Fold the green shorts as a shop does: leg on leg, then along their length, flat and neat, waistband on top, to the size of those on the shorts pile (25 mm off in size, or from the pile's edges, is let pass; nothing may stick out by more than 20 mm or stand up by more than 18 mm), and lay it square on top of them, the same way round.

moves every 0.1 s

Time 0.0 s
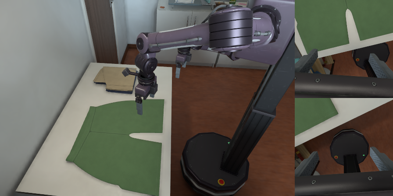C543 R553664490500600500543500590110e634642514 L503650406500600500543500590110e554545363

R501499501 L502499500
R502500506500501500500
R502502515500503500500
R502504523500505500500
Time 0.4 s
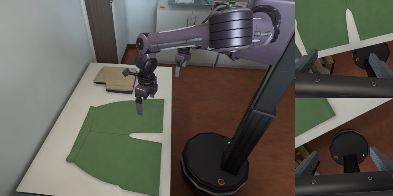C543 R553665494500600500546500589110e635642515 L503650405500600500543500590110e554545363

R502504528500506500500
R503505531500507500500
R503506533500508501500
R502506536500508501500
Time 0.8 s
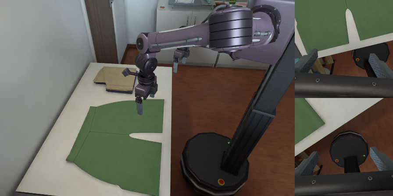C543 R553668508500600500555500583110e638643518 L503650406500600500543500590110e554545363

R502506538500508500500
R503506540500509500500
R503507542501510500500
R502507543501510500500
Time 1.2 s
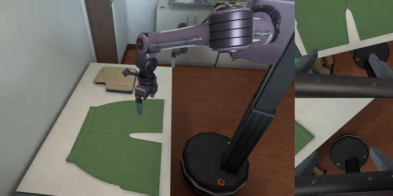C543 R554671526500600500567500574110e640643521 L503650406500600500543500590110e554545363

R502507544500510500500
R503507544500509500500
R503507544501510500500
R502507545501510500500
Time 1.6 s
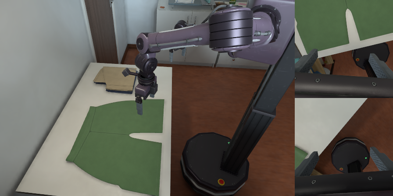C543 R554674546500600500577500563110e639643523 L503650406500600500543500590110e554545363

R503507545500510500500
R503507544500510501500
R502507543501509501500
R502506541501509500500
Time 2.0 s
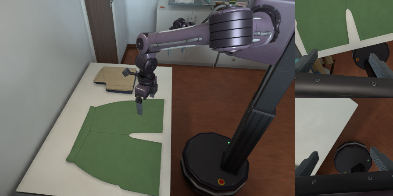C543 R554678566500600500586500551110e635642527 L503650406500600500543500590110e554546363

R503506540500509500500
R503506538500509500500
R502506536501508500500
R502505534501507500500
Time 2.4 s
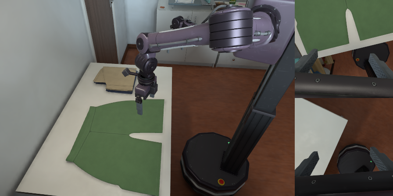C543 R555681582501600500592500539110e630640533 L503650406500600500543500590110e554546363

R502504531500507501500
R503504527500506501500
R503504524501505500500
R502502516501504500500
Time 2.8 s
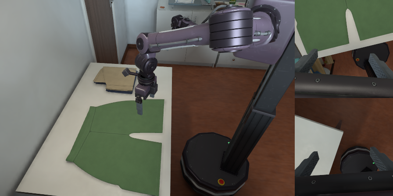C543 R555683594500600500595500531110e626637538 L503650406500600500543500590110e554546363

R501500507
hold
hold
hold
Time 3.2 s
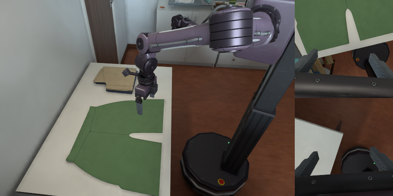C543 R555683594500600500595500530110e626637538 L503650406500600500543500590110e554546363

hold
hold
R502500500
R503499500
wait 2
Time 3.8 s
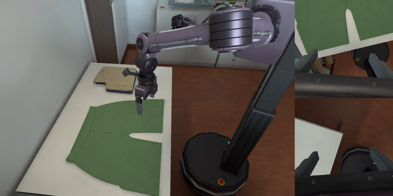C543 R555683594500600500595500530110e626637538 L503650406500600500543500590110e554546363

R501500501
hold
L500501500501501501500
L499503500501502502500
L498506499502503503500
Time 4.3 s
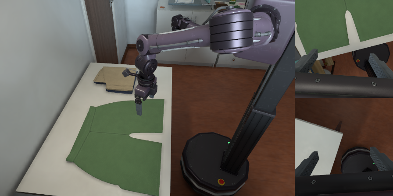C543 R555683595500600500595500530110e626637538 L502651406498600501545499589110e554546362

L496510498503505505500
L494512497504505506500
L494515497504506507500e507519488
L493518498504507509500
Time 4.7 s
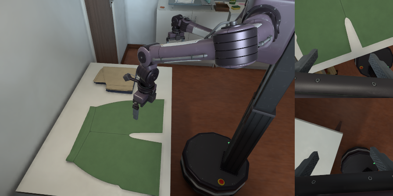C543 R555683595500600500595500530110e626637538 L499658405489599508553499585110e557553358

L493520499504507511500
L493521499503508512500
L495523500502508512500e513530488
L496525501502507513500e515536489
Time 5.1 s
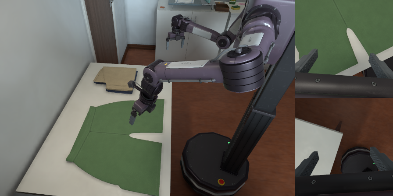C543 R555683595500600500595500530110e626637538 L495670405471595515563507577110e565570350

L497527503501506513500e518537491
L500527504499506513500e518538494
L503528507497505513500e521545497
L506529510496504512500e523547500
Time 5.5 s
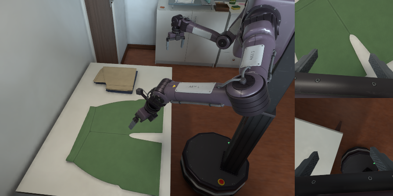C543 R555683595500600500595500530110e626637538 L495684408455588515566522571110e574588349

L510529514495503510500e522548505
L514528517493502508500e522548510
L518528521492501506500e523549515
L522527525492501503500e522547519
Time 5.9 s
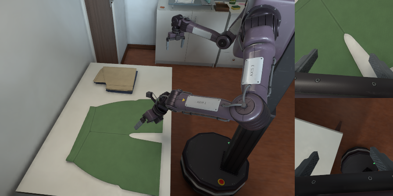C543 R555683595500600500595500530110e626637538 L501695415449585507566534567110e582603352

L527525529491501500500e521545523
L531522533491502497500e521542527
L535520537492503495500e520539531
L537516540493503493500e519535533
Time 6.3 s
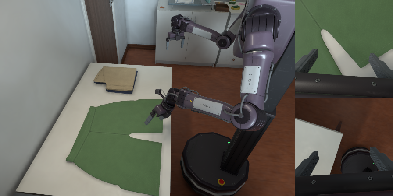C543 R555683595500600500595500530110e626637538 L515705431454589497570538560110e591622364

L539512543493504491500e517532535
L541508545494505489500e515528537
L542503545496506488500e514525537
L542499545498507488500e514521536
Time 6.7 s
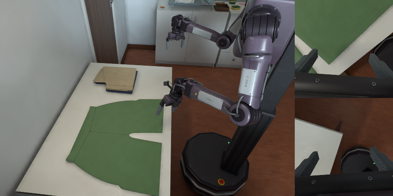C543 R555683595500600500595500530110e626637538 L532708451470595494581529551110e598634379

L540495544499508488500e512517535
L538492542499508488500e510514534
L535491539500508488500
L532489534501508489500
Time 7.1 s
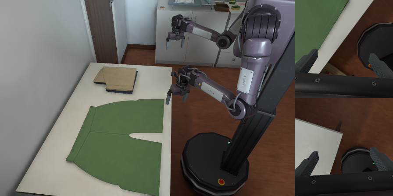C543 R556683595500600500595500530110e626637538 L549705470487599496591513540110e603641394

L528488530502507491500
L524489525502506492500
L519490519501505493500
L514492514501504495500e501502514
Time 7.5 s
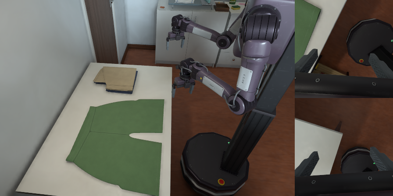C543 R556683595500600500595500530110e626637538 L558700480498600499595502532110e606643403

L509495509501503497500e499501509
L505498503501501499500e500501505
L502499500
hold
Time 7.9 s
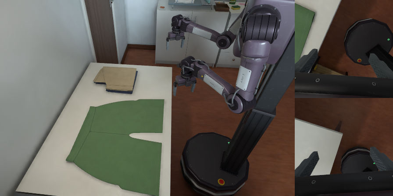C543 R556683595500600500595500530110e626637538 L560699482500600500595500530110e606643405

hold
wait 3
L501499498
hold
hold
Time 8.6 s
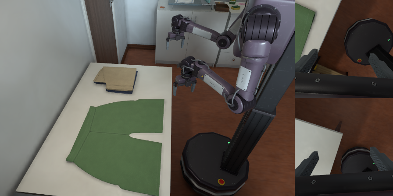C543 R556683595500600500595500530110e626637538 L560699482500600500595500530110e606643404

hold
B502501504
B508504516
B517508533
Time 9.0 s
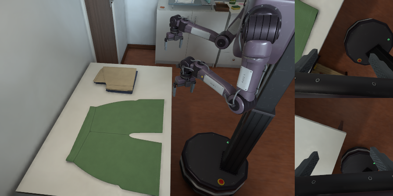C543 R549683592499600500594501534110e623637538 L558699479499600500594501534110e606643404

B524512548
B529515558
B532516563
B532517564
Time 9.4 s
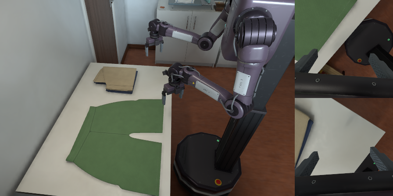C543 R510683572500600500586500550110e595637533 L539699462500600500586500550110e602643398

B529516559
B524513550
B517508536
B509504519
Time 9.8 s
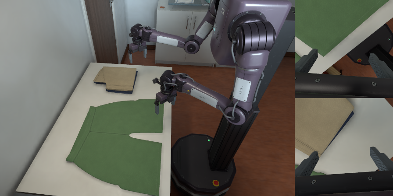C543 R485683551500600501579500562110e573637524 L529699447500600500579500562110e600643391

hold
hold
hold
L499500499
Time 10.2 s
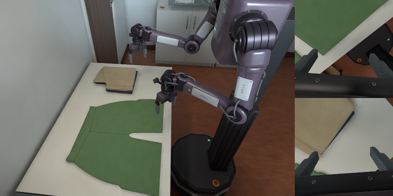C543 R486683552500600500579500562110e572637523 L530699448500600500579500562110e600643391

hold
hold
hold
hold
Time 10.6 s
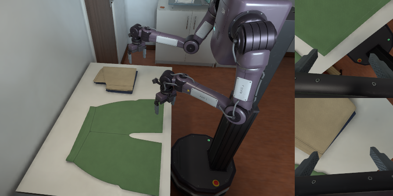C543 R486683552500600500579500562110e571637523 L529699447500600500579500562110e600643391

hold
hold
B501501503
B505502510
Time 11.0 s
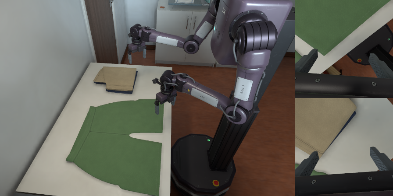C543 R485683551500600500578500562110e571637523 L529699447500600500578500562110e600643391

B511505521
B517508532
B522511542
B526513551
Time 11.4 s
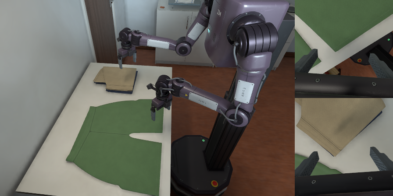C543 R466683533500600500571500571110e557637516 L522699434500600500571500571110e598643387

B530515559
B533517566
B535519571
B537520574
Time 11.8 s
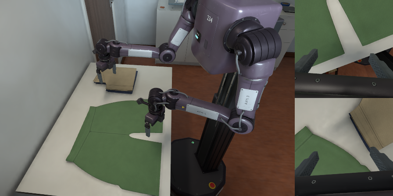C543 R438683493500600500555500584110e532637497 L513699408500600500555500584110e598643379

B538520576
B538520576
B537520575
B536519572
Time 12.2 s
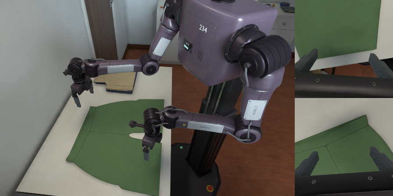C543 R416683442500600500533500594110e507637468 L509699377500600500533500594110e599643369

B533517567
B530515560
B527514553
B522511544
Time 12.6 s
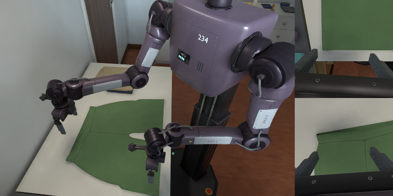C543 R409683401500600500516500599110e492637441 L512699354500600500516500599110e602643361

B517509535
B512506524
B507503513
hold
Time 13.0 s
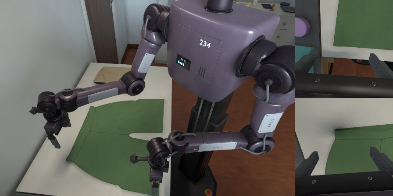C543 R408683386500600500510500600110e488637429 L514699345500600500510500600110e603643358

hold
hold
hold
hold
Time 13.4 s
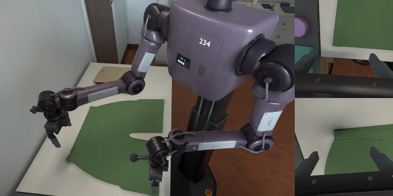C543 R408683387500600500510500600110e488637429 L514699346500600500510500600110e603643358

hold
hold
hold
hold
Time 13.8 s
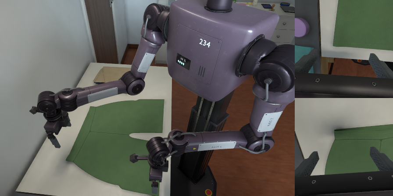C543 R408683387500600500510500600110e488637429 L514699346500600500510500600110e603643358

hold
R501506500500500500460 L501503500500500500460
R501512499500500500460 L501508499500500500460
R501516499500500500460 L500510499500500500460
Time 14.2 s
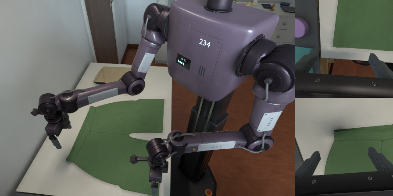C543 R408687387500600500510500600096e488637429 L513702346500600500510500600102e603643358

R501519499500500500460 L500511500500500500460
R502522498500500500460 L501513500500500500460
R502523498500500501471 L501514500500500501465
R501524499 L501515500
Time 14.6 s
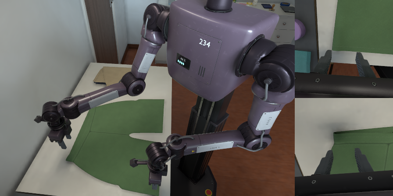C543 R408697386500600500510500600045e489637427 L513708346500600500510500600045e602643360

R501526499 L501515499
R501526498 L500515499
R501525498 L500515500
R501525499 L500515499
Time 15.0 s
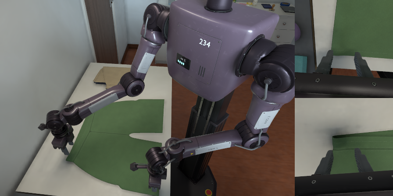C543 R408710385500600500510500600045e488636425 L513715345500600500510500600045e600643362

R501524499 L500514499
R501522498 L500513500500500500500
R502520499 L501512500
R501516499 L501510500
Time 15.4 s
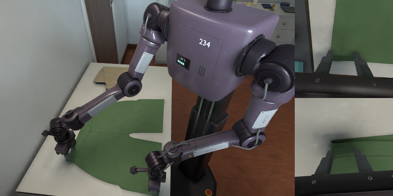C543 R408720384500600500510500600045e485634423 L513721345500600500510500600045e598643364

R501513500500500500500 L501508500
R501507500 L501504499
hold
hold
hold
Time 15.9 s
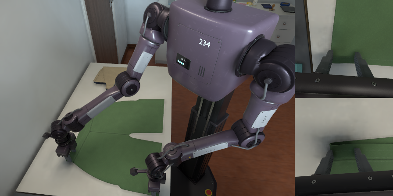C543 R408723384500600500510500600045e483633422 L513723345500600500510500600045e598643364

hold
hold
R502498499
hold
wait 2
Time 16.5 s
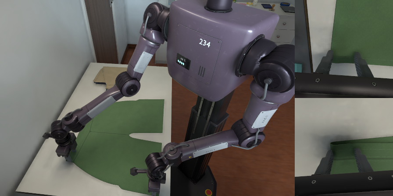C543 R408722384500600500510500600045e483633422 L513723345500600500510500600045e598643364

R502500500 L501500500
R502501500 L501501500
R501502500 L501502500
R501502500 L501502501
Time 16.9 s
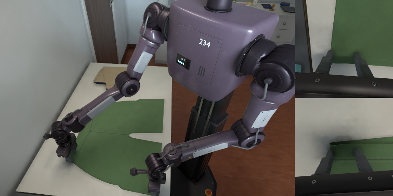C543 R408724384500600500510500600045e483633422 L513724345500600500510500600045e598643364

R501502501 L501502501
R501502501 L501502500
R501502500 L501502500
R501503500 L500502500
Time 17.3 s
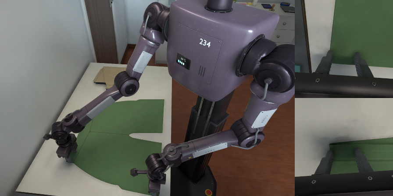C543 R408725384500600500510500600045e482632421 L513725345500600500510500600045e597643364

L500502500
R502502501 L500503500
hold
L501502500
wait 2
R502502501500500500497 L501502500500500500497
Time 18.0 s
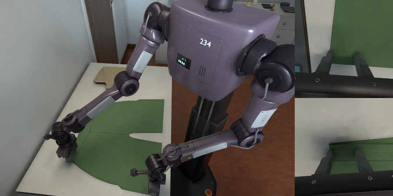C543 R408725384500600500510500600045e481632421 L513725345500600501510499600045e597643364

hold
hold
R502502501499500500496 L501501500499500500497
hold
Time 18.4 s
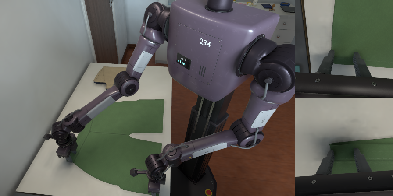C543 R408725384500600500510500599041e482632421 L513725345500600500510500600040e597643364

R502502500500499500497 L501502500500500500497
hold
R502503500500500500497 L501502499500500500497
hold
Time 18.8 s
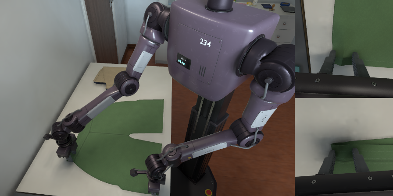C543 R408725384500600500510500600036e481632421 L513725345500600501510499600035e596643364

R502502500500500500497 L501502499499500500497
hold
R502503501499500500497 L502501500500500500497
hold
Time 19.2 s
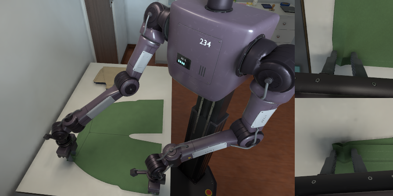C543 R408725384500600500510500599031e482632421 L513725345500600501510499600029e597643364

R502503501500500500497 L501502500500500500497
hold
R502502500500499500497 L502502499499500500497
hold
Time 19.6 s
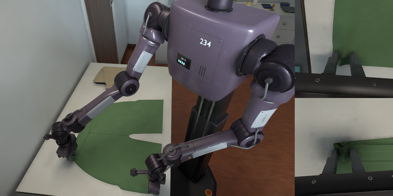C543 R408725384500600500509500600025e482632421 L513725345500600500510500600024e597643364

R502503500500500500497 L501502500500500500497
hold
R502503501500500500497 L502502500500500500497
hold
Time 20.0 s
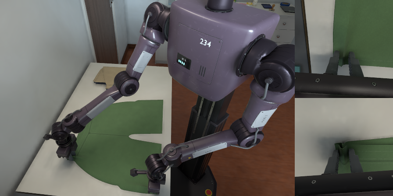C543 R408725384499600501510500600020e481632421 L512725345500600500510500600019e597643364

R502503501499500499497 L502502500500500500497
hold
R502503501500500500497 L502502500500500499497
hold
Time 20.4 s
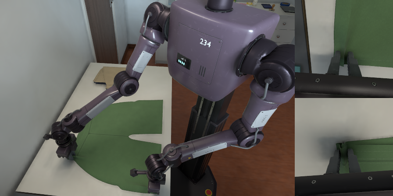C543 R408725384500600500510500600015e481631421 L512725345500600500509500600015e597643364

R502503501500500500497 L502502501500500500497
hold
R502502501500499500497 L502502500500500500497
hold
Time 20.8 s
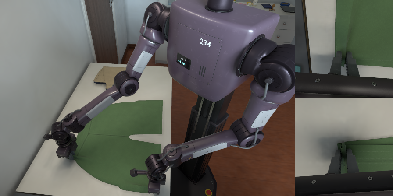C543 R408725384500600500509500600011e481632421 L512725345499600500509500600009e597643364

R502503501500500500497 L502503501500500499497
hold
L502502501
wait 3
R502502501
hold
R502503501 L502501501
hold
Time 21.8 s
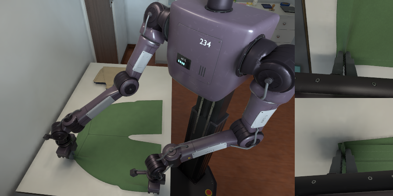C543 R408725384500600500510500600007e481632421 L512725345500600500509500600003e596643364

L502502500500500500497
hold
hold
L502502500500500500508
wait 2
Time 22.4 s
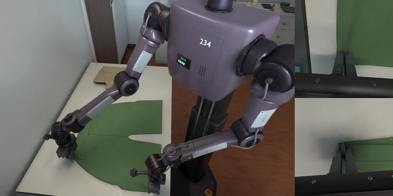C543 R408725384500600500510500600007e481632421 L512725345500600500509500600002e597643364

R502502501
hold
R502503501
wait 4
R502503501500500500497 L502502501500500500504
hold
hold
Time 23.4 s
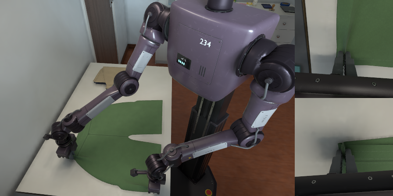C543 R408725384500600500510500600007e481631421 L512725345499600500509500600003e597643365

R502502501500500500504
R502501502499500500504 L502498503500501499500
R502498503 L502494505500501500500
R502495504 L502490506
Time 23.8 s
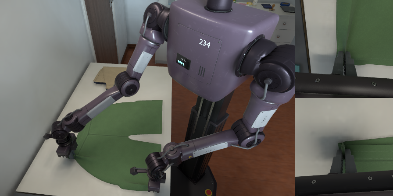C543 R408724384500600499510501600005e482632422 L513723346499600500510500599003e598643364

R502493505499501501500 L503487508500501501500
R503492505498501501500 L503485508
R502491504498501500500 L502484508500501501500
R502491504499501500500 L502484509500501502500
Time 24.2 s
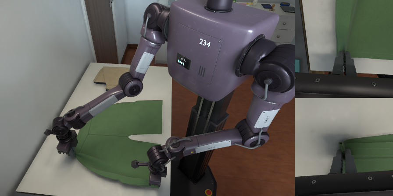C543 R408721386500600497511503599005e486635424 L513716350497600500512500599003e601643364

R501490504499501500500 L502483510500501502500
R502490505498501500500 L502482511500501502500
R502489506498502500500 L502481512500502502500
R502489506498502501500 L502480512500502502500
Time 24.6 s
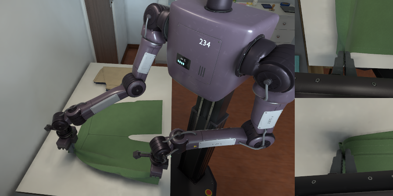C543 R409716389500600494514506599005e489637425 L514708355494600500514501599003e605642362

R501489507497502501500 L502479512500502503500
R501489506497502500500 L502479512500502503500
R502489506497502500500 L502479513501502503500
R502489506497502500500 L502480513501502503500
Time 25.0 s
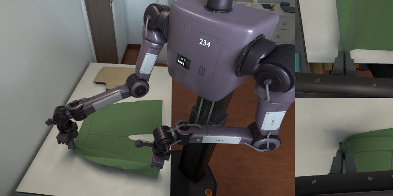C543 R409712391499599489516511598005e493638426 L514699360489599501517501599003e609642359

R502489507498502500500 L502480513500502503500
R501490506498502500500 L502480512500502503500
R501490505498502500500 L502481512500502503500
R502490505498501500500 L501482512500502503500
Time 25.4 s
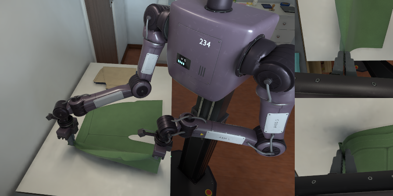C543 R409707394499599486519514597005e496639426 L514690366485599501520502598003e611641354

R501491506498501500500 L502483512500502503500
R501492506498502500500 L502483512
R502492505 L502484511500501502500
R502492504499501500500 L502486510500501502500
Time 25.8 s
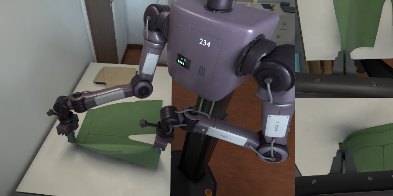C543 R410704396499599484521516597005e498640426 L515683371482598501521503598003e611640348

R501492504499501500500 L502488509500501502500
R501493503499501500500 L501489508
R501495503499501500500 L502490507501501501500
R501497502 L502494504
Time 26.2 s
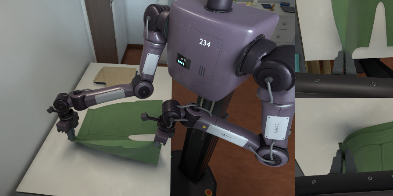C543 R410702398499598483522517596005e499640426 L515679374480598502523502597003e609640345

hold
hold
hold
hold
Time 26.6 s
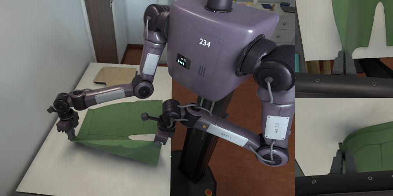C543 R410702398499598483522517596005e499640426 L515679374480598502523502597003e610640345

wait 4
B499499500
B496495503
L501499501 B489489507
B481481512
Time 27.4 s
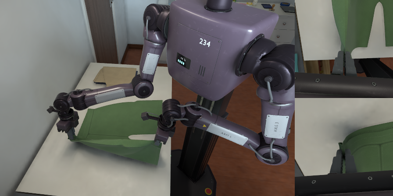C543 R410702398499599483521517596005e499640429 L515679376480598503522502598003e610640348

B475473516
B469467519
L499499503499500500500 B464462522
B460458526
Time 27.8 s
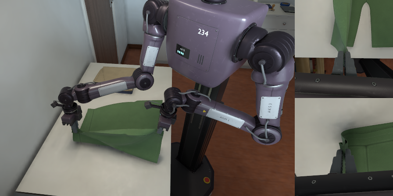C543 R412702410500599483516517597005e499640444 L518679393480598501516503599003e614640370

B458455528
L501500501 B457453528
B456452528
B457453528
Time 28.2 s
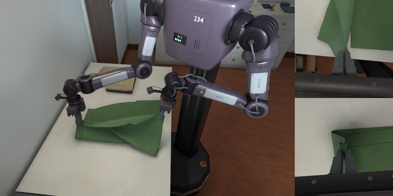C543 R413702425501599483507517598005e496640467 L520679418480598499507503600003e618640403

B459455527
B462459524
B466463522
B471469519
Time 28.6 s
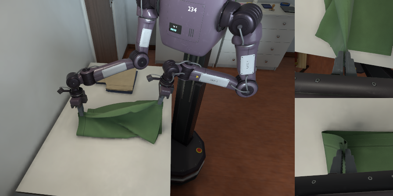C543 R412702438503598483500517598005e492640486 L520679440480598497500503600003e619640433

B477476515
B484483510
B491490506
hold
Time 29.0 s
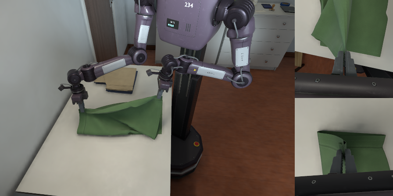C543 R411702444503598483496517598005e490640495 L519679450480598496496503600003e618640446

hold
hold
hold
hold
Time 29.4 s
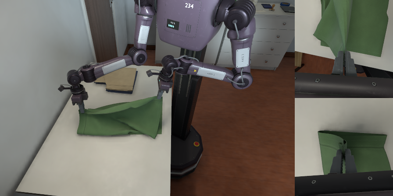C543 R412702443503599483496517598005e490640495 L519679449480598497496503600003e618640445

hold
hold
hold
hold
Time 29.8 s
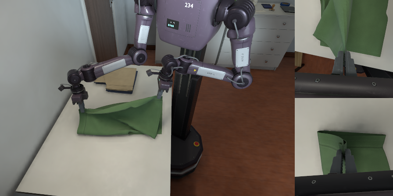C543 R412702444503598483496517598005e490640495 L519679449480598496496503600003e618640445

hold
hold
hold
Re496501504
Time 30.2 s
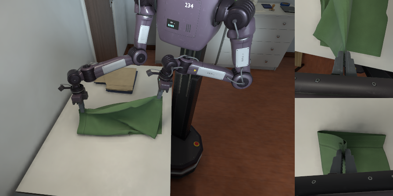C543 R412702444503598483496517598005e490640495 L519679449480598496496503600003e618640445

hold
Re495500504
hold
Re492499504
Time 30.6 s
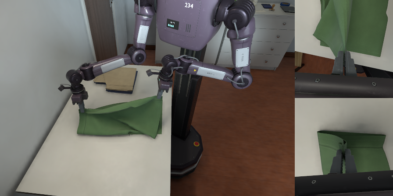C543 R412702444503598483496517598005e489640497 L519679449480598496496503600003e618640445

R501500501499500500500 L502501502
R501501503498501501500 L502504505499501500500
R502501503496501501500 L502506508
R502501504496501502500 L502507508499501499500
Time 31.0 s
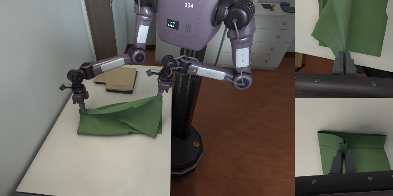C543 R412703445502598479497521598005e489641498 L519681451481598496497504600003e618640444

R501502505496501502500 L503508509499501499500
R501503505495501502500 L503509510498501499500
R502503505495501501500 L502510512498501499500
R501504505495501501500 L502510511498501499500
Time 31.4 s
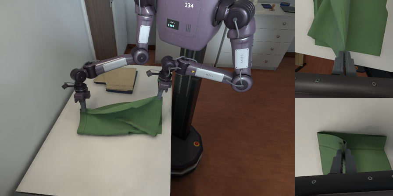C543 R412705447500596472498528596005e493641498 L520685456482598493499507600003e617640439

R501504505494502502500e504501502 L503511512497501499500
R502504505494502502500e504501503 L503513513497501499500
R501504506493501501500e505501500 L503513513497501498500
R501505506493501501500e505500498 L503513514496501498500
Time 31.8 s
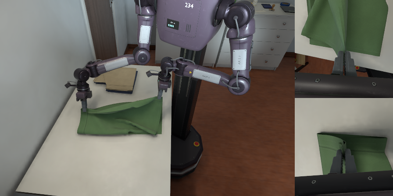C543 R412707449497593463500537593005e495642499 L521691461485598488500512599002e612639433

R501505506494502501500 L502514513495501498500
R502505506494501501500 L502515513495501498500
R502506506493501501500 L503516514495501498500
R502506506493501500500 L504516514494500498500
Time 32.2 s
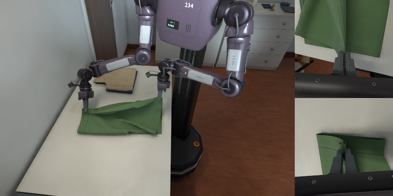C543 R413710452495589454501546589005e498641497 L521699467488597480502521598002e602639428

R501506506493501500500 L503516514493500497500
R501506506493501500500 L503516513493501497500
R501506506493501500500 L503515512493501498500
R501505505493501500500 L502515510494500498500
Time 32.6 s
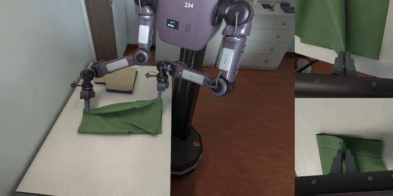C543 R413713454495583445502555583005e497641496 L522706472491595469504532595002e591639428

R501505504494501500500 L502515509494500498500
R502505504494501500500 L503514509494500499500
R502505504494501500500 L502513508494500499500
R501505504495501501500 L502512507495500499500
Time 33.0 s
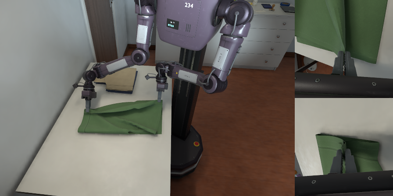C543 R413716456494578438504562578005e494641496 L522713476493591460505540591002e583639432

R501505504495500501500 L503512507495500499500
R502504504495500500500 L503512506495500499500
R501504503495501500500 L502510506496500499500
R501504502496501500500 L502509505497500499500
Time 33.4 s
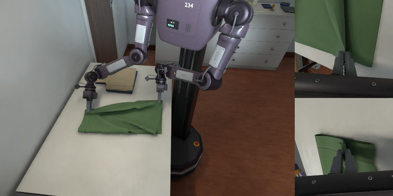C543 R413719457494573432504568573005e492641497 L523718478495589454505546588002e579640438

R501503502497500500500 L502508504497500499500
R501502502497500500500 L501507503497500500500
R501501501497501501500 L501505502497500500500
hold
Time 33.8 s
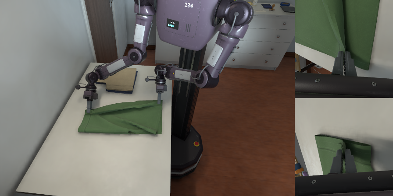C543 R413720458493571429504571570005e490641498 L523721480495586450505550586002e576640442

R502499500500500500500
hold
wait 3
R501499501500500500528 L501499501500500500533
R501497501
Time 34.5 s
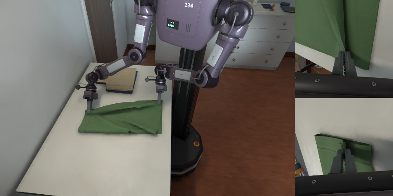C543 R413720458493571430504570571005e490641498 L523721480495587450505550586002e576640442

R501496501
R501496501 L502500500501500500500
L502500500503500500500
R501498502 L501500500504500500500
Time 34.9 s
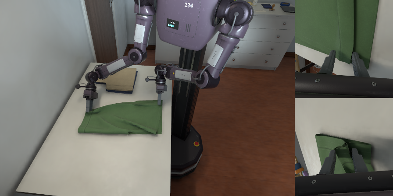C543 R413719458493571430504570571033e490641498 L523721480496588452506548588035e577640441

R502498503 L501500501505500500500
R502498504 L501500502506500500500
R502498505 L501500500507500499500
R502498507 L501499500509500499500
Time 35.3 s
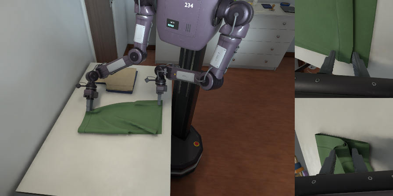C543 R413718460493571430504571571033e490641499 L523721480496592461506540592035e582641440

R502499510 L502500501510500499500
R502499513501500500500 L501500501511500499500
R503499516502500500500 L501500501513500499500
R503498518503500500500 L501500501513500499500
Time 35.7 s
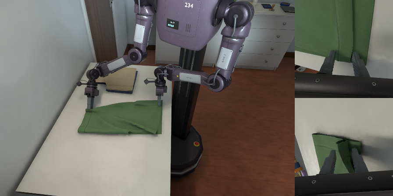C543 R414718465493572431504569572033e490641500 L523721480498597478507522597035e593643442

R503497517503500500500 L501500501513500499500
R502496516504500499500 L501500501512500500500
R502495515505500499500 L501500501511500500500
R502494513505500500500 L501500501510500499500
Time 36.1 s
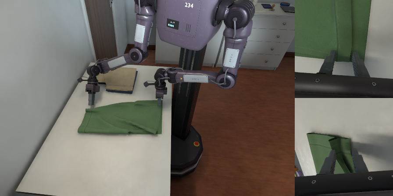C543 R414717473494576436505565576033e491642502 L523721481500600496507504600035e604643450

R503493511506500500500 L501499501510500499500
R503493510506500499500 L501499501508500499500
R502493509505500499500 L502500500506500500500
L501500500504500500500
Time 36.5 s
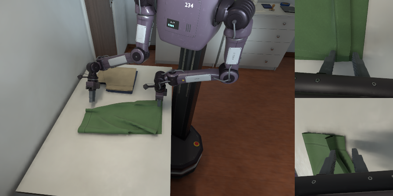C543 R415714477494582442506558581033e494642501 L523721481501600509507491599035e608643459

hold
R501499500
hold
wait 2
L501500501
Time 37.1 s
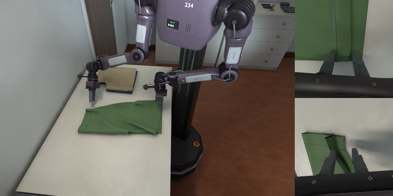C543 R415714477494582443506558582033e494642501 L523721481501599511507489599035e608643460

L501501501
L501501500
L501501500
hold
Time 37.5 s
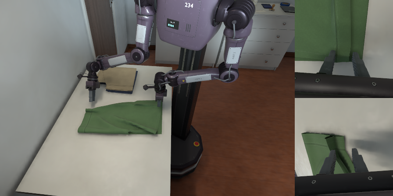C543 R415714477494582443506558582033e494642501 L523721481501599511507489599035e608643460

hold
L501500500
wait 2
L501500501
hold
L502500500
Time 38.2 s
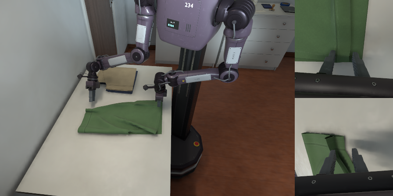C543 R415714477494582443506558582033e494642501 L523722481501599511507489599035e608643460

hold
L501500500
hold
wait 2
L501501500
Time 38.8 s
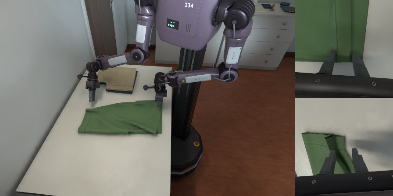C543 R415714477494582443506558582033e494642501 L523722481501599511507489599035e608643460

L501502500
L501502500
L501502500
L501502500
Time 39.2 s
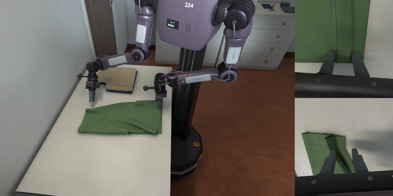C543 R415714477494582443506558582033e494642501 L523723481501599511507489599035e608643460

L501502500
hold
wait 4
L502500502
L502500504
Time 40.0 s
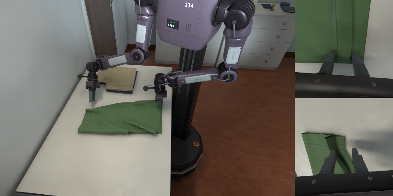C543 R415714477494582443506558582033e494642501 L523723481501599510507489599036e608643460

L502500506
L502500507
L503500507
L503500507
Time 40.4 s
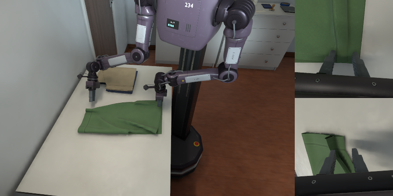C543 R415714477494582443506558582033e494642501 L523723484501599510507490599036e608643460

L502500507
L502500507
L502500507
L502500507
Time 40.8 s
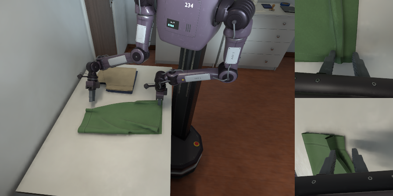C543 R415714477494582443506558582033e494642501 L524723486501599510507490599036e608643460

L502500506
L502500504
hold
L501500501
hold
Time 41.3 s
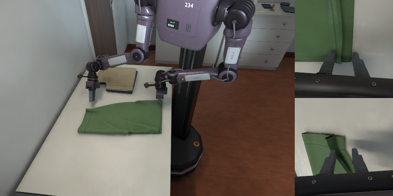C543 R415714477494582443506558582033e494642501 L524723488501599510507490599036e607643460

hold
R501497498504500500494 L502500502
R500495494507500500500 L502500504
R500494491508500499500 L502500505
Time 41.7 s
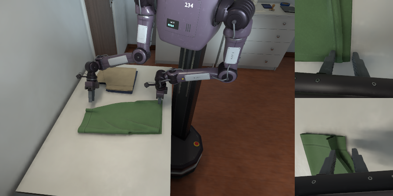C543 R414713476495586449506552585033e496642501 L524723489501599510507489599036e607643460

R500494491509500499500 L502500505
R500494491509500499500 L502500505
R500494490510500499494 L502500506
R499494488510500500500 L502500507
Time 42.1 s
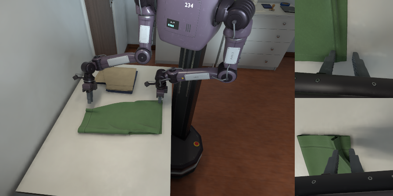C543 R414711470497593464507536593021e499643503 L525723492501599510507490599036e607643460

R499496488510500500494 L502500507
R499497487511500499500 L503500506
R500498486511500499500 L503501506
R499500484511499499500 L502501506
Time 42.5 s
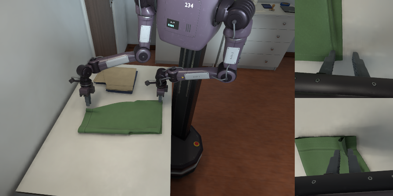C543 R413710465498598478507522597015e496643507 L525723494501599510507490599036e607643460

R499502482512500499500 L502500506
R499503481512500499500 L502500505
R500504483511500499497 L502500504
R500504486509500499500
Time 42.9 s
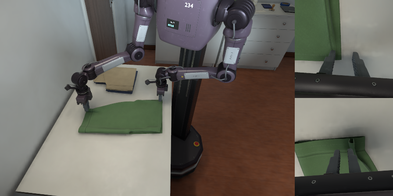C543 R412712456500600496507504600015e486642509 L525723496501599510507490599036e606643461

R501505491506500500500
R500505496503500500500
R501506500
R501507501
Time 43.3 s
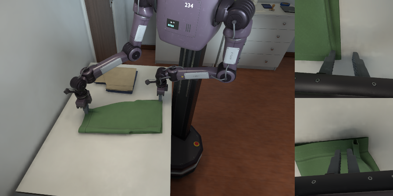C543 R412715455500600500507499600012e482640508 L526723496501599510507490599036e606643461

R502508501
R501507501
R501506501
R502505503
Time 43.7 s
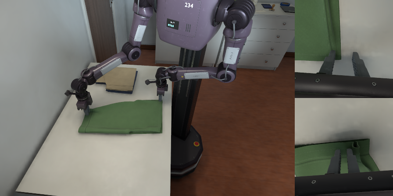C543 R412719455500600500507500600012e481640508 L526723496501599510507490599036e606643461

R502504504
R501503505
R501503506
R502502507
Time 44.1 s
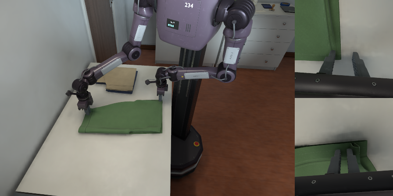C543 R412721458500600500507500600012e481640509 L526723496501599510507490599036e606643461

R502502508
R502501509
R502501509
R502500508
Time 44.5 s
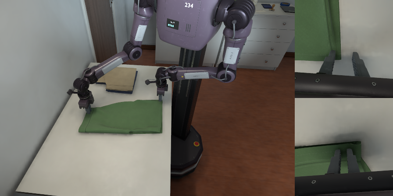C543 R413722461500600500507500600012e482641511 L526723496501599510507490599036e606643461

R502500507
hold
hold
hold
R501501500
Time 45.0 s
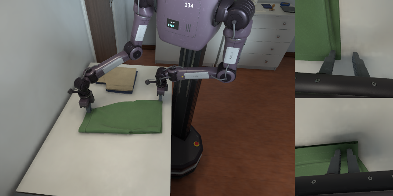C543 R413722463500600500507500600012e483641512 L526723496501599510507490599036e606643461

R501506501
R501508501
R501506500
R502506501
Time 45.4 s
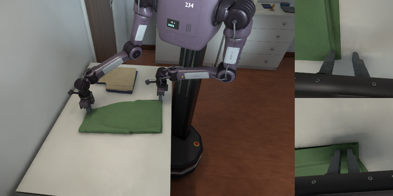C543 R413724463500600500507500600012e482641512 L526723496501599510507490599036e606643461

hold
R502505501500500500500
R502504501
hold
hold
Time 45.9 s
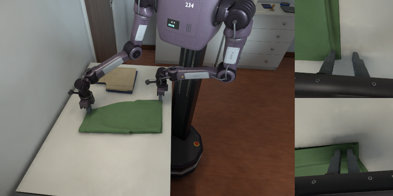C543 R413724463500600500507500600012e482641512 L526723496501599510507489599036e606643461

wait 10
R502502501
R502501501 L501499501
R502498501 L500496501499500501500
R502494501 L500494501
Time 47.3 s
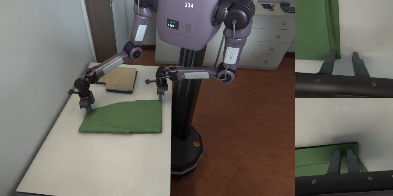C543 R413723463500600500507500600012e482641512 L525722496501600510507490599036e606643460

R502490500 L500492500499500500500
R502487501 L500489500499500500500
R506484502500498500500 L497485496498499500500
R511481503500496500500 L494482492497498500500
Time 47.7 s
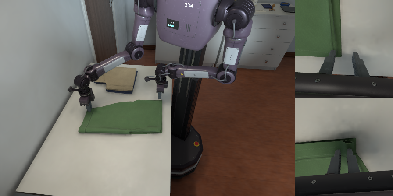C543 R415717463500600500505500600012e485642512 L524717495501600507506493600035e606643458

R516479505500494500500 L492480487496498501500
R520478507500493500500 L490478483496497501500
R521479507500493500500 L490478483496497500500
R518482506500493500500 L492481486496497500500
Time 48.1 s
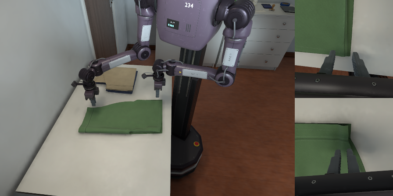C543 R423708466500600500494500600012e495643515 L519707488500600501502499600035e603644453

R510490503 L496489492
R504497501
hold
hold
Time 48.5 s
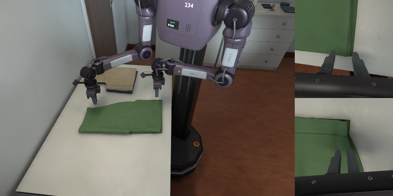C543 R424707467500600500492500600012e498644515 L519706486500600500501500600035e602644452

hold
B500502494
B499506483
B498511471
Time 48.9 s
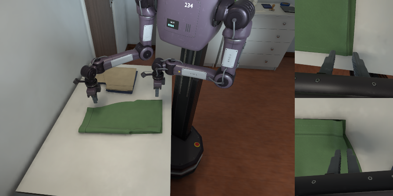C543 R424707471500600500496500600012e499644516 L519706487500600500504500600035e602644450

B498515461
B497519451
B497522442
B497524435
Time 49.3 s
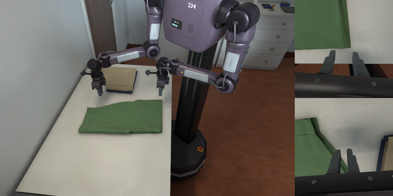C543 R430706489500600500512500599012e510644521 L526706490500600500520500598035e601644440

B497526430
B497527427
B497528425
B497528425
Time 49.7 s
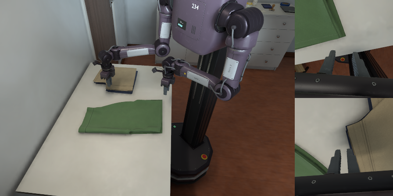C543 R441707513500600500535500594012e526644525 L536706491500600500542500591035e598644427

B497527428
B497525432
B497523438
B497520445
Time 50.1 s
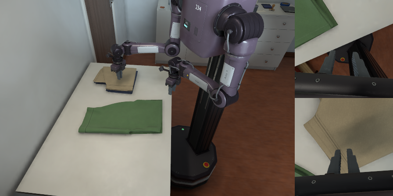C543 R456707531500600500553500585012e542644526 L544706491500600500560500580035e591644415

B497517454
B498513465
B499509476
B499505487
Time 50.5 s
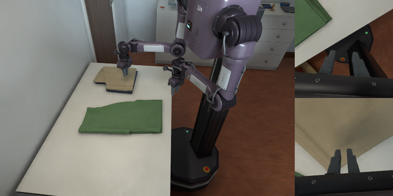C543 R465706539500600500561500579012e551644525 L548706490500600500567500574035e587644409

hold
hold
hold
hold
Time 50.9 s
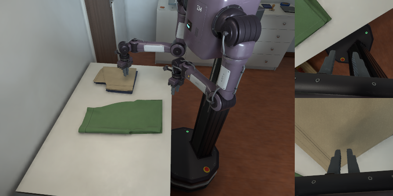C543 R465707539500600500561500579012e552644525 L548706490500600500568500574035e587644409

hold
R502498495500496500536 L496498495500501500515
R503497492499493501500 L491497492500503500500
R503497491499491501500 L489496490500504500500
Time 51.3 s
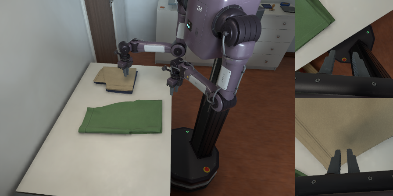C543 R465706537499600499555501583012e552644524 L545705488500600500570500572038e587644408

R503497490499489500500 L488496489500504500500
R503496489499489500500 L486496488500504500500
R503496488499488501500 L485496487500505500500
R504497487499487501500 L484496486500505500500
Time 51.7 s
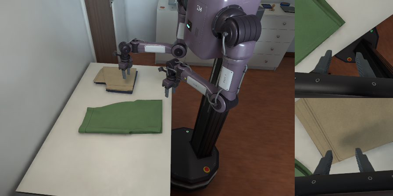C543 R466705532499600497539503592048e553644522 L539703482500600500575500566050e588643407

R505497487498486501500 L483496485500505501500
R504496486498486501500 L482497484500506501500
R504496486499485501500 L482497484500506500500
R504498485499484501500 L481496483500506500500
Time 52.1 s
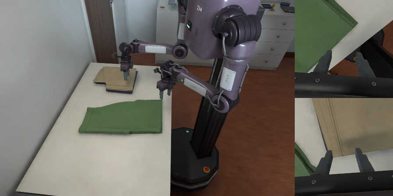C543 R468704526498600495517505598048e554644520 L530702475500600500580500560050e590643407

R504498485498484501500 L480496483500507500500
R504498485498484501500 L480497483500507500500
R504498485498483502500 L479498481500507500500
R504498484498483502500 L479498480500507500500
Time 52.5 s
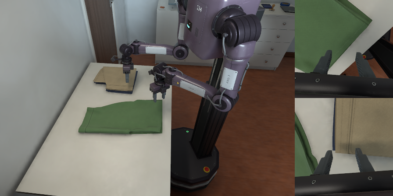C543 R469703519498600491491509599048e555644517 L520701467500600500586499550050e590643409

R505498484499483501500 L479498481500507501500
R504498484499482501500 L478499481500507501500
R504499484498482502500 L478499480500507500500
R504499483498482502500 L478499480500507500500
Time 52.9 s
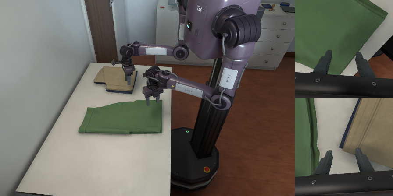C543 R471703512498599488464510593048e555643515 L510700459500600501592499540050e589644412

R504499484498482502500 L478499480500507501500
R503500484498482502500 L479500480500507501500
R503501484498482502500 L479501479499507500500
R504501485498483502500 L479501479499508500500
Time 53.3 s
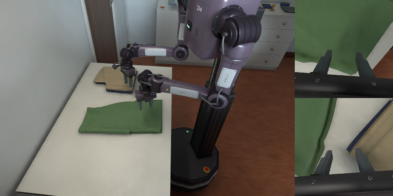C543 R472703505499599485439511578048e554643513 L500701450500600500596500529050e584644415

R504502485498483503500 L479501480500508500500
R503502485498483504500 L480502481500507500500
R504502486499483503500 L480502481500507501500
R504503486498484503500 L481503481500507501500
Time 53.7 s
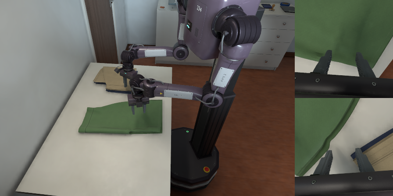C543 R473704499499598482420509559048e554643516 L491702441500600500598500518050e578644416

R503504486498484504500 L482503481500506500500
R503504487498485504500 L482503482500506500500
R503504488498485503500 L482504483500506501500
R503504488498486503500 L484504483500506501500
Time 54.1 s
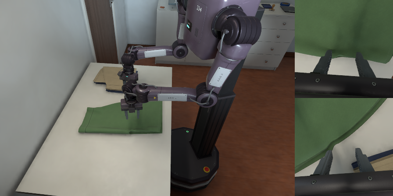C543 R474707493498598479408506538048e553644521 L482704433500600500600500508050e571643415

R503504489498487503500 L485504483500506500500
R503504490498487503500 L485503484500505500500
R502503490498488503500 L486503486500505500500
R502503491499489503500 L488504487500505500500
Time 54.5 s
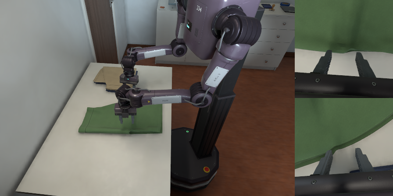C543 R475709488498597476402503520048e552644526 L476706426501600500600499500050e564641413

R502503491499490503500 L489504488500505501500
R502503492498491503500 L490503488500504501500
R502503494498492502500 L492502489500503500500
R502501497499495501500 L496501494500502500500
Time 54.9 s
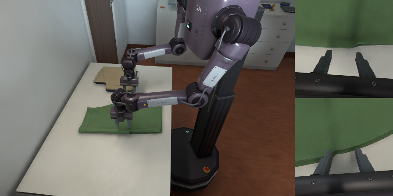C543 R475710485498596474400500507048e551643530 L471708421501600500600499494050e559639411

hold
hold
hold
hold
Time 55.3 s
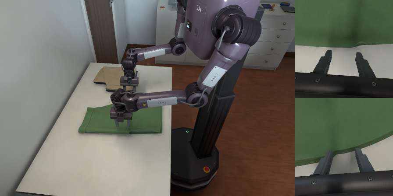C543 R475710485498596474400499506048e551643530 L471708421500600500600500494050e558639411

R502502500500498500496 L502503500500500500497
R502505500499496500500 L503507501500500500497
R503507501499494500500 L504509501
R503507502499494500500 L505509501
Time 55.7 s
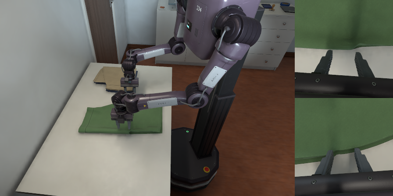C543 R476713486500596473400500499044e550643531 L472711422500600500600500494047e559639410

R503508502498494500500 L506510501
R503508502499494500500 L505511501
R503508501499495500500e496500500 L504511500
R502508500499497500500 L503509500
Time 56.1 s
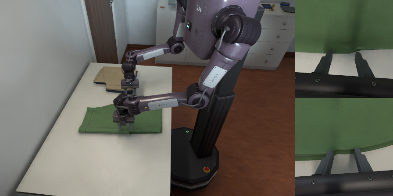C543 R477717486503596471400500491044e548643533 L474716422500600500600500494047e559639409

R502508500 L502509500
R501507500 L501509500
R502507500 L501508500
R501507500 L501507500
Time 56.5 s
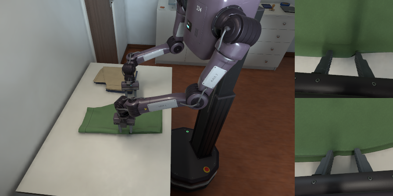C543 R477721486503596471400500491044e548643533 L474720422501600500600499494048e558639409

R501506500 L501506500
R501505500 L501505500
R501504500 L501505500
R501503500 L501504500
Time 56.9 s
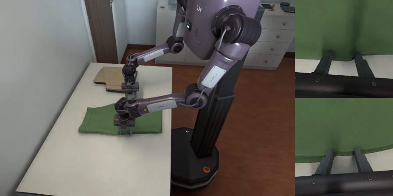C543 R477723486503596471400500491044e547643534 L474723422500600500600500494048e557639408

R501501499
hold
hold
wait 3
R501501500 L502501500
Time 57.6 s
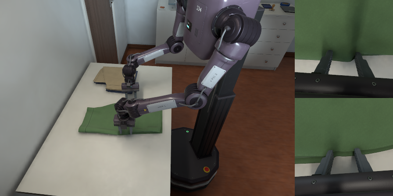C543 R477723486503596471400500491044e547643534 L474723422500600500600500494048e557638408

R501502499
R501502499 L501501500
R501502499 L501501499
R501503499 L501501500
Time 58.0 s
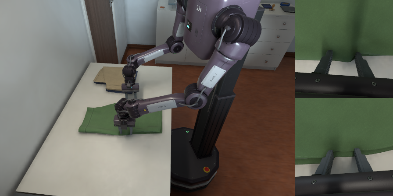C543 R477724486503596471400500491044e547642534 L474724422500600500600500494048e557638408

R501504499 L501502500
R501503499
hold
hold
R501502499 L501502500
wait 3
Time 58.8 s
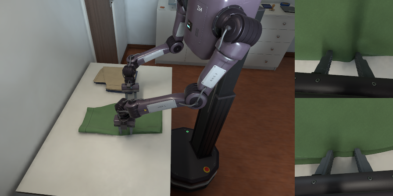C543 R477724486503596471400500491044e547642534 L474724422500600500600500494047e556638408

R501502499500500500497 L502502500500500500497
R501502499500500500508
hold
L501501500500500499508
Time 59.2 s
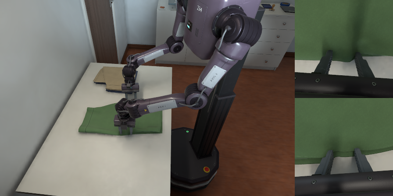C543 R477724486503596471400500490042e547642534 L474724422499600500600501494045e557638408

L501502500
R501502499500500500497 L502502500500500500497
L502502500500500500500
hold
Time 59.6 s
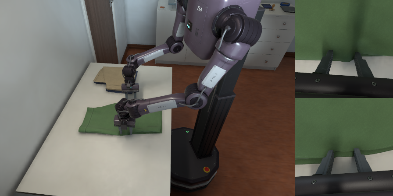C543 R477724486503596471400500490042e547642534 L474724422499600500600501494045e557638408

R501503499500500500508 L502502500500500499508
L502502499500500499497
R502502500500500500497
L502503500
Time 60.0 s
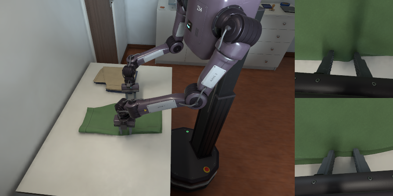C543 R477724486503596471400500490039e547642534 L474724422500600500600500494043e557638408

L502503500500500499496
hold
R502503499 L503503499500500499497
R501503499500500500497
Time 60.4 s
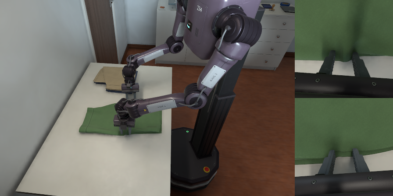C543 R477724486503596471400500490033e547642534 L474724422499600501600501494036e556638408

L503503499500500499497
R502502500500500500497
L503503499500500499497
R501503500500500500497
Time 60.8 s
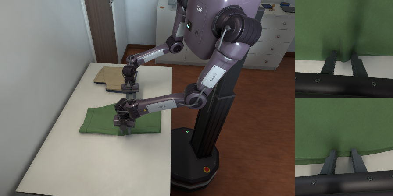C543 R477724486503595470400500490028e547642534 L474724422500600501600500494031e556638408

L503503499499500499497
R502502500500500500497
L503504499500500500497
R501503500501500500497
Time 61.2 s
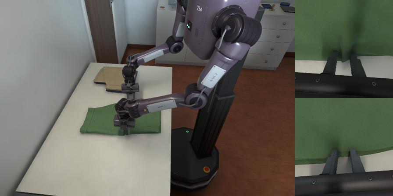C543 R477724486503595470400500490023e547642534 L474724422499600500600501494026e557638408

L503503499500500499497
R501502500500501500497
R501503500 L503503499500500499497
R502503500500500500497
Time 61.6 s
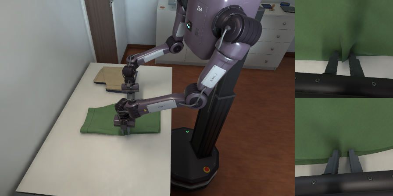C543 R477724486503595470400500491018e547642534 L474724422499600501600501494022e556638408

L503503499500500499497
R502503500501500500497
L502503499499500499497
R501503500500500500497
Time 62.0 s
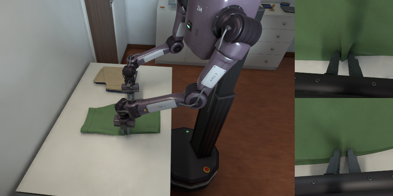C543 R477724486503596471400500491013e547642534 L474724422500600500600500494018e556638408

L502503500500500500497
R501503501500500500497
L502503499500500500497
R501503500501500500497
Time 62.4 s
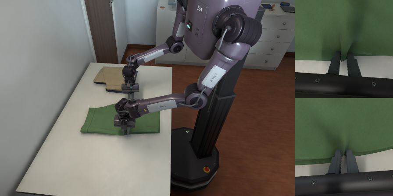C543 R477724486503596471400500490007e546642534 L474724422499600500600501494014e557638408

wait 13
R501504500
hold
R501503501
hold
hold
hold
R501504500 L502502500
hold
L501502499500500499497
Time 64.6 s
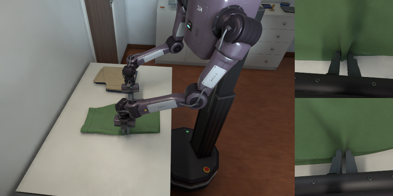C543 R477724486503596471400500490007e546642534 L474724422499600500600501494013e557638408

L501502499500500499496
L501502500500500500508
hold
L501502499500500500497
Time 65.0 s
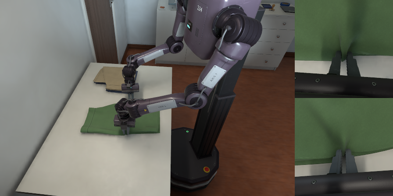C543 R477724486503596471400500490007e546642534 L474724422500600500600500493012e556638408

hold
hold
L501502500500499500508
hold
L501502499500500500497
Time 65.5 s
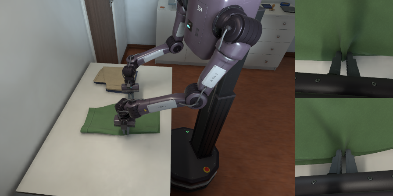C543 R477724486503596471400500490007e546642534 L474724422500600501600500494012e557638408

L501502499500500500497
hold
hold
hold
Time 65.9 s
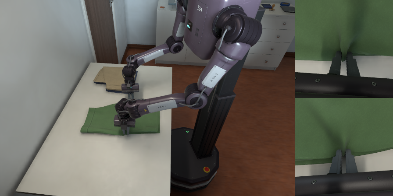C543 R477724486503596471400500490007e546642534 L474724422499600501600501494011e557638408

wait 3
R501504500500500500497 L501502500499500499497
hold
L501502499500500500497
R501503500 L501502499500500500497
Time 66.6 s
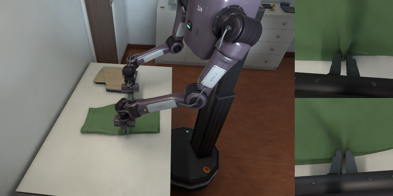C543 R477724486503595470400500490005e546642534 L474724422500600500600500494010e556638408

R502500500501501500500 L501499499500500500497
R502496501 L501495499500500500497
R501491500502501501500 L501491499500500501500
R501487500502502502504 L502487500
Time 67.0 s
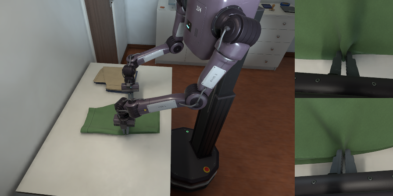C543 R477723486502596472400500492005e548643534 L474722422500600500600500494009e558639408

R503485500502502502500 L502485500500500502497
R502485500502502502500 L501484500500500502504
R501484500503502503500 L501484499500500502500
R500483500503502503500 L500483499500500503500
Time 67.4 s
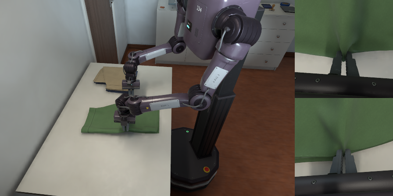C543 R477716486498597476400496495005e551643534 L474715422497600500600503494009e561640408

R500482500502502504500 L501483499500500504500
R501482500502502504500 L501482500500500504500
R502482499502502505500 L501482500500500504500
R501482499503502506500 L501482500500500506500
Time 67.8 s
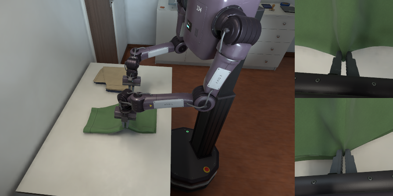C543 R477708486491597479401490497005e555643536 L474708422490600500599510494009e566641408

R500483500503502507500 L501483500500500507500
R501484501502502507500 L501484500500500507500
R501485500502502507500 L501485500501500506500
R501485500502502507500 L500485500501500506500
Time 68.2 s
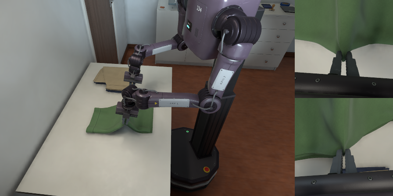C543 R477701486480597483402480500005e559641543 L474700422480598501598520494009e572643406

R500487500501502506500 L501487500500500506500
R501490499501501505500 L501490500500500505500
R501494499 L501494500500500503500
hold
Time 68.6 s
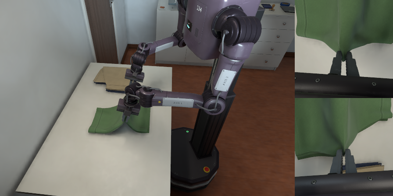C543 R477697486473595486404473501005e559639549 L474696422473596501596527494009e576643404

R501499500
hold
hold
hold
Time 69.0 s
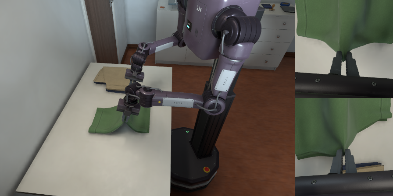C543 R477697486473595486404473501005e559639549 L474696422473596500596527494009e576643404

hold
R501495500500501502500 L501496500501500502500
R501491500501501504500 L501492500501500504500
R501490500501501504500 L502490500500500504500
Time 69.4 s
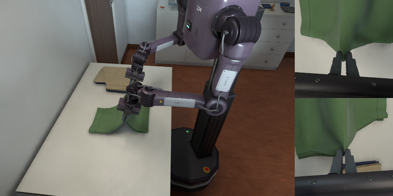C543 R477694486470594487405470502005e558638551 L474694422470595501595530494009e577643403

R501489500501501504500 L502489500500500504500
R501488500501501505500 L501488500501500505500
R501487500501501505500 L500487500501500505500
R500486500500501505500 L501487500500500505500
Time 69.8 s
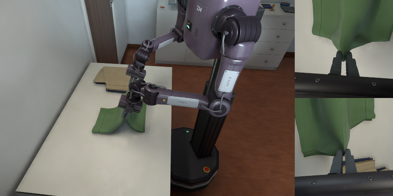C543 R477689486463592488407463503005e556635557 L474689422463593502593537494009e580643402

R501486500501501505500 L501487500500500505500
R502485499501501506500 L501486499501500506500
R501484499501501506500 L501485500501500506500
R500484500501501506500 L501484500501500506500
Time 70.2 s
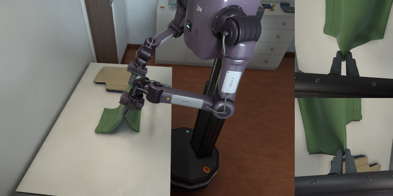C543 R477683486455589490411455504005e551631565 L474683422455589502589545495009e584642399

R501484500501501506500 L501484500500500506500
R501483500501501506500 L501483500500500506500
R500482499501501507500 L500483500501500507500
R500482499502500507500 L500483500501500507500e507498493
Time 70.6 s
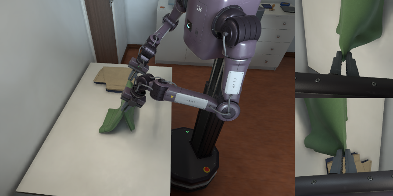C543 R477675485446584493416447504005e541623572 L474675422447585503584553495008e587641394

R499482500502500507500 L499482500501500507500e506497493
R498482500502500507500 L498481500501500508500e504496489
R497482500502500507500 L498481500500499508500e503496487
R496482500502501507500 L498481500500499507500e501496488
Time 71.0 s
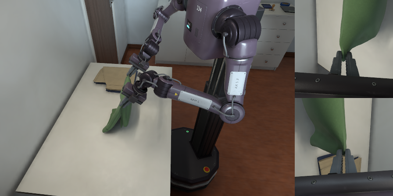C543 R475667486438578495422438503005e527613576 L472667423438578503578562496008e589640390

R496482500502501507500 L498482500501499507500e499495488
R495483500501500506500 L497483499500499506500e498496489
R494484500500499505500 L497484499499499505500e496496490
R493485499500499504500 L497483499499498504500e494496491
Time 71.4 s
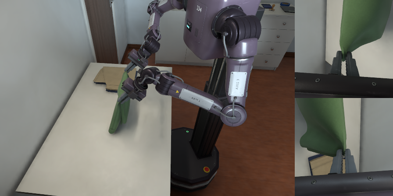C543 R472660486432573496427432502005e517604576 L471660422432573502573568497008e589638385

R490485498500498504500 L497484498500497504500e492496490
R486485495500495504500 L496485496500495504500e490496489
R481484493500493504500 L496485494500494503500e488494489
R478485491500493503500 L495486493500493503500e485493488
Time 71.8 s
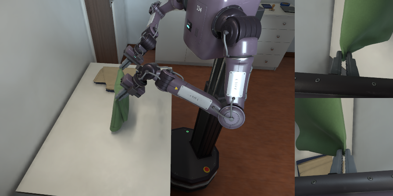C543 R464654483428569490431428496005e520606577 L468654420428569496569572503008e585635379

R476487491500492503500 L494488492500492503500e483492487
R476489491500491503500e519526489 L493490492500491502500
R474489490499491503500e515524485 L493490492500491502500
R475493490499492502500e506520483 L493493492500492502500
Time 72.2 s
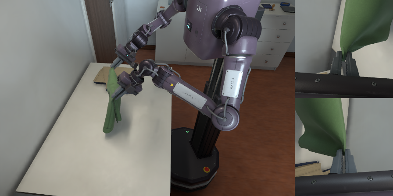C543 R453650479428567481434426488005e529618572 L465650417427567486566574512008e577631373

R475494490500492502500e497514483 L493496492500492502500
R476496489500492501500e493512482 L492497492500492501500
R476496488500492501500e490509482 L492497492500492501500
R475497487500492501500 L492497493500492501500
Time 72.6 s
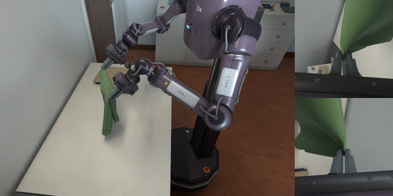C543 R441649473430566472437425479005e526624565 L460649413428566477563575520008e569627369

R474497486499492501500 L491497493500492501500
R475497485499492501500 L491498493500492500500
R475497486500492500500 L491498493500492500500
R476498486500492500500 L491498492500493500500
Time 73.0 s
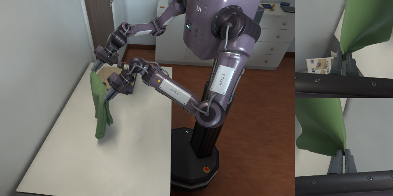C543 R429648467434566463440425472005e519625557 L456648410432566469560575527008e561624368

R477498486500493500500 L491498492500493500500
R479498486500493500500 L492498493500493500500
R479497487500493500500 L492498494500493500500
R481498488500494500500 L493499494500494500500
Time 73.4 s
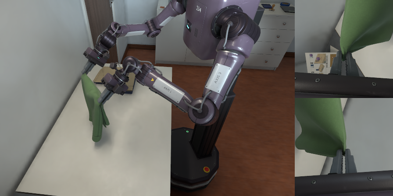C543 R419648460439566457443425466005e511623549 L451648406436566461557575533008e555622370

R484498490500495500500 L494498495500495500500
R491498494 L497498498500497500500
hold
hold
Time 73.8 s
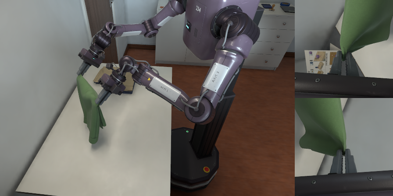C543 R415648458441566455444425464005e508622545 L449648406438567459556575535008e552622371

hold
hold
hold
R501500500500499500500
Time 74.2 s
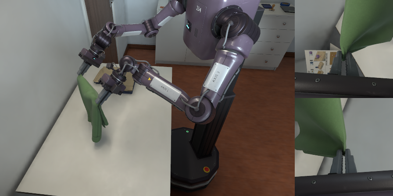C543 R415648458441566455444425464005e508622545 L450648406438567459556575535008e552622371

R501500501
hold
hold
R501498500
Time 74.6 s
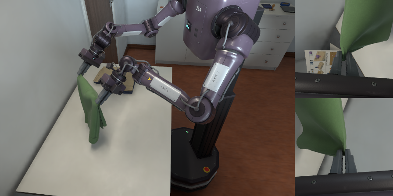C543 R415648458441567454444425464005e508622546 L450648406438567459556575535008e552622371

hold
hold
hold
hold
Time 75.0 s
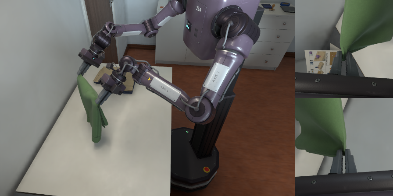C543 R415648458441567454444425464005e508622545 L450648406438567459556575535008e552622371

hold
hold
hold
hold
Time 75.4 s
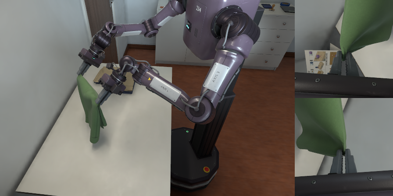C543 R415648458441567454444425464005e508622545 L450648406438567459556575535008e552622371

hold
hold
hold
hold
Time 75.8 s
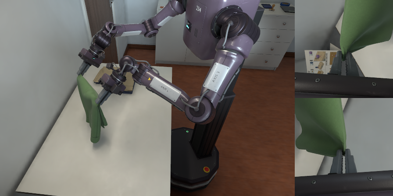C543 R415648458441567454444425464005e508622545 L450648406438567459556575535008e552622371

hold
hold
hold
hold
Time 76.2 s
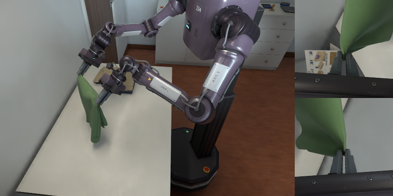C543 R415648458441567454444425464005e508622545 L450648406438567459556575535008e552622371

hold
hold
hold
hold
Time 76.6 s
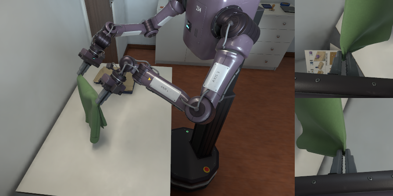C543 R415648458441567454444425464005e508622545 L450648406438567459556575535008e552622371

hold
hold
hold
hold
hold
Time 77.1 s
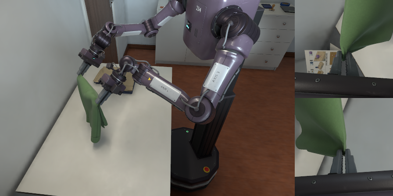C543 R415648458441567454444425464005e508622545 L450648406438567459556575535008e552622371

hold
hold
hold
hold
hold
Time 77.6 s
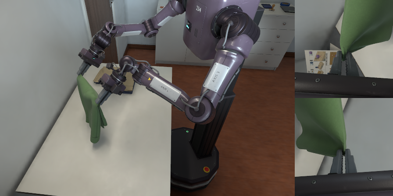C543 R415648458441567454444425464005e508622545 L450648406438567459556575535008e552622371

hold
hold
hold
hold
B497497501
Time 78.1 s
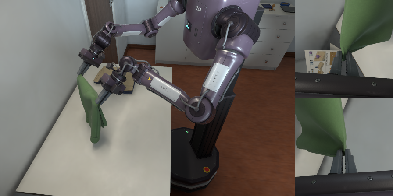C543 R415648458441567454444425464005e508622545 L450648406438567459556575535008e552622371

B492491504
B486485508
B480479510
B475474512
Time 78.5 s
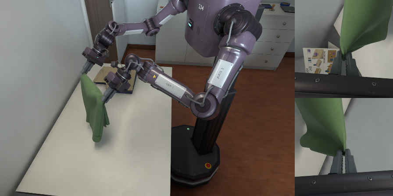C543 R420648463442567453445426462005e510622551 L456648411439567458556574537008e558621377

B471469515
B467464518
B463459520
B460456521
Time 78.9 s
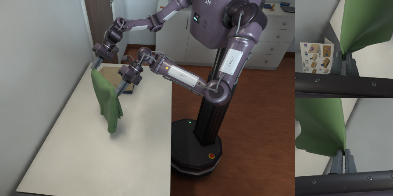C543 R431648473445567450447426459005e516622566 L470648424441567454553574540008e574621395

B458454522
B456452523
B454450524
B454449524
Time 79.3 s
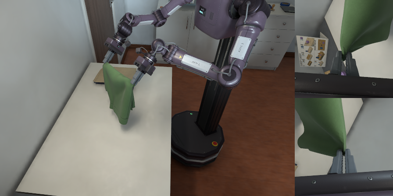C543 R445648489449567446451425455005e523622587 L488648442445567450550575544008e592622421

B454449524
B455451524
B457452523
B459454522
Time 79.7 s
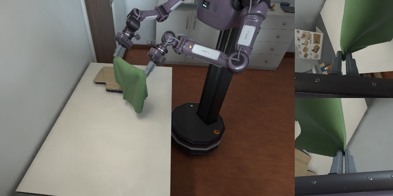C543 R457648505453566442454425452005e528622608 L504648462448567446547575547008e609622448

B461458521
B464462519
B468466516
B473471514
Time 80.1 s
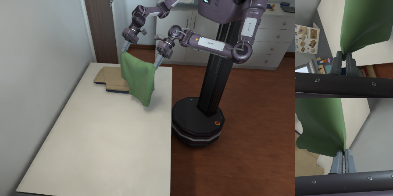C543 R466648518456566439457425449005e531622626 L515648478451566443544575550008e622622471

B478476512
B483482509
B488488506
B494493503
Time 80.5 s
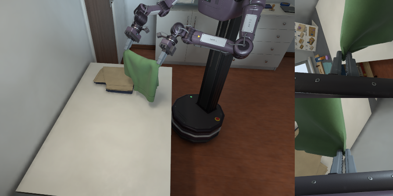C543 R470648524458566438458425448005e532622634 L519648485453567442543575551008e628622482

B498496502
B499492504
B498484509
B496474515
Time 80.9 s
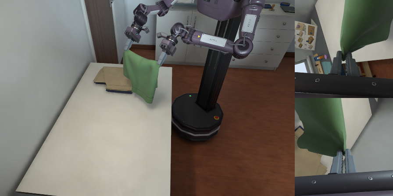C543 R470648524459567438459426447005e530622637 L520648485454567442542574552008e628622486

B494466519
B493459522
B493453525
B492448529
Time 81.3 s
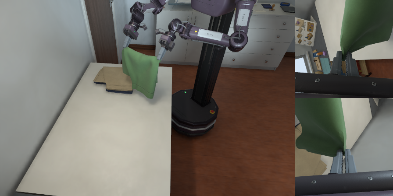C543 R467648532464566435463425445005e519622647 L520648497458566438538575555008e627621502

B492444532
B492442533
B492440533
B491440533
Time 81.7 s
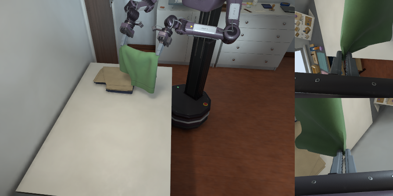C543 R462648539471567431469425441005e503622658 L518648510465567434532575558008e625622526

B491441533
B492444532
B493448529
B493452527
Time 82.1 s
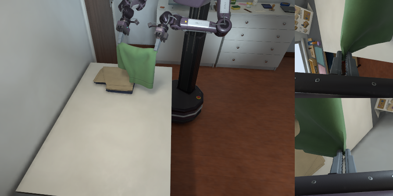C543 R457648546477566429475425438005e486622669 L515648522472566431526575561008e620622549

B493458524
R503498500500500501500 B494465520
B496473515
R503499500 B497481510
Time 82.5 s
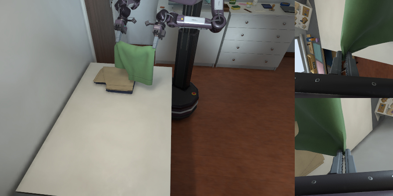C543 R453648550481566427479425437005e474622674 L513648529476566429523575562008e616622564

L503500498500500501504 B498490505
B501495503
B508491506
B516480512
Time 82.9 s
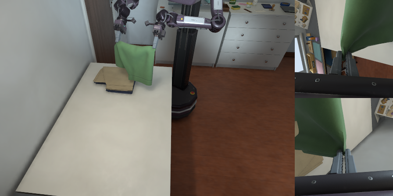C543 R453647548482566427480425437005e470622674 L513648528476566429521575563008e615622567

B524468517
B531460522
B535455525
B536454525
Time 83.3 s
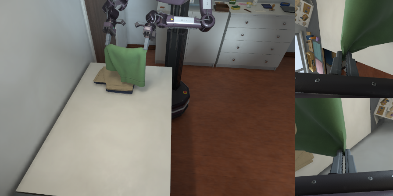C543 R436649539488566426484425435005e449622667 L498648524482566428517575564008e599622568

L504498501 B534456524
B530462523
B524469519
B516479512
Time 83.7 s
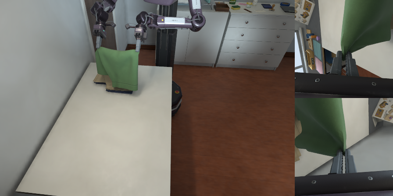C543 R425648529493566426488425434005e427622657 L487648518486567427513575565008e585622569

B508490505
hold
B500500500
B500499501
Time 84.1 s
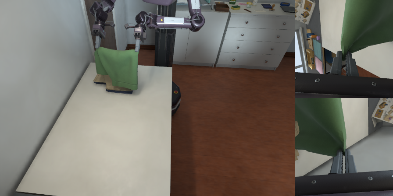C543 R425648529493566426489425435005e424622656 L488648518487566426512575565008e583621569

B502497502
B503496502
B503496502
B503495502
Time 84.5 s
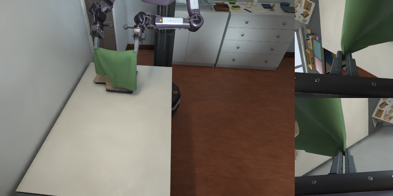C543 R422648527493566426489425434005e423622655 L485648517487567426512575565008e581622569

B504495503
B504495503
B504494503
B505493504
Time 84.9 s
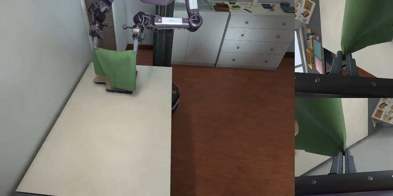C543 R421648526494566425490425434005e420622654 L484648516488566426511575565008e579622569

B506493504
B506493504
B506492504
B506492505
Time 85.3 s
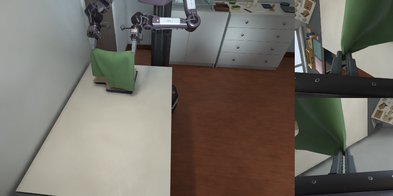C543 R419648524495566425491425434005e415622651 L481648515489566426510575566008e576622569

B506492505
B506492504
B506492504
B506492505
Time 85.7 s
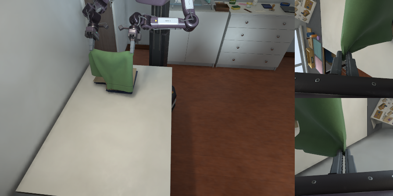C543 R416648521496566425492425434005e411622649 L479648513490566426510575566008e573622569

B506491505
B506491505
B506492504
B506493504
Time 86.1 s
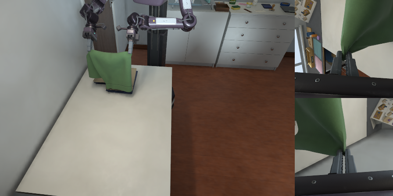C543 R414648519497566425493425434005e407622647 L477648512491566426509575566008e570622569

B506493504
B505493504
B505493504
B505493504
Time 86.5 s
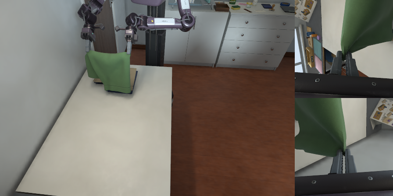C543 R412648517498566425493425434005e403622645 L475648511492566426508575566008e567622569

B504494503
B504495503
B504496502
B503496502
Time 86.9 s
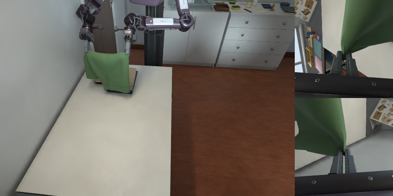C543 R410648516499566425494425434005e400622643 L473648510492566426507575566008e565622569

B502497502
B502497502
hold
hold
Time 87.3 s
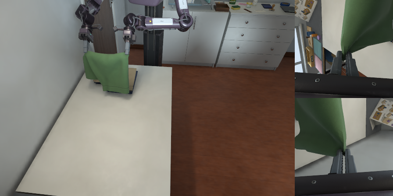C543 R409648515499566425494425434005e399622642 L473648510493566426507575566008e564622569

hold
hold
hold
hold
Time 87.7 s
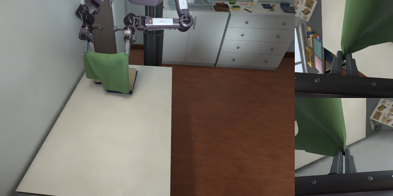C543 R410648515499566425494425434005e399622642 L473648509493566426507575566008e564622569

hold
hold
hold
hold
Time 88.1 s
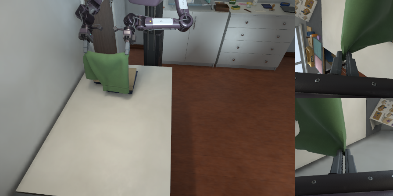C543 R410648515499566425494425434005e399622642 L473648510493566426507575566008e564622569

hold
hold
hold
hold
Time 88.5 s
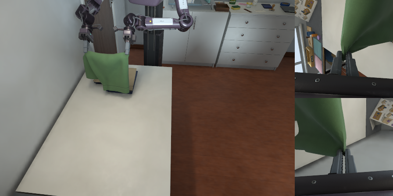C543 R410648515499566425494425434005e399622642 L473648510493566426507575566008e564622569

hold
hold
hold
hold
hold
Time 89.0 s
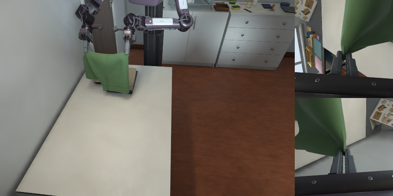C543 R410648515499566425494425434005e399622642 L473648510493566426507575566008e564622569

hold
hold
hold
hold
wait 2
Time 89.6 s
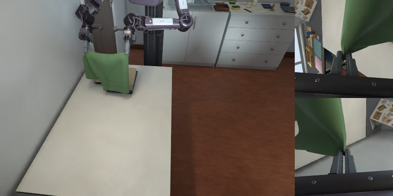C543 R410648515499566425494425434005e399622642 L473648510493566426507575566008e564622569

Re508506497
Re519514496
Re525517496
Re527517495
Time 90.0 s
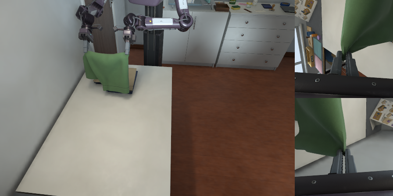C543 R410648515499566425494425434005e409629641 L473648510493566426507575566008e564622569

Re528515494
Re528513494
Re521509495
hold
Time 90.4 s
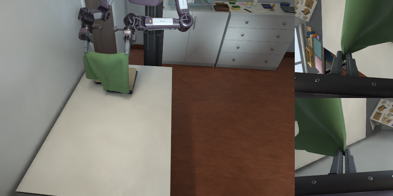C543 R410648515499566425494425434005e417633640 L473648509493566426507575566008e564622569

hold
hold
hold
hold
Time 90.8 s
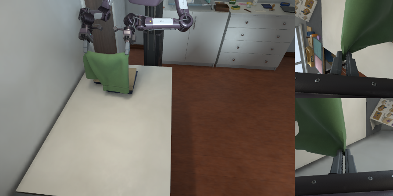C543 R410648515499566425494425434005e418633640 L473648509493566426507575566008e564622569

hold
R502504501 L501504501
R502509501 L501510501
R501512501 L501513501
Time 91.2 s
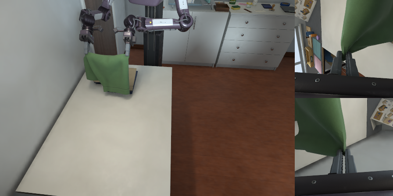C543 R410651515499566425494425434005e417633641 L473651509493566426507575566008e564622569

R501513501 L502514501500499500500
R502515501 L502514502
R502515501500499500500 L501514502
R502514501 L501515502
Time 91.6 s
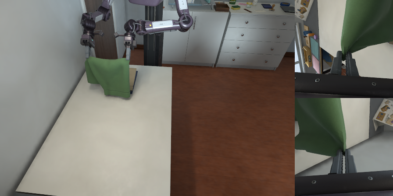C543 R411658515500567425495426434005e417634643 L473658510494567426507575566008e564623570

R501513501 L501514502500499500500
R500513501 L501513502
R500511502 L501511502500500500500
R501509504 L501509504
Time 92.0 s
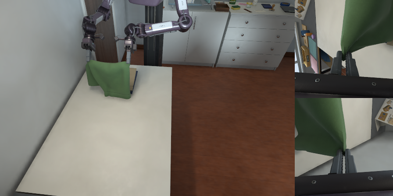C543 R411664515500567425495425434005e417634644 L474664510494567426506574567008e564623571

R501507506 L501507508
R502505511 L502506512
R502504515 L502504515
R502504518 L502504518
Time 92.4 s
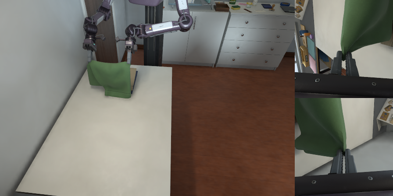C543 R411667520500567425495425434005e417635649 L474667515494567426506574566008e564622570

R502504520e503504515 L503504519
R503505520 L502505520
R503506519 L502505519
R502506518 L503506518
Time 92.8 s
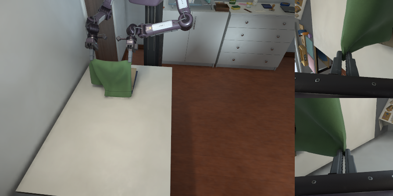C543 R412670528500567425495425434005e417637657 L475670523494567426506575566008e565619567

R502506517 L502506518
R502506517 L502507518
R502506517499500501500 L502506517499500500500
R502507516 L502506516
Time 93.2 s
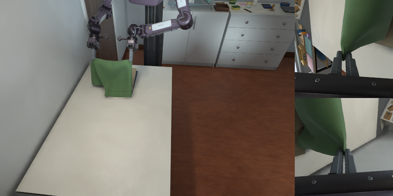C543 R413673535499566425495425434005e417638665 L476673530494566425506575566008e563616564

R502507516499500500500 L502506516499500500500
R502506515498500500500 L502506516499500500500
R502505514 L502506514499500500500
R502505512 L501505513499500500500
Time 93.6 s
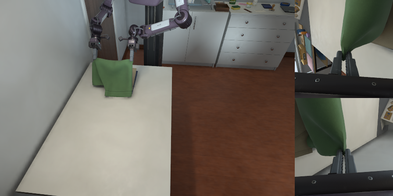C543 R413676542499565424495424435005e417637672 L476676537494565424507576565008e560613561

R501504511499500500500 L502504511
R501502507 L501502507
L501500503
hold
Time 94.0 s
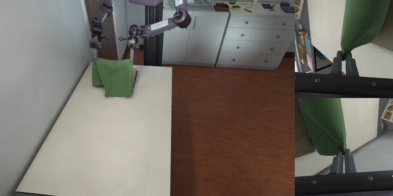C543 R413677544499564423495423436005e417637675 L476677539494565424506576564008e557612559

hold
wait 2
R502499501
L501498502
hold
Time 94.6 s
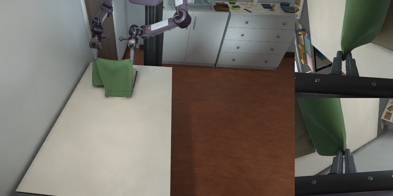C543 R413677544499564423495423436005e417637675 L476677539494565424507576564008e557612559

hold
hold
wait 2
R500494497 L500495497
R500489493 L500490492
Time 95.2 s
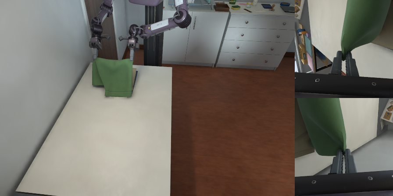C543 R413676542499564423495423436005e417637675 L476676538494565424506576564008e558612559

R500486489e501503485 L500487489
R499485487 L500486487
R499485486 L500485486
R499484485501500501500 L499484485
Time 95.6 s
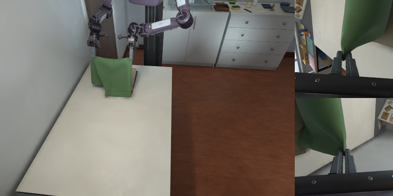C543 R413669536499564424495424436005e417638668 L476670531494565424507576565008e562613561

R499484483 L498484483
R498485481 L499485481500500501500
R499486479500499500500 L499486479
R499486478 L499487477
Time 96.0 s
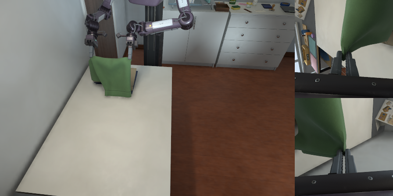C543 R412663525499565424496424435005e416637655 L475663520494565424506576565008e565618565

R498487476501500500500 L498487475500500500500
R498488474 L497488474
R497488472 L497488472
R497489471501500500500 L498489471500500500500
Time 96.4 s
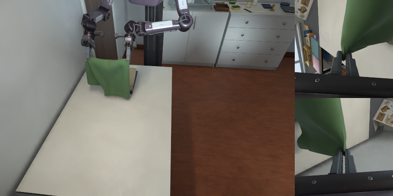C543 R410659514499566425495425434005e416634645 L473659509494566425506575565008e564622569

R498491472 L498491472501500500500
R498493474 L498494474
R498496477 L499496477
R498497479 L499497479
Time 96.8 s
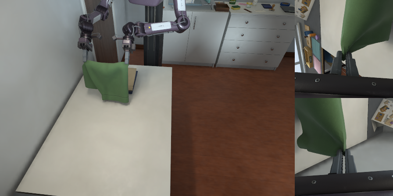C543 R409657502500567426495426433005e416629632 L473657497494567426506574566008e559625572

R498498481 L498498481e485505504
R499498483 L498498482e485504503
R499499484 L498499484e487501500
R499498486 L499498486
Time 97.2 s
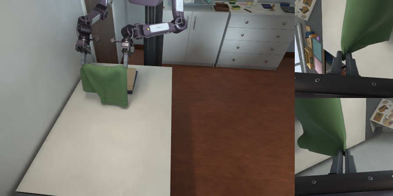C543 R409657493500567426495426433005e417624624 L471657488494567426506575566008e554627573

R499498488 L500499488
R499499490 L500499489
R500499492 L499499491
R500500494 L499499494
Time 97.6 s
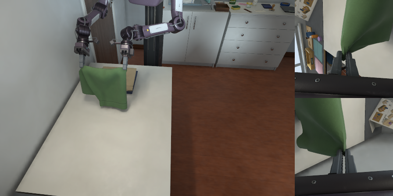C543 R408657488500567426496426433005e417620619 L471657483494567426506575566008e551626572

R500503500 L500504500
R501508507 L501508506
R501510510 L502511510
R501512512 L502511512
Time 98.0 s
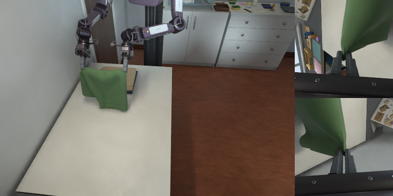C543 R408661490499567426495426433005e418621620 L471662485494567426506575566008e552627573

R501512512e504507506 L502512512
R502514513 L502513512
R502514513 L502514513
R502513514 L502513514
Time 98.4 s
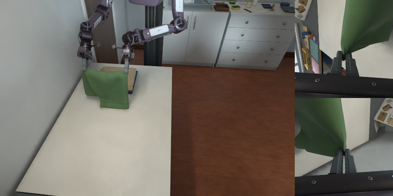C543 R409668495499567426495426433005e418625625 L472668491494566426506575566008e554628574

R502512515 L501512515
R502512516 L502512515
R501511517 L502512516
R502511517 L502511517
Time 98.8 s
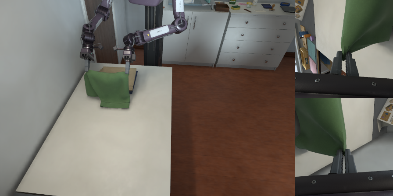C543 R409674502499567426495426433005e418629632 L472674497494566425506575566008e556629576

R502511517 L502510518
R502510518 L502510518
R503509519 L503509518
R503508519 L503508519
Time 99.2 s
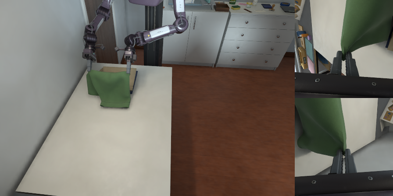C543 R410679510499567425495426433005e418633639 L473679505494566425506575566008e559629577

R502505520 L502506520
R502503521 L502503521
R502502522 L503502522
R503501523 L503501523
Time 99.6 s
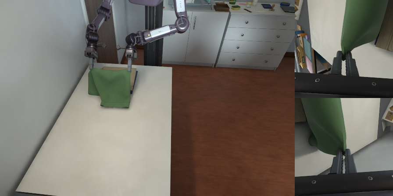C543 R411680519499567425495426433005e417635648 L474681514494566426506575566008e561629576

R503501523499500500500 L503500523
R503501523 L502500523499500500500
R502501523499500500500e502504520 L502501523
R503501523 L503501522499499500500
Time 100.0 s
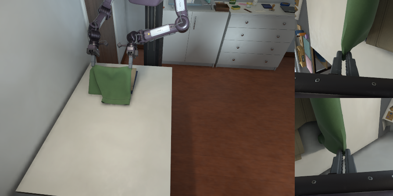C543 R412681529500566425495425434005e417637659 L475681524494566425506575565008e561626574

R503501522499500500500 L503501522499499500500
R503501521 L503501522499500500500
R502502520499500500500 L502501521499500500500
R502501520 L502501520
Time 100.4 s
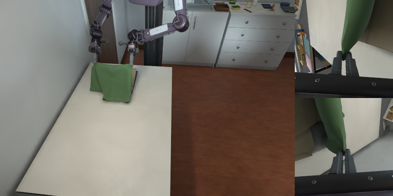C543 R413682538500565424495424435005e416638669 L476682533494565424506576564008e558623569

R502501519499500501500 L502501520499500500500
R503502518498500501500 L502501519
R503502517 L503502517499500500500
R502501516 L502501517e485488490
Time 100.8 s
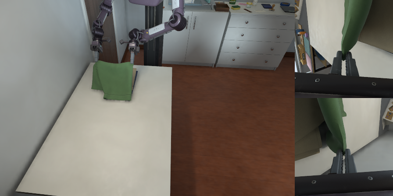C543 R413683546499563423495423437005e416636677 L477684541494563423506577563008e552619564

R502501514499500500500 L502501515499499500500e486487489
R502501512 L502501513
R502500507 L503500508500500500500
hold
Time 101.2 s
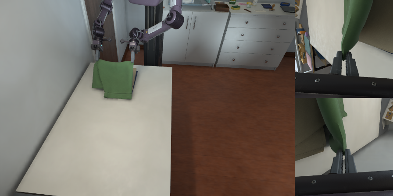C543 R414684550499563422495422437005e416636682 L477684545494563422506578562008e547614561

hold
L501499501
hold
hold
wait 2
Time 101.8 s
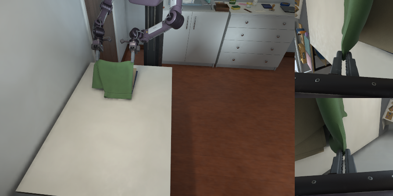C543 R414684550499563422495422437005e416636682 L477684545494563422506578563008e547614561

Le508497498
Le512494496
Le513495496
Le512498498
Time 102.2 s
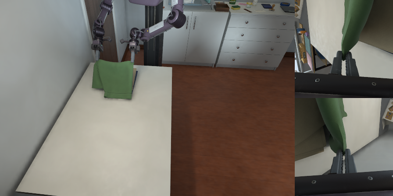C543 R414684550499563422495422437005e416635682 L477684545494562422506578562008e550612559

Le511498498
hold
Le508498499
hold
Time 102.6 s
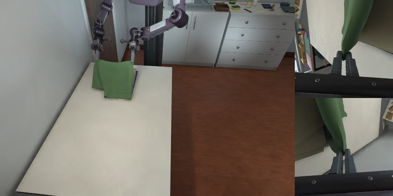C543 R414684550499563422495422437005e416635682 L477684545494563422506578562008e553610558

Le508499500
hold
hold
Le504502501
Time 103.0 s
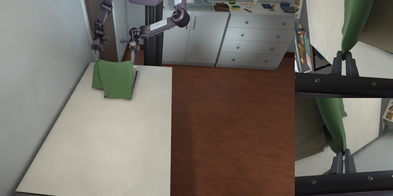C543 R414684550499563422495422437005e416635682 L477684545494563422506578563008e555610558

hold
hold
Le500504503
Le501501501
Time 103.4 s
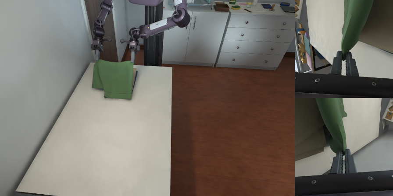C543 R414684550499563422495422437005e416635682 L477684545494563422506578563008e556610558

Le496507504
Le494509505
R501499502 L501500502e500502501
R501501504 L501502504499500501500e497501501
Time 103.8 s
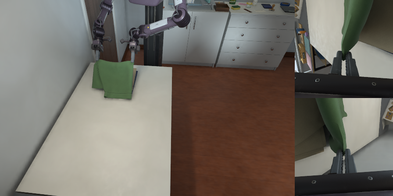C543 R414684550499563422495422437005e416635682 L477684545494563422506578563008e556610558

R501504507499500500500 L502504507e487511507
R501506509 L502504508499500500500e487512508
R501507509499500500500 L504506509
R501507509498500501500 L503507510499499500500
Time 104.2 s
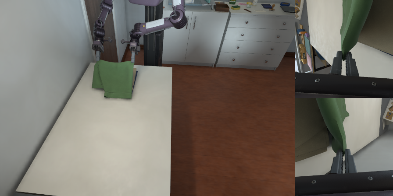C543 R414687553499562422495422438005e417635685 L477687548493561421506579561008e551613560

R502508511 L503509511
R502509511499500500500 L502509511499500500500
R502509511498500500500 L502509511498500500500
R502510512 L502510512
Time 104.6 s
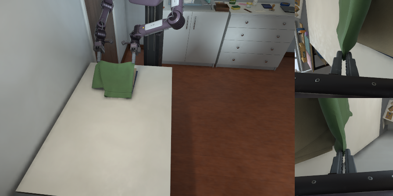C543 R415691557499560420495420440005e418634689 L478691552494560420505580560008e548615561

R502511513498500500500 L503510512498500500500
R502511513 L503511513
R502511512498500501500 L503511513499500500500
R502511512498500501500e506500506 L502511513498500501500
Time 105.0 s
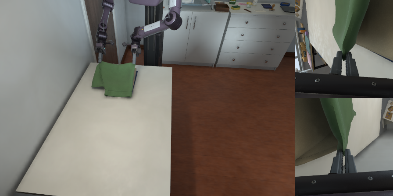C543 R415696563499558419496419442005e419633692 L478696558494558419506581558008e544617563

R502511512498500500500e507500506 L502512512498500501500
R502511512498500500500 L502512512498500500500
R502511512498500500500 L503511513498500500500
R502512512498500500500 L503511512
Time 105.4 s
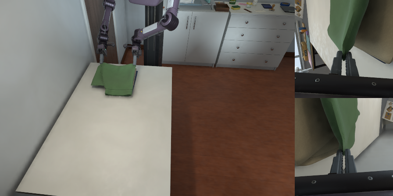C543 R415702568499556417495417444005e421633695 L479702563494555417505584555008e539619566

R502511511498500501500 L502511511498500500500
R502511511498500501500 L502511511
R502510511498500500500 L502510511498500501500
R502509510498500500500 L503510511
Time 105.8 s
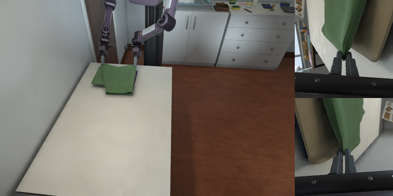C543 R416708573499553415496415447005e423632698 L479707568493552415505585552008e534623571

R502509509498500500500 L502510509499500500500
R502508508498500500500 L502509508499500500500
R502508508 L502507508498500500500
R502507507499500501500 L502506507
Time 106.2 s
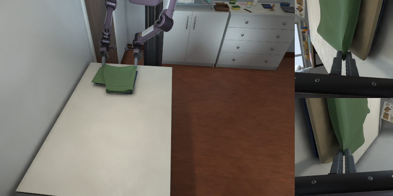C543 R416711576499551414496414449005e424632698 L480711571494550414505586550008e532625574

R502505506 L502505506499500501500
R501502503499500500500 L502503503
hold
hold
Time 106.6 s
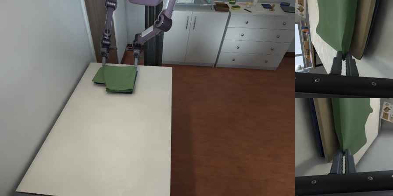C543 R416713577498550413496413450005e424633698 L480713572493550413504587549008e531625575

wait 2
R501499501
R501499502 L501500502500501500500
R501500503 L501500503
R502500505 L501500503500501500500
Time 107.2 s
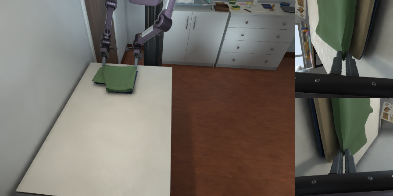C543 R416713578498550413496413450005e424633698 L480713572493550413505587549008e530625575

R502500506500501501500 L501500503
R501500506 L501501504500501500500
R502500506500501500500 L502501504
R502500506 L502500503500501500500
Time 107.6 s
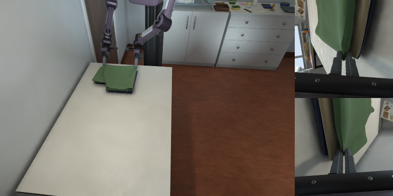C543 R416713580497550413496413450005e425632700 L480713574492550414506587549008e530625575

R501500506500501500500 L501500503501502500500
R501500505 L501501504
R502500505500501500500 L501501504500501500500
R502500505 L501500503
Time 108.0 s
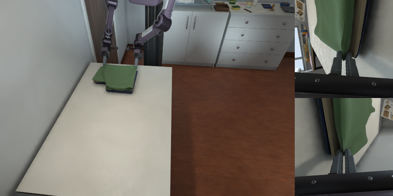C543 R417714582496550413495413450005e426631701 L480714575490550414507587550008e529625576

R501500504 L501500502
R501499502 L501500502
hold
hold
R501499501
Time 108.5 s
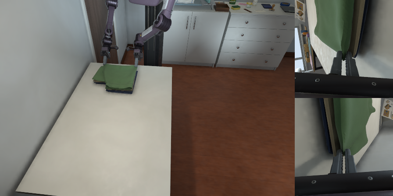C543 R417714583496550413495413450005e426631702 L480714575490550414507587550008e529626576

R501499501500501501522 L501499501500500500522
R501497502 L502497501
R501496502500501500500 L502496501500501500500
hold
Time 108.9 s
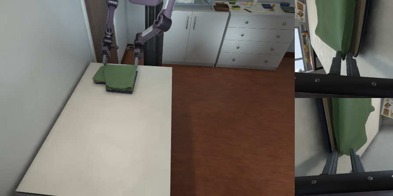C543 R417713583494550414494413450027e427631703 L480713576489550414508587550018e530625575

R501498501
L501499500
hold
R502499502 L502499502
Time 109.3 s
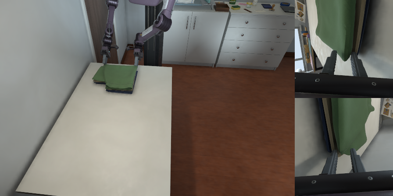C543 R417713583494550414494413450027e427631703 L480713576489550414508587549030e530625575

R502499505 L502499505
R502499507 L502499508
R502498508 L502498509
R502497509 L502497509
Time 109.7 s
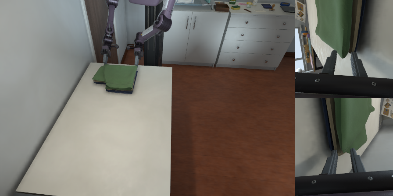C543 R417712587494550414494413450027e427630705 L481712579489550414508587550030e530626576

R502497509 L502497509
R502496509 L502497509
R502495510 L501496510
R502494513502500500500 L502494512502500500500
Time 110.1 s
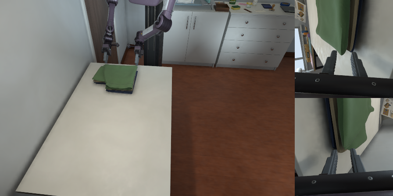C543 R417711591494550414494414450027e426627708 L481711583489551414508586550030e530627577

R502493513503500500500 L503493514503500499500
R502492512504500500500 L503492512504500499500
R502491510505500499500 L502491510505500500500
R502489506506500499500 L501490506506500500500
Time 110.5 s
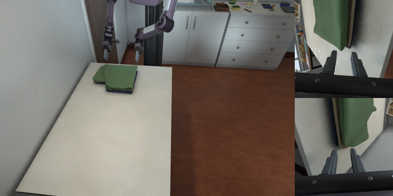C543 R418707596495557418493418444027e424623713 L482707588490557418509582556030e534628577

R501488502507500499500 L501488502506500499500
R501486500507500499500 L501486499507500499500
R502485499508500499500e494495503 L501485499508500499500
R501484499509500500500e494496501 L501485499508500499500
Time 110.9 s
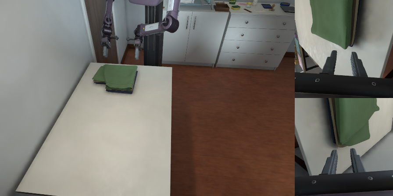C543 R418701596496566425492425434027e421619715 L481701588491566426510575566030e542627573

R501484499509500499500 L501485499508500499500e523502500
R501486499508500499500 L501486498508500499500
R501488498506500499500 L501488498507500500500
R500492498504500500500 L501493499
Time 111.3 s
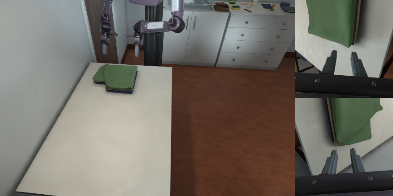C543 R418695595496574433491433427027e418618714 L481695587491574434510567574030e551627573

hold
hold
hold
hold
hold
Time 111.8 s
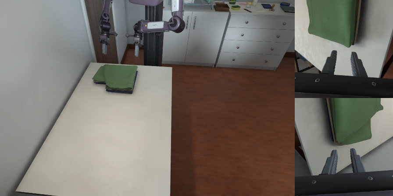C543 R417695595496574433491433426027e417618714 L481695587491574434511567573030e552627573

R502500500 L501500499
hold
hold
hold
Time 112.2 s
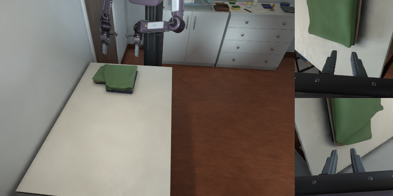C543 R418695595496574433491433426027e417618714 L481695587491574433511567573030e552627573

R503500499501502498534 L501500500502499499494
R506500497503505496500 L501500498504499499500
R507500496504507495500 L501501497505499500500
R507501496504508494500 L500502497505499500500
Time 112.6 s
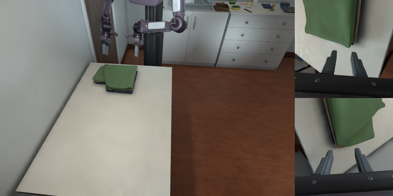C543 R420696593496578437481438424052e419621712 L481696586493578438510562577026e555628574

R507501496504508494500 L500502497505499500500
R508501496504508494500 L499501497505499500494
R508501495505510493500 L499501497506499500500
R509502495505510493500 L500502496506499499494
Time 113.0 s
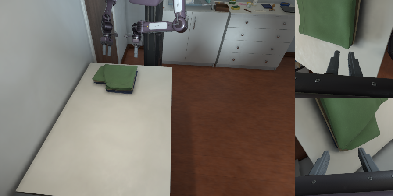C543 R423697591496582443464446424061e423626709 L480697584495583445509555583012e559629576

R509502495505510493500 L500502496506499499500
R509502495506511493500 L500502496506499500496
R509502494506512493500 L499503497507499500500
R509502494506512493500 L499503496507500500500
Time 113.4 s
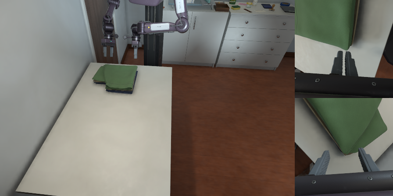C543 R426698588496587452445458428061e429631703 L480698582496589454508546588005e563632582

R510503495506513493500 L499503496507500500500
R509503494506514493500 L499503496507500499500
R509503494507514494500 L499503496508500499500
R510503494507514494500 L499503496508500500500
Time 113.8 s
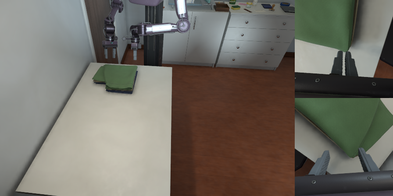C543 R430700585496592462427471438061e437637696 L479700580497594465509535593005e565636590

R510503494506514494500 L499503496507500500500
R509503494506514494500 L499503496507500499500
R509504495507514494500 L499504496507500499500
R509504495506514495500 L499504497507500499500
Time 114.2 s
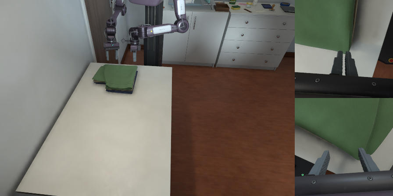C543 R434702582498596472413484453061e444641688 L478702578498597476509524597005e564640599

R509504496506515496500 L499504497506500499500
R509504496506515496500 L500504498506500499500
R508505496506515496500 L499504498506500500500
R508505496506516497500 L499505498506500500500
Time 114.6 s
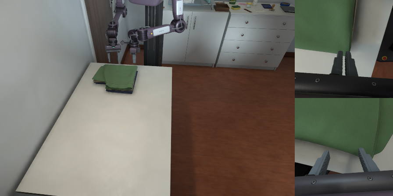C543 R438704580498598482403493475061e446642681 L478704576499599486510514599005e559642607

R508504497505515497500 L500505498506500499500
R506504498505513497500 L500505499505500499500
R505505498505511498500 L499505499504500500500
R504505498504510499500 L500505499504500500500
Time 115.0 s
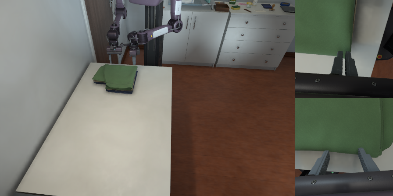C543 R440706579499599490400498494061e447643675 L477707575500600494510506599005e554643611

R503505500503508499500 L500505500503500500500
R501505500502506499500 L500505501502500500500
R501505500502505500500 L500505501502500500500
R501505501502504500500 L501505501
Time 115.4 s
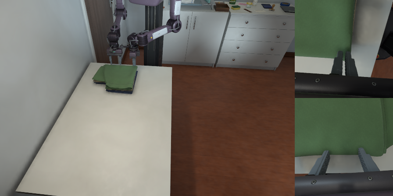C543 R441709579499600494400499503061e447644672 L477709576500600498510502599005e552643611

R500505501501503499500 L501505500501500500500
R500505500501503499500 L501505500
R501505500501503500500 L500505501501499500500
R501505500 L500505501
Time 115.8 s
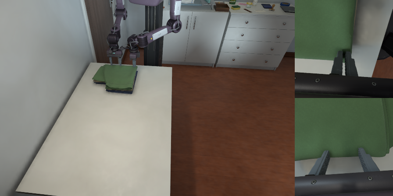C543 R441712578499600495400500508061e447644671 L477712575500600499509501600005e552643610

R500505501501502500500 L500504501501500500500
R500504502 L501504501501501500497
R501504501 L500504501
R501504501 L501504501
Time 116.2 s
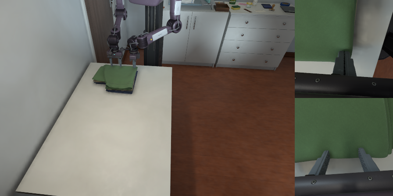C543 R441714578500600496400500509061e448644670 L477714575500600500510500600000e552643608

L501502500500500500506
hold
hold
hold
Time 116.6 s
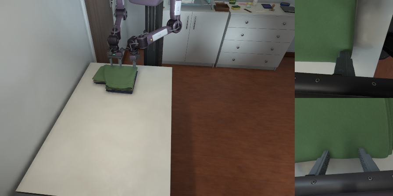C543 R441714578500600496400500509061e448644670 L478714575500600500510500600003e552643608

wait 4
L500499501
R499500501
L499500502
hold
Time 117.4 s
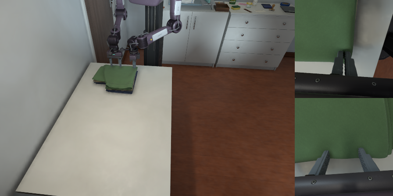C543 R441714579500600496400500509061e448644670 L477714576500600500510500600004e552643608

hold
hold
R500501501 L501501501
R500504501 L501503501
R500505500 L500505500
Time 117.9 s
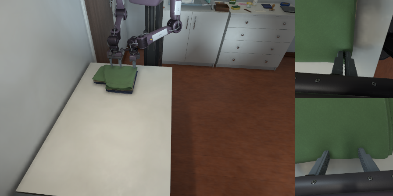C543 R441715578500600496400500509061e448644670 L477715576500600500510500600004e553643607

R500505501 L501506500
R500505501
R500505501 L502505501
R500506501
L502506500
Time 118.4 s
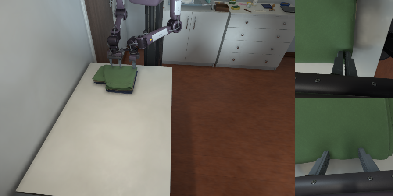C543 R441715578500600496400500509061e448644669 L477715576500600500510500600004e552643606

hold
hold
hold
R501506502
hold
hold
hold
L503506501
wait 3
Le502500502
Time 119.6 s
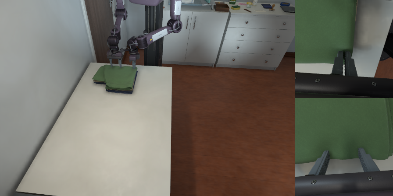C543 R441715578500600496400500509061e448644669 L477715576500600500510500600004e552643606

Le502501509
Le503502513
Le503502513
Le503501512
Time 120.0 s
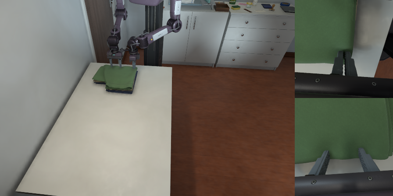C543 R441715578500600496400500509061e448644669 L477715576500600500510500600004e553643612

Le503501511
Le503501509
R500504502 L502504501
R500503502 L502503501
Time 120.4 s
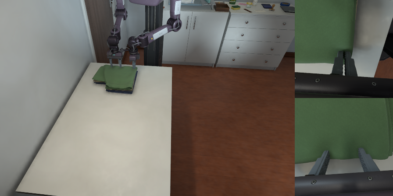C543 R441715578500600496400500509061e448644669 L477715576500600500510500600004e553644617

R500501501 L502501500
R501499501 L503498500
R501497501 L502496501
R500494501 L501494500
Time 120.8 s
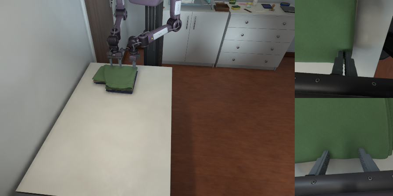C543 R441714578500600496400500509061e448644669 L477714575500600501510499600004e553644617

R500491500499501500500 L501491500
R500490500 L501490500
R501489500 L501489499
R501489499 L501488498
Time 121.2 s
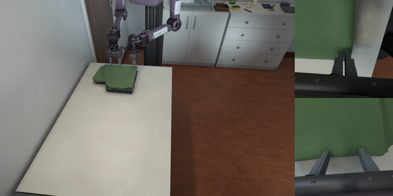C543 R441710578500600496401500510061e448644670 L477710575500600500510500600004e553644619

R500488497 L500487497
R499485494499500500500 L499486495499499499500
R499483487498500500500 L500483488
R499481480498500500500 L500481480499500500500
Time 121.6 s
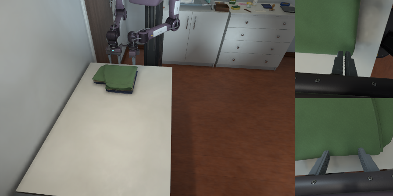C543 R440704575500600494401500510061e447644668 L477703571501600499509500600004e550644620

R498479472498500501500 L499479473
R497478467498500501500 L500478468498500500500
R497478464498500500500 L499479465
R497480464498500500500 L499481464499500500500
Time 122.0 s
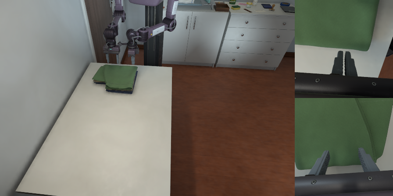C543 R439694560499600491400500510061e446643655 L477694557501600498509502600004e542644617

R497483465 L500483466499500500500
R498485468 L500485469
R498486469 L499486470
R498488470 L499488470
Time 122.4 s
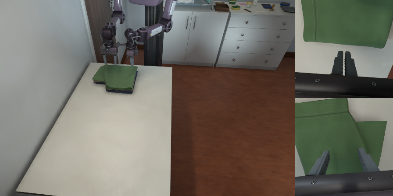C543 R438687545499600491400500510061e445640640 L476687542500600497509503600004e535642609

R497489470 L500490470
R497490470 L500490470
R497491472 L499491472
R498492474 L499492473
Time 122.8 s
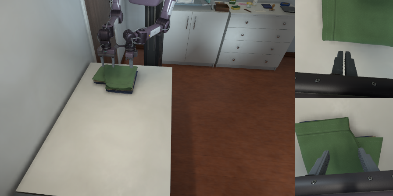C543 R437683531499600491400500510061e444633627 L476683528501600497509503600004e530638599

R498493476 L500494475
R498494477 L500494477
R498495479 L500495479
R499496483 L500496482
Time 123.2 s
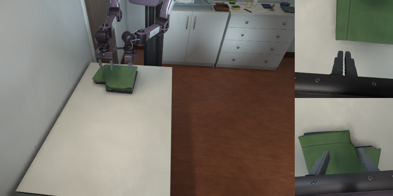C543 R436681519499600491400500510061e443624614 L476681516501600497509503600004e527633588

R499498491 L500498490
hold
hold
R500498503
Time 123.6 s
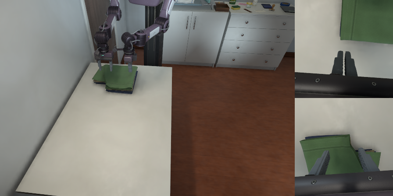C543 R436681517499600490400500510061e443623614 L476681514501600497509503600004e527633588

hold
hold
hold
hold
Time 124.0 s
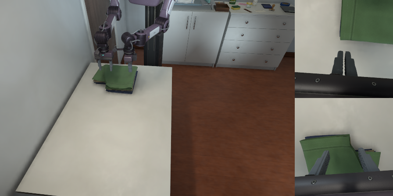C543 R435681517499600490400500510061e443623614 L476681514501600497509503600004e527633588

R499499502
hold
hold
hold
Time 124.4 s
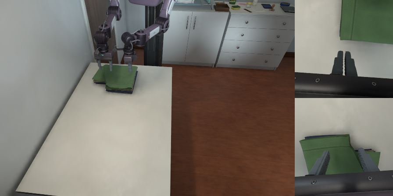C543 R435681517499600490400500510061e443623614 L476681515501600497509503600004e528633588

R500501502 L500501501
R500506502e500504497 L500506501e500506499
R500514502e500512497 L500513502e500515499
R501520501e500517497 L500520502e500519497
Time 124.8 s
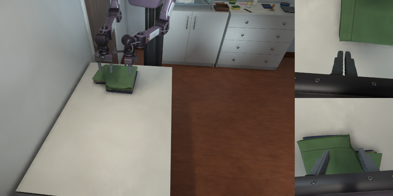C543 R435686517499600490400500510061e443626614 L476686515501600497509503600004e528636588

R500524501e499517496 L500524501e500519496
R500523501e499517497 L500523501e501519496
R500521501e499517497 L500521501e500518497
R500518502e500517497 L501519501e499518497
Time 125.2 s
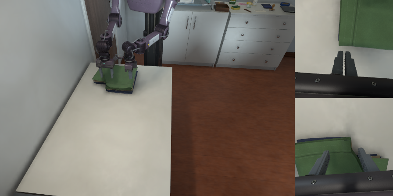C543 R435696517499600490400500510061e443635614 L476696515501600497509503600004e528646588

R500518502e500517497 L501519502e499518497
R501519501e500517497 L500518502e499518497
R500519501e499517497 L500519501e499518497
R500518501e499517497 L500519501e499518497
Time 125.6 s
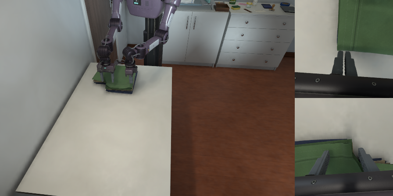C543 R435705517499600490400500510061e443644613 L476705515501600497509503600004e528655588

R500514502e499518497 L500514501e498518497
R500507502e500512498 L500506501e497512497
hold
hold
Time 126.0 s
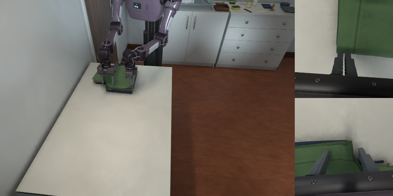C543 R435708517499600490400500510061e443651614 L476708515501600497509503600004e528661588

hold
hold
R500499501500500500494
R500499501
hold
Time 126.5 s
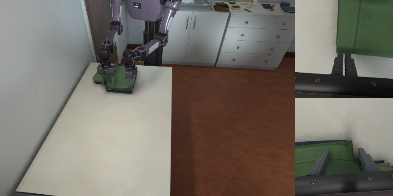C543 R435708517499600490400500510061e443650614 L476708515501600497509503600004e528660588

hold
R500499502500500500494
hold
R500500501500500500494
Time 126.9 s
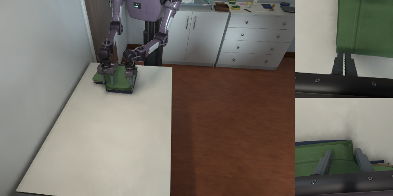C543 R435708517499600490400500510049e443650614 L476708515501600497509503600004e528660588

hold
R500499501499500500494
R500498502
R500499502500500500494
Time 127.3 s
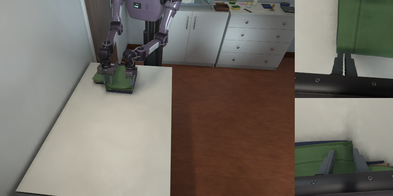C543 R435708517499599490400500510037e443651614 L476708515501600497509503600004e528660588

hold
R500499501500500500494
hold
R500499502500500500494
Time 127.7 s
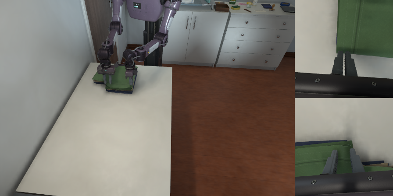C543 R435708517499600490400500510025e443650614 L476708515501600497509503600004e528660588

hold
hold
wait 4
R500500501 L500501501
R500502501 L500502501
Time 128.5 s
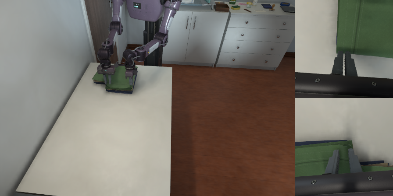C543 R435709517499600490400500510019e443650614 L476708515501600497509503600004e528660588

R500503501 L500503501
R500503501 L500504501
R501504501 L501505501
R501505501 L501506501499500501500
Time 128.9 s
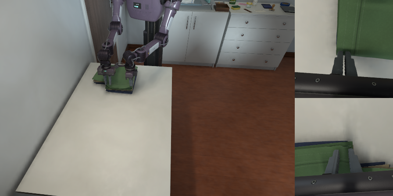C543 R435711517499600490400500510019e443650613 L476711514501600497509503600004e528660588

R500505502 L500506501
R500505502 L500506501
R500505501501500500500 L500505501
R500504501 L500505501
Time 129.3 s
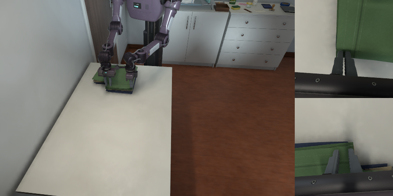C543 R435714517499600491400500510019e443649613 L476714515500600496509504599004e529661588

R500503501500500500497 L500505501
R500504502500500500496 L500504501
R500502501500499500508 L500502501
hold
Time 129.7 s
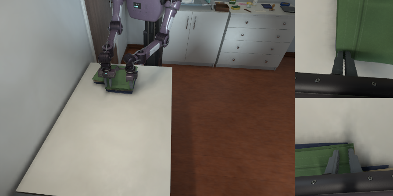C543 R435715517499600491400500509019e443649612 L476715514500600496509504600004e530661587

hold
hold
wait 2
R500500502 L500500501
R500503502 L500503501
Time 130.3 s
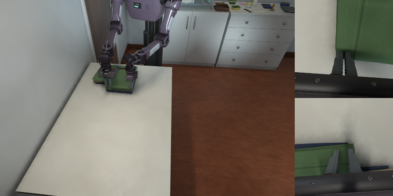C543 R435715517499600491400500509017e443649612 L476716514500600496509504599004e530661587

R500505501 L500505501
R500506501 L500505501
R500507501 L500506501
R500508501 L500507501
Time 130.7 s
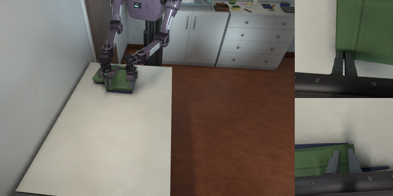C543 R435716517499600491400500509017e443648611 L476716514499600496509504599004e530660587

L500508501
hold
R500509501 L500508501
hold
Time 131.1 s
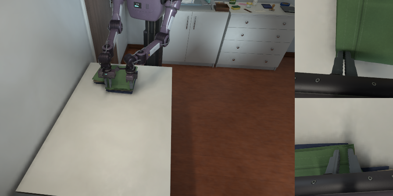C543 R435716517499600491400500509017e443647610 L476716514499600496509504599004e530660587

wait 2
R500508502 L500509501
hold
L500508501500500500497
hold
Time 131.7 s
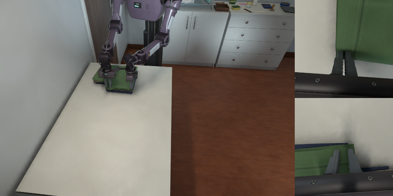C543 R435716517499600491400500509017e443647610 L476716514499600496509504599004e530660586

R500509501
L500508501500500500509
hold
hold
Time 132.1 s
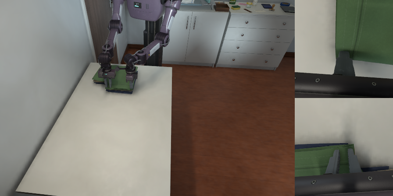C543 R435716517499600491400500509017e443647610 L476716514499600496510504599000e530660586

hold
hold
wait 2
R500506502 L501505502
R500504502499501500500 L501503502
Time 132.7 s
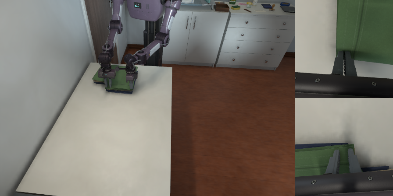C543 R435716517499600491400500509017e443647610 L476716514499600496510504599003e530660587

R500501502 L500499503
R500497502 L501496503
R500493503 L501492503
R500490503498500500500 L501489503499500499500
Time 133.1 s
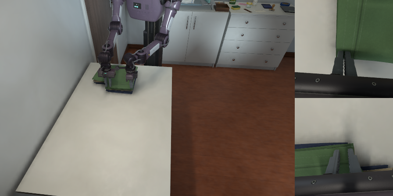C543 R435714517499600491400500510017e443649612 L476714514499600496510504599003e530661588

R501488504 L501487504
R501487505498500500500 L501486505498500500500
R500487506497500500500 L502487506497500500500
R500487508496500500500 L503488507496500500500
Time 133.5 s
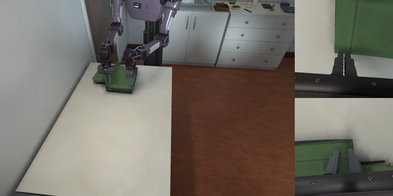C543 R436708519499599485400501510017e444655618 L476707517500600491510509599003e531663591

R501487509496501500500 L504487509495500500500
R501488510496501501500 L504488510495500501500
R501490510496500501500 L503490509495500501500
R501492508496500500500 L503492507495500500500
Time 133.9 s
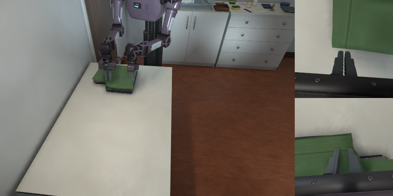C543 R436703523498598480401500510017e444658623 L478703520499599484509516598003e534665595

R500495505498500500500 L502495504
hold
L500500501
hold
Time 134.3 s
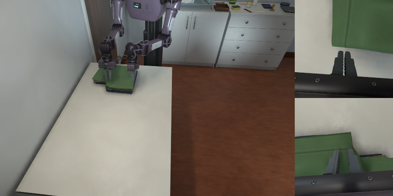C543 R436703523498598479401500510017e444659625 L478702520499599483509517598003e535666596

hold
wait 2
R501499501
hold
hold
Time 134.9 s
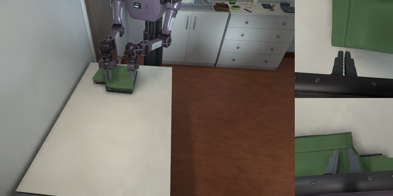C543 R436703523498598479401500510017e444659625 L478702521499599483509517598003e535666596

hold
R500498507498500500540 L503498505498500500540
R501496513497500500540 L506496508497500501540
R502495518496500501540 L509495510496500501540
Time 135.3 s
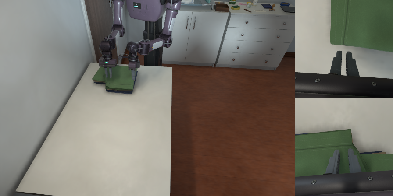C543 R436702527498597476401501510017e444662628 L480701523498598480509520598016e537667598

R502495520495499501540 L509495511495500501540
R502496521496499501540 L510495511495500501540
R502495522496500501540 L511495512495500500540
R501495524495500500540 L512496512494500500540
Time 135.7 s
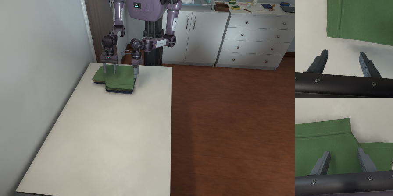C543 R437699536497595469400500509057e444667640 L484699528498596472509528596073e545669603

R502495526495500500540 L513495513494500501540
R503495528495500501540 L514495514495500501530
R504495529495500501540 L513495515495500501500
R503495529496500500540 L514495515495500500500
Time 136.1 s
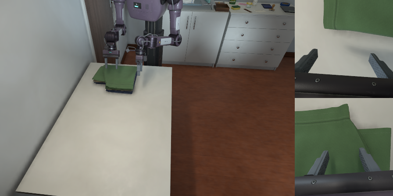C543 R438697548496592462400500509071e445671655 L491697534496593464509536593110e556670608

R503496530496500500540 L515495515496500500500
R503496530496500501532 L515496515496500501500
R503496531497500501500 L515496515496500501500
R504496531497500500500 L515496516496500500500
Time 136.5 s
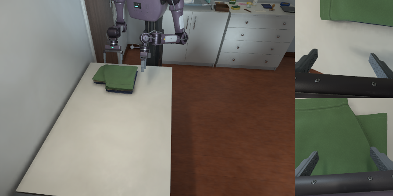C543 R440695562496590456400500509110e445671671 L497695540495591458508542590110e568669612

R504496531497500500500 L514496515496500500500
R504496530497500500500 L514496514497500500500
R504497529498500500500 L514496514497500500500
R503498528498500500500 L513497513
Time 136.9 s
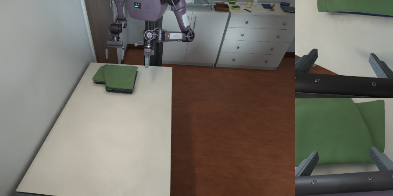C543 R441694575496588453400500509110e444668687 L503694546495588453508547588110e580665613

R503498527498500501500 L512497512498500500500
R503497525498500501500 L512497512498500500500
R503497523 L511498511498500500500
R502498521499500500500 L509498509
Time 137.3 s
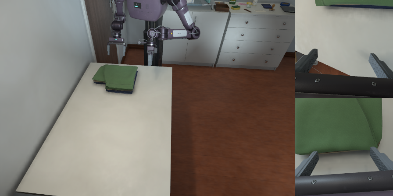C543 R443693586495587450400500509110e440663700 L508693551495587451508550586110e590660613

R502499517 L508499508499500500500
R502499510 L504499505
hold
hold
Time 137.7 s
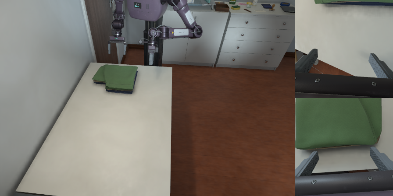C543 R443693589495587450400500509110e438660705 L510693553495586450508550586110e594657613

hold
hold
hold
R500498501 L501498501
R500493501e508493501 L500493501e499494502
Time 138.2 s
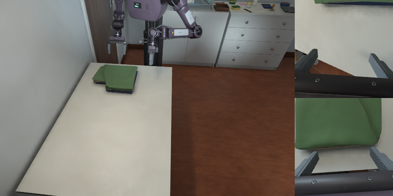C543 R443692589495587450400500509110e438660705 L510692553495587450508550586110e593657613

R500485501e508485501 L500485501e500485500
R500479501e502480500 L500479501e500480501
R500475501e498480499 L500475501e497482506
R500474501e498480499 L500473501e496483507
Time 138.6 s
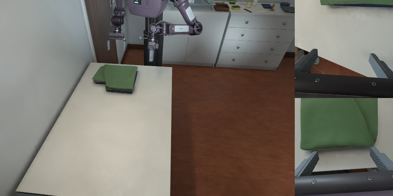C543 R443684589495587450400500509110e440652705 L510684553495587450508550586110e592650615

R500478501e500480500 L500477501e498481503
R500481501e501480501 L500480501e501479499
R500480501e501480500 L500480500e500480500
R500478501e501480500 L500479501e499481501
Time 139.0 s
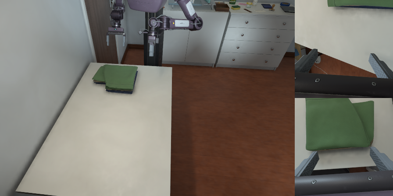C543 R443674589495587450400500509110e439643705 L510674552495587450508550586110e592641615

R501479501e501480500 L500479501e500480500
R501481501e501480500 L500480501e502479499
R500481500e501480500 L500481501e502479499
R500484500e502479501 L500484501e504477496
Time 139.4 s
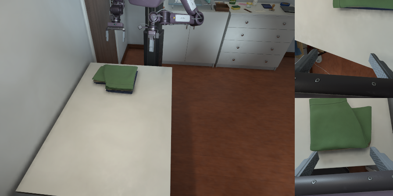C543 R443664589495586450400500509110e440631705 L510664553495587450508550586110e593629614

R500490501e502484502 L500490501e505481494
Re502493502
hold
hold
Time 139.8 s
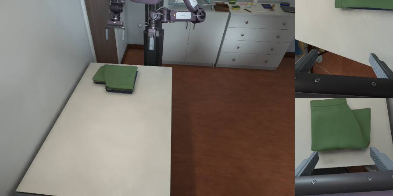C543 R443663589495587450400500509110e440630705 L510663552495587450508550586110e594627613

hold
hold
hold
hold
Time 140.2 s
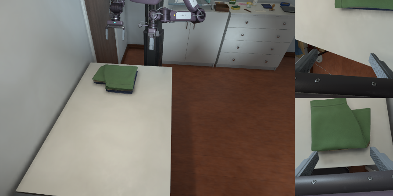C543 R443663589495587450400500509110e440630705 L510663553495587450508550586110e593627613

hold
hold
hold
hold
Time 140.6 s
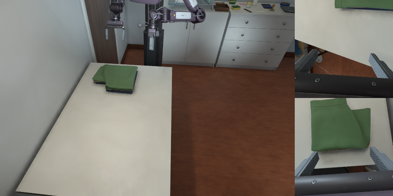C543 R443663589495587450400500509110e440630705 L510663552495587450508550586110e593627613

done
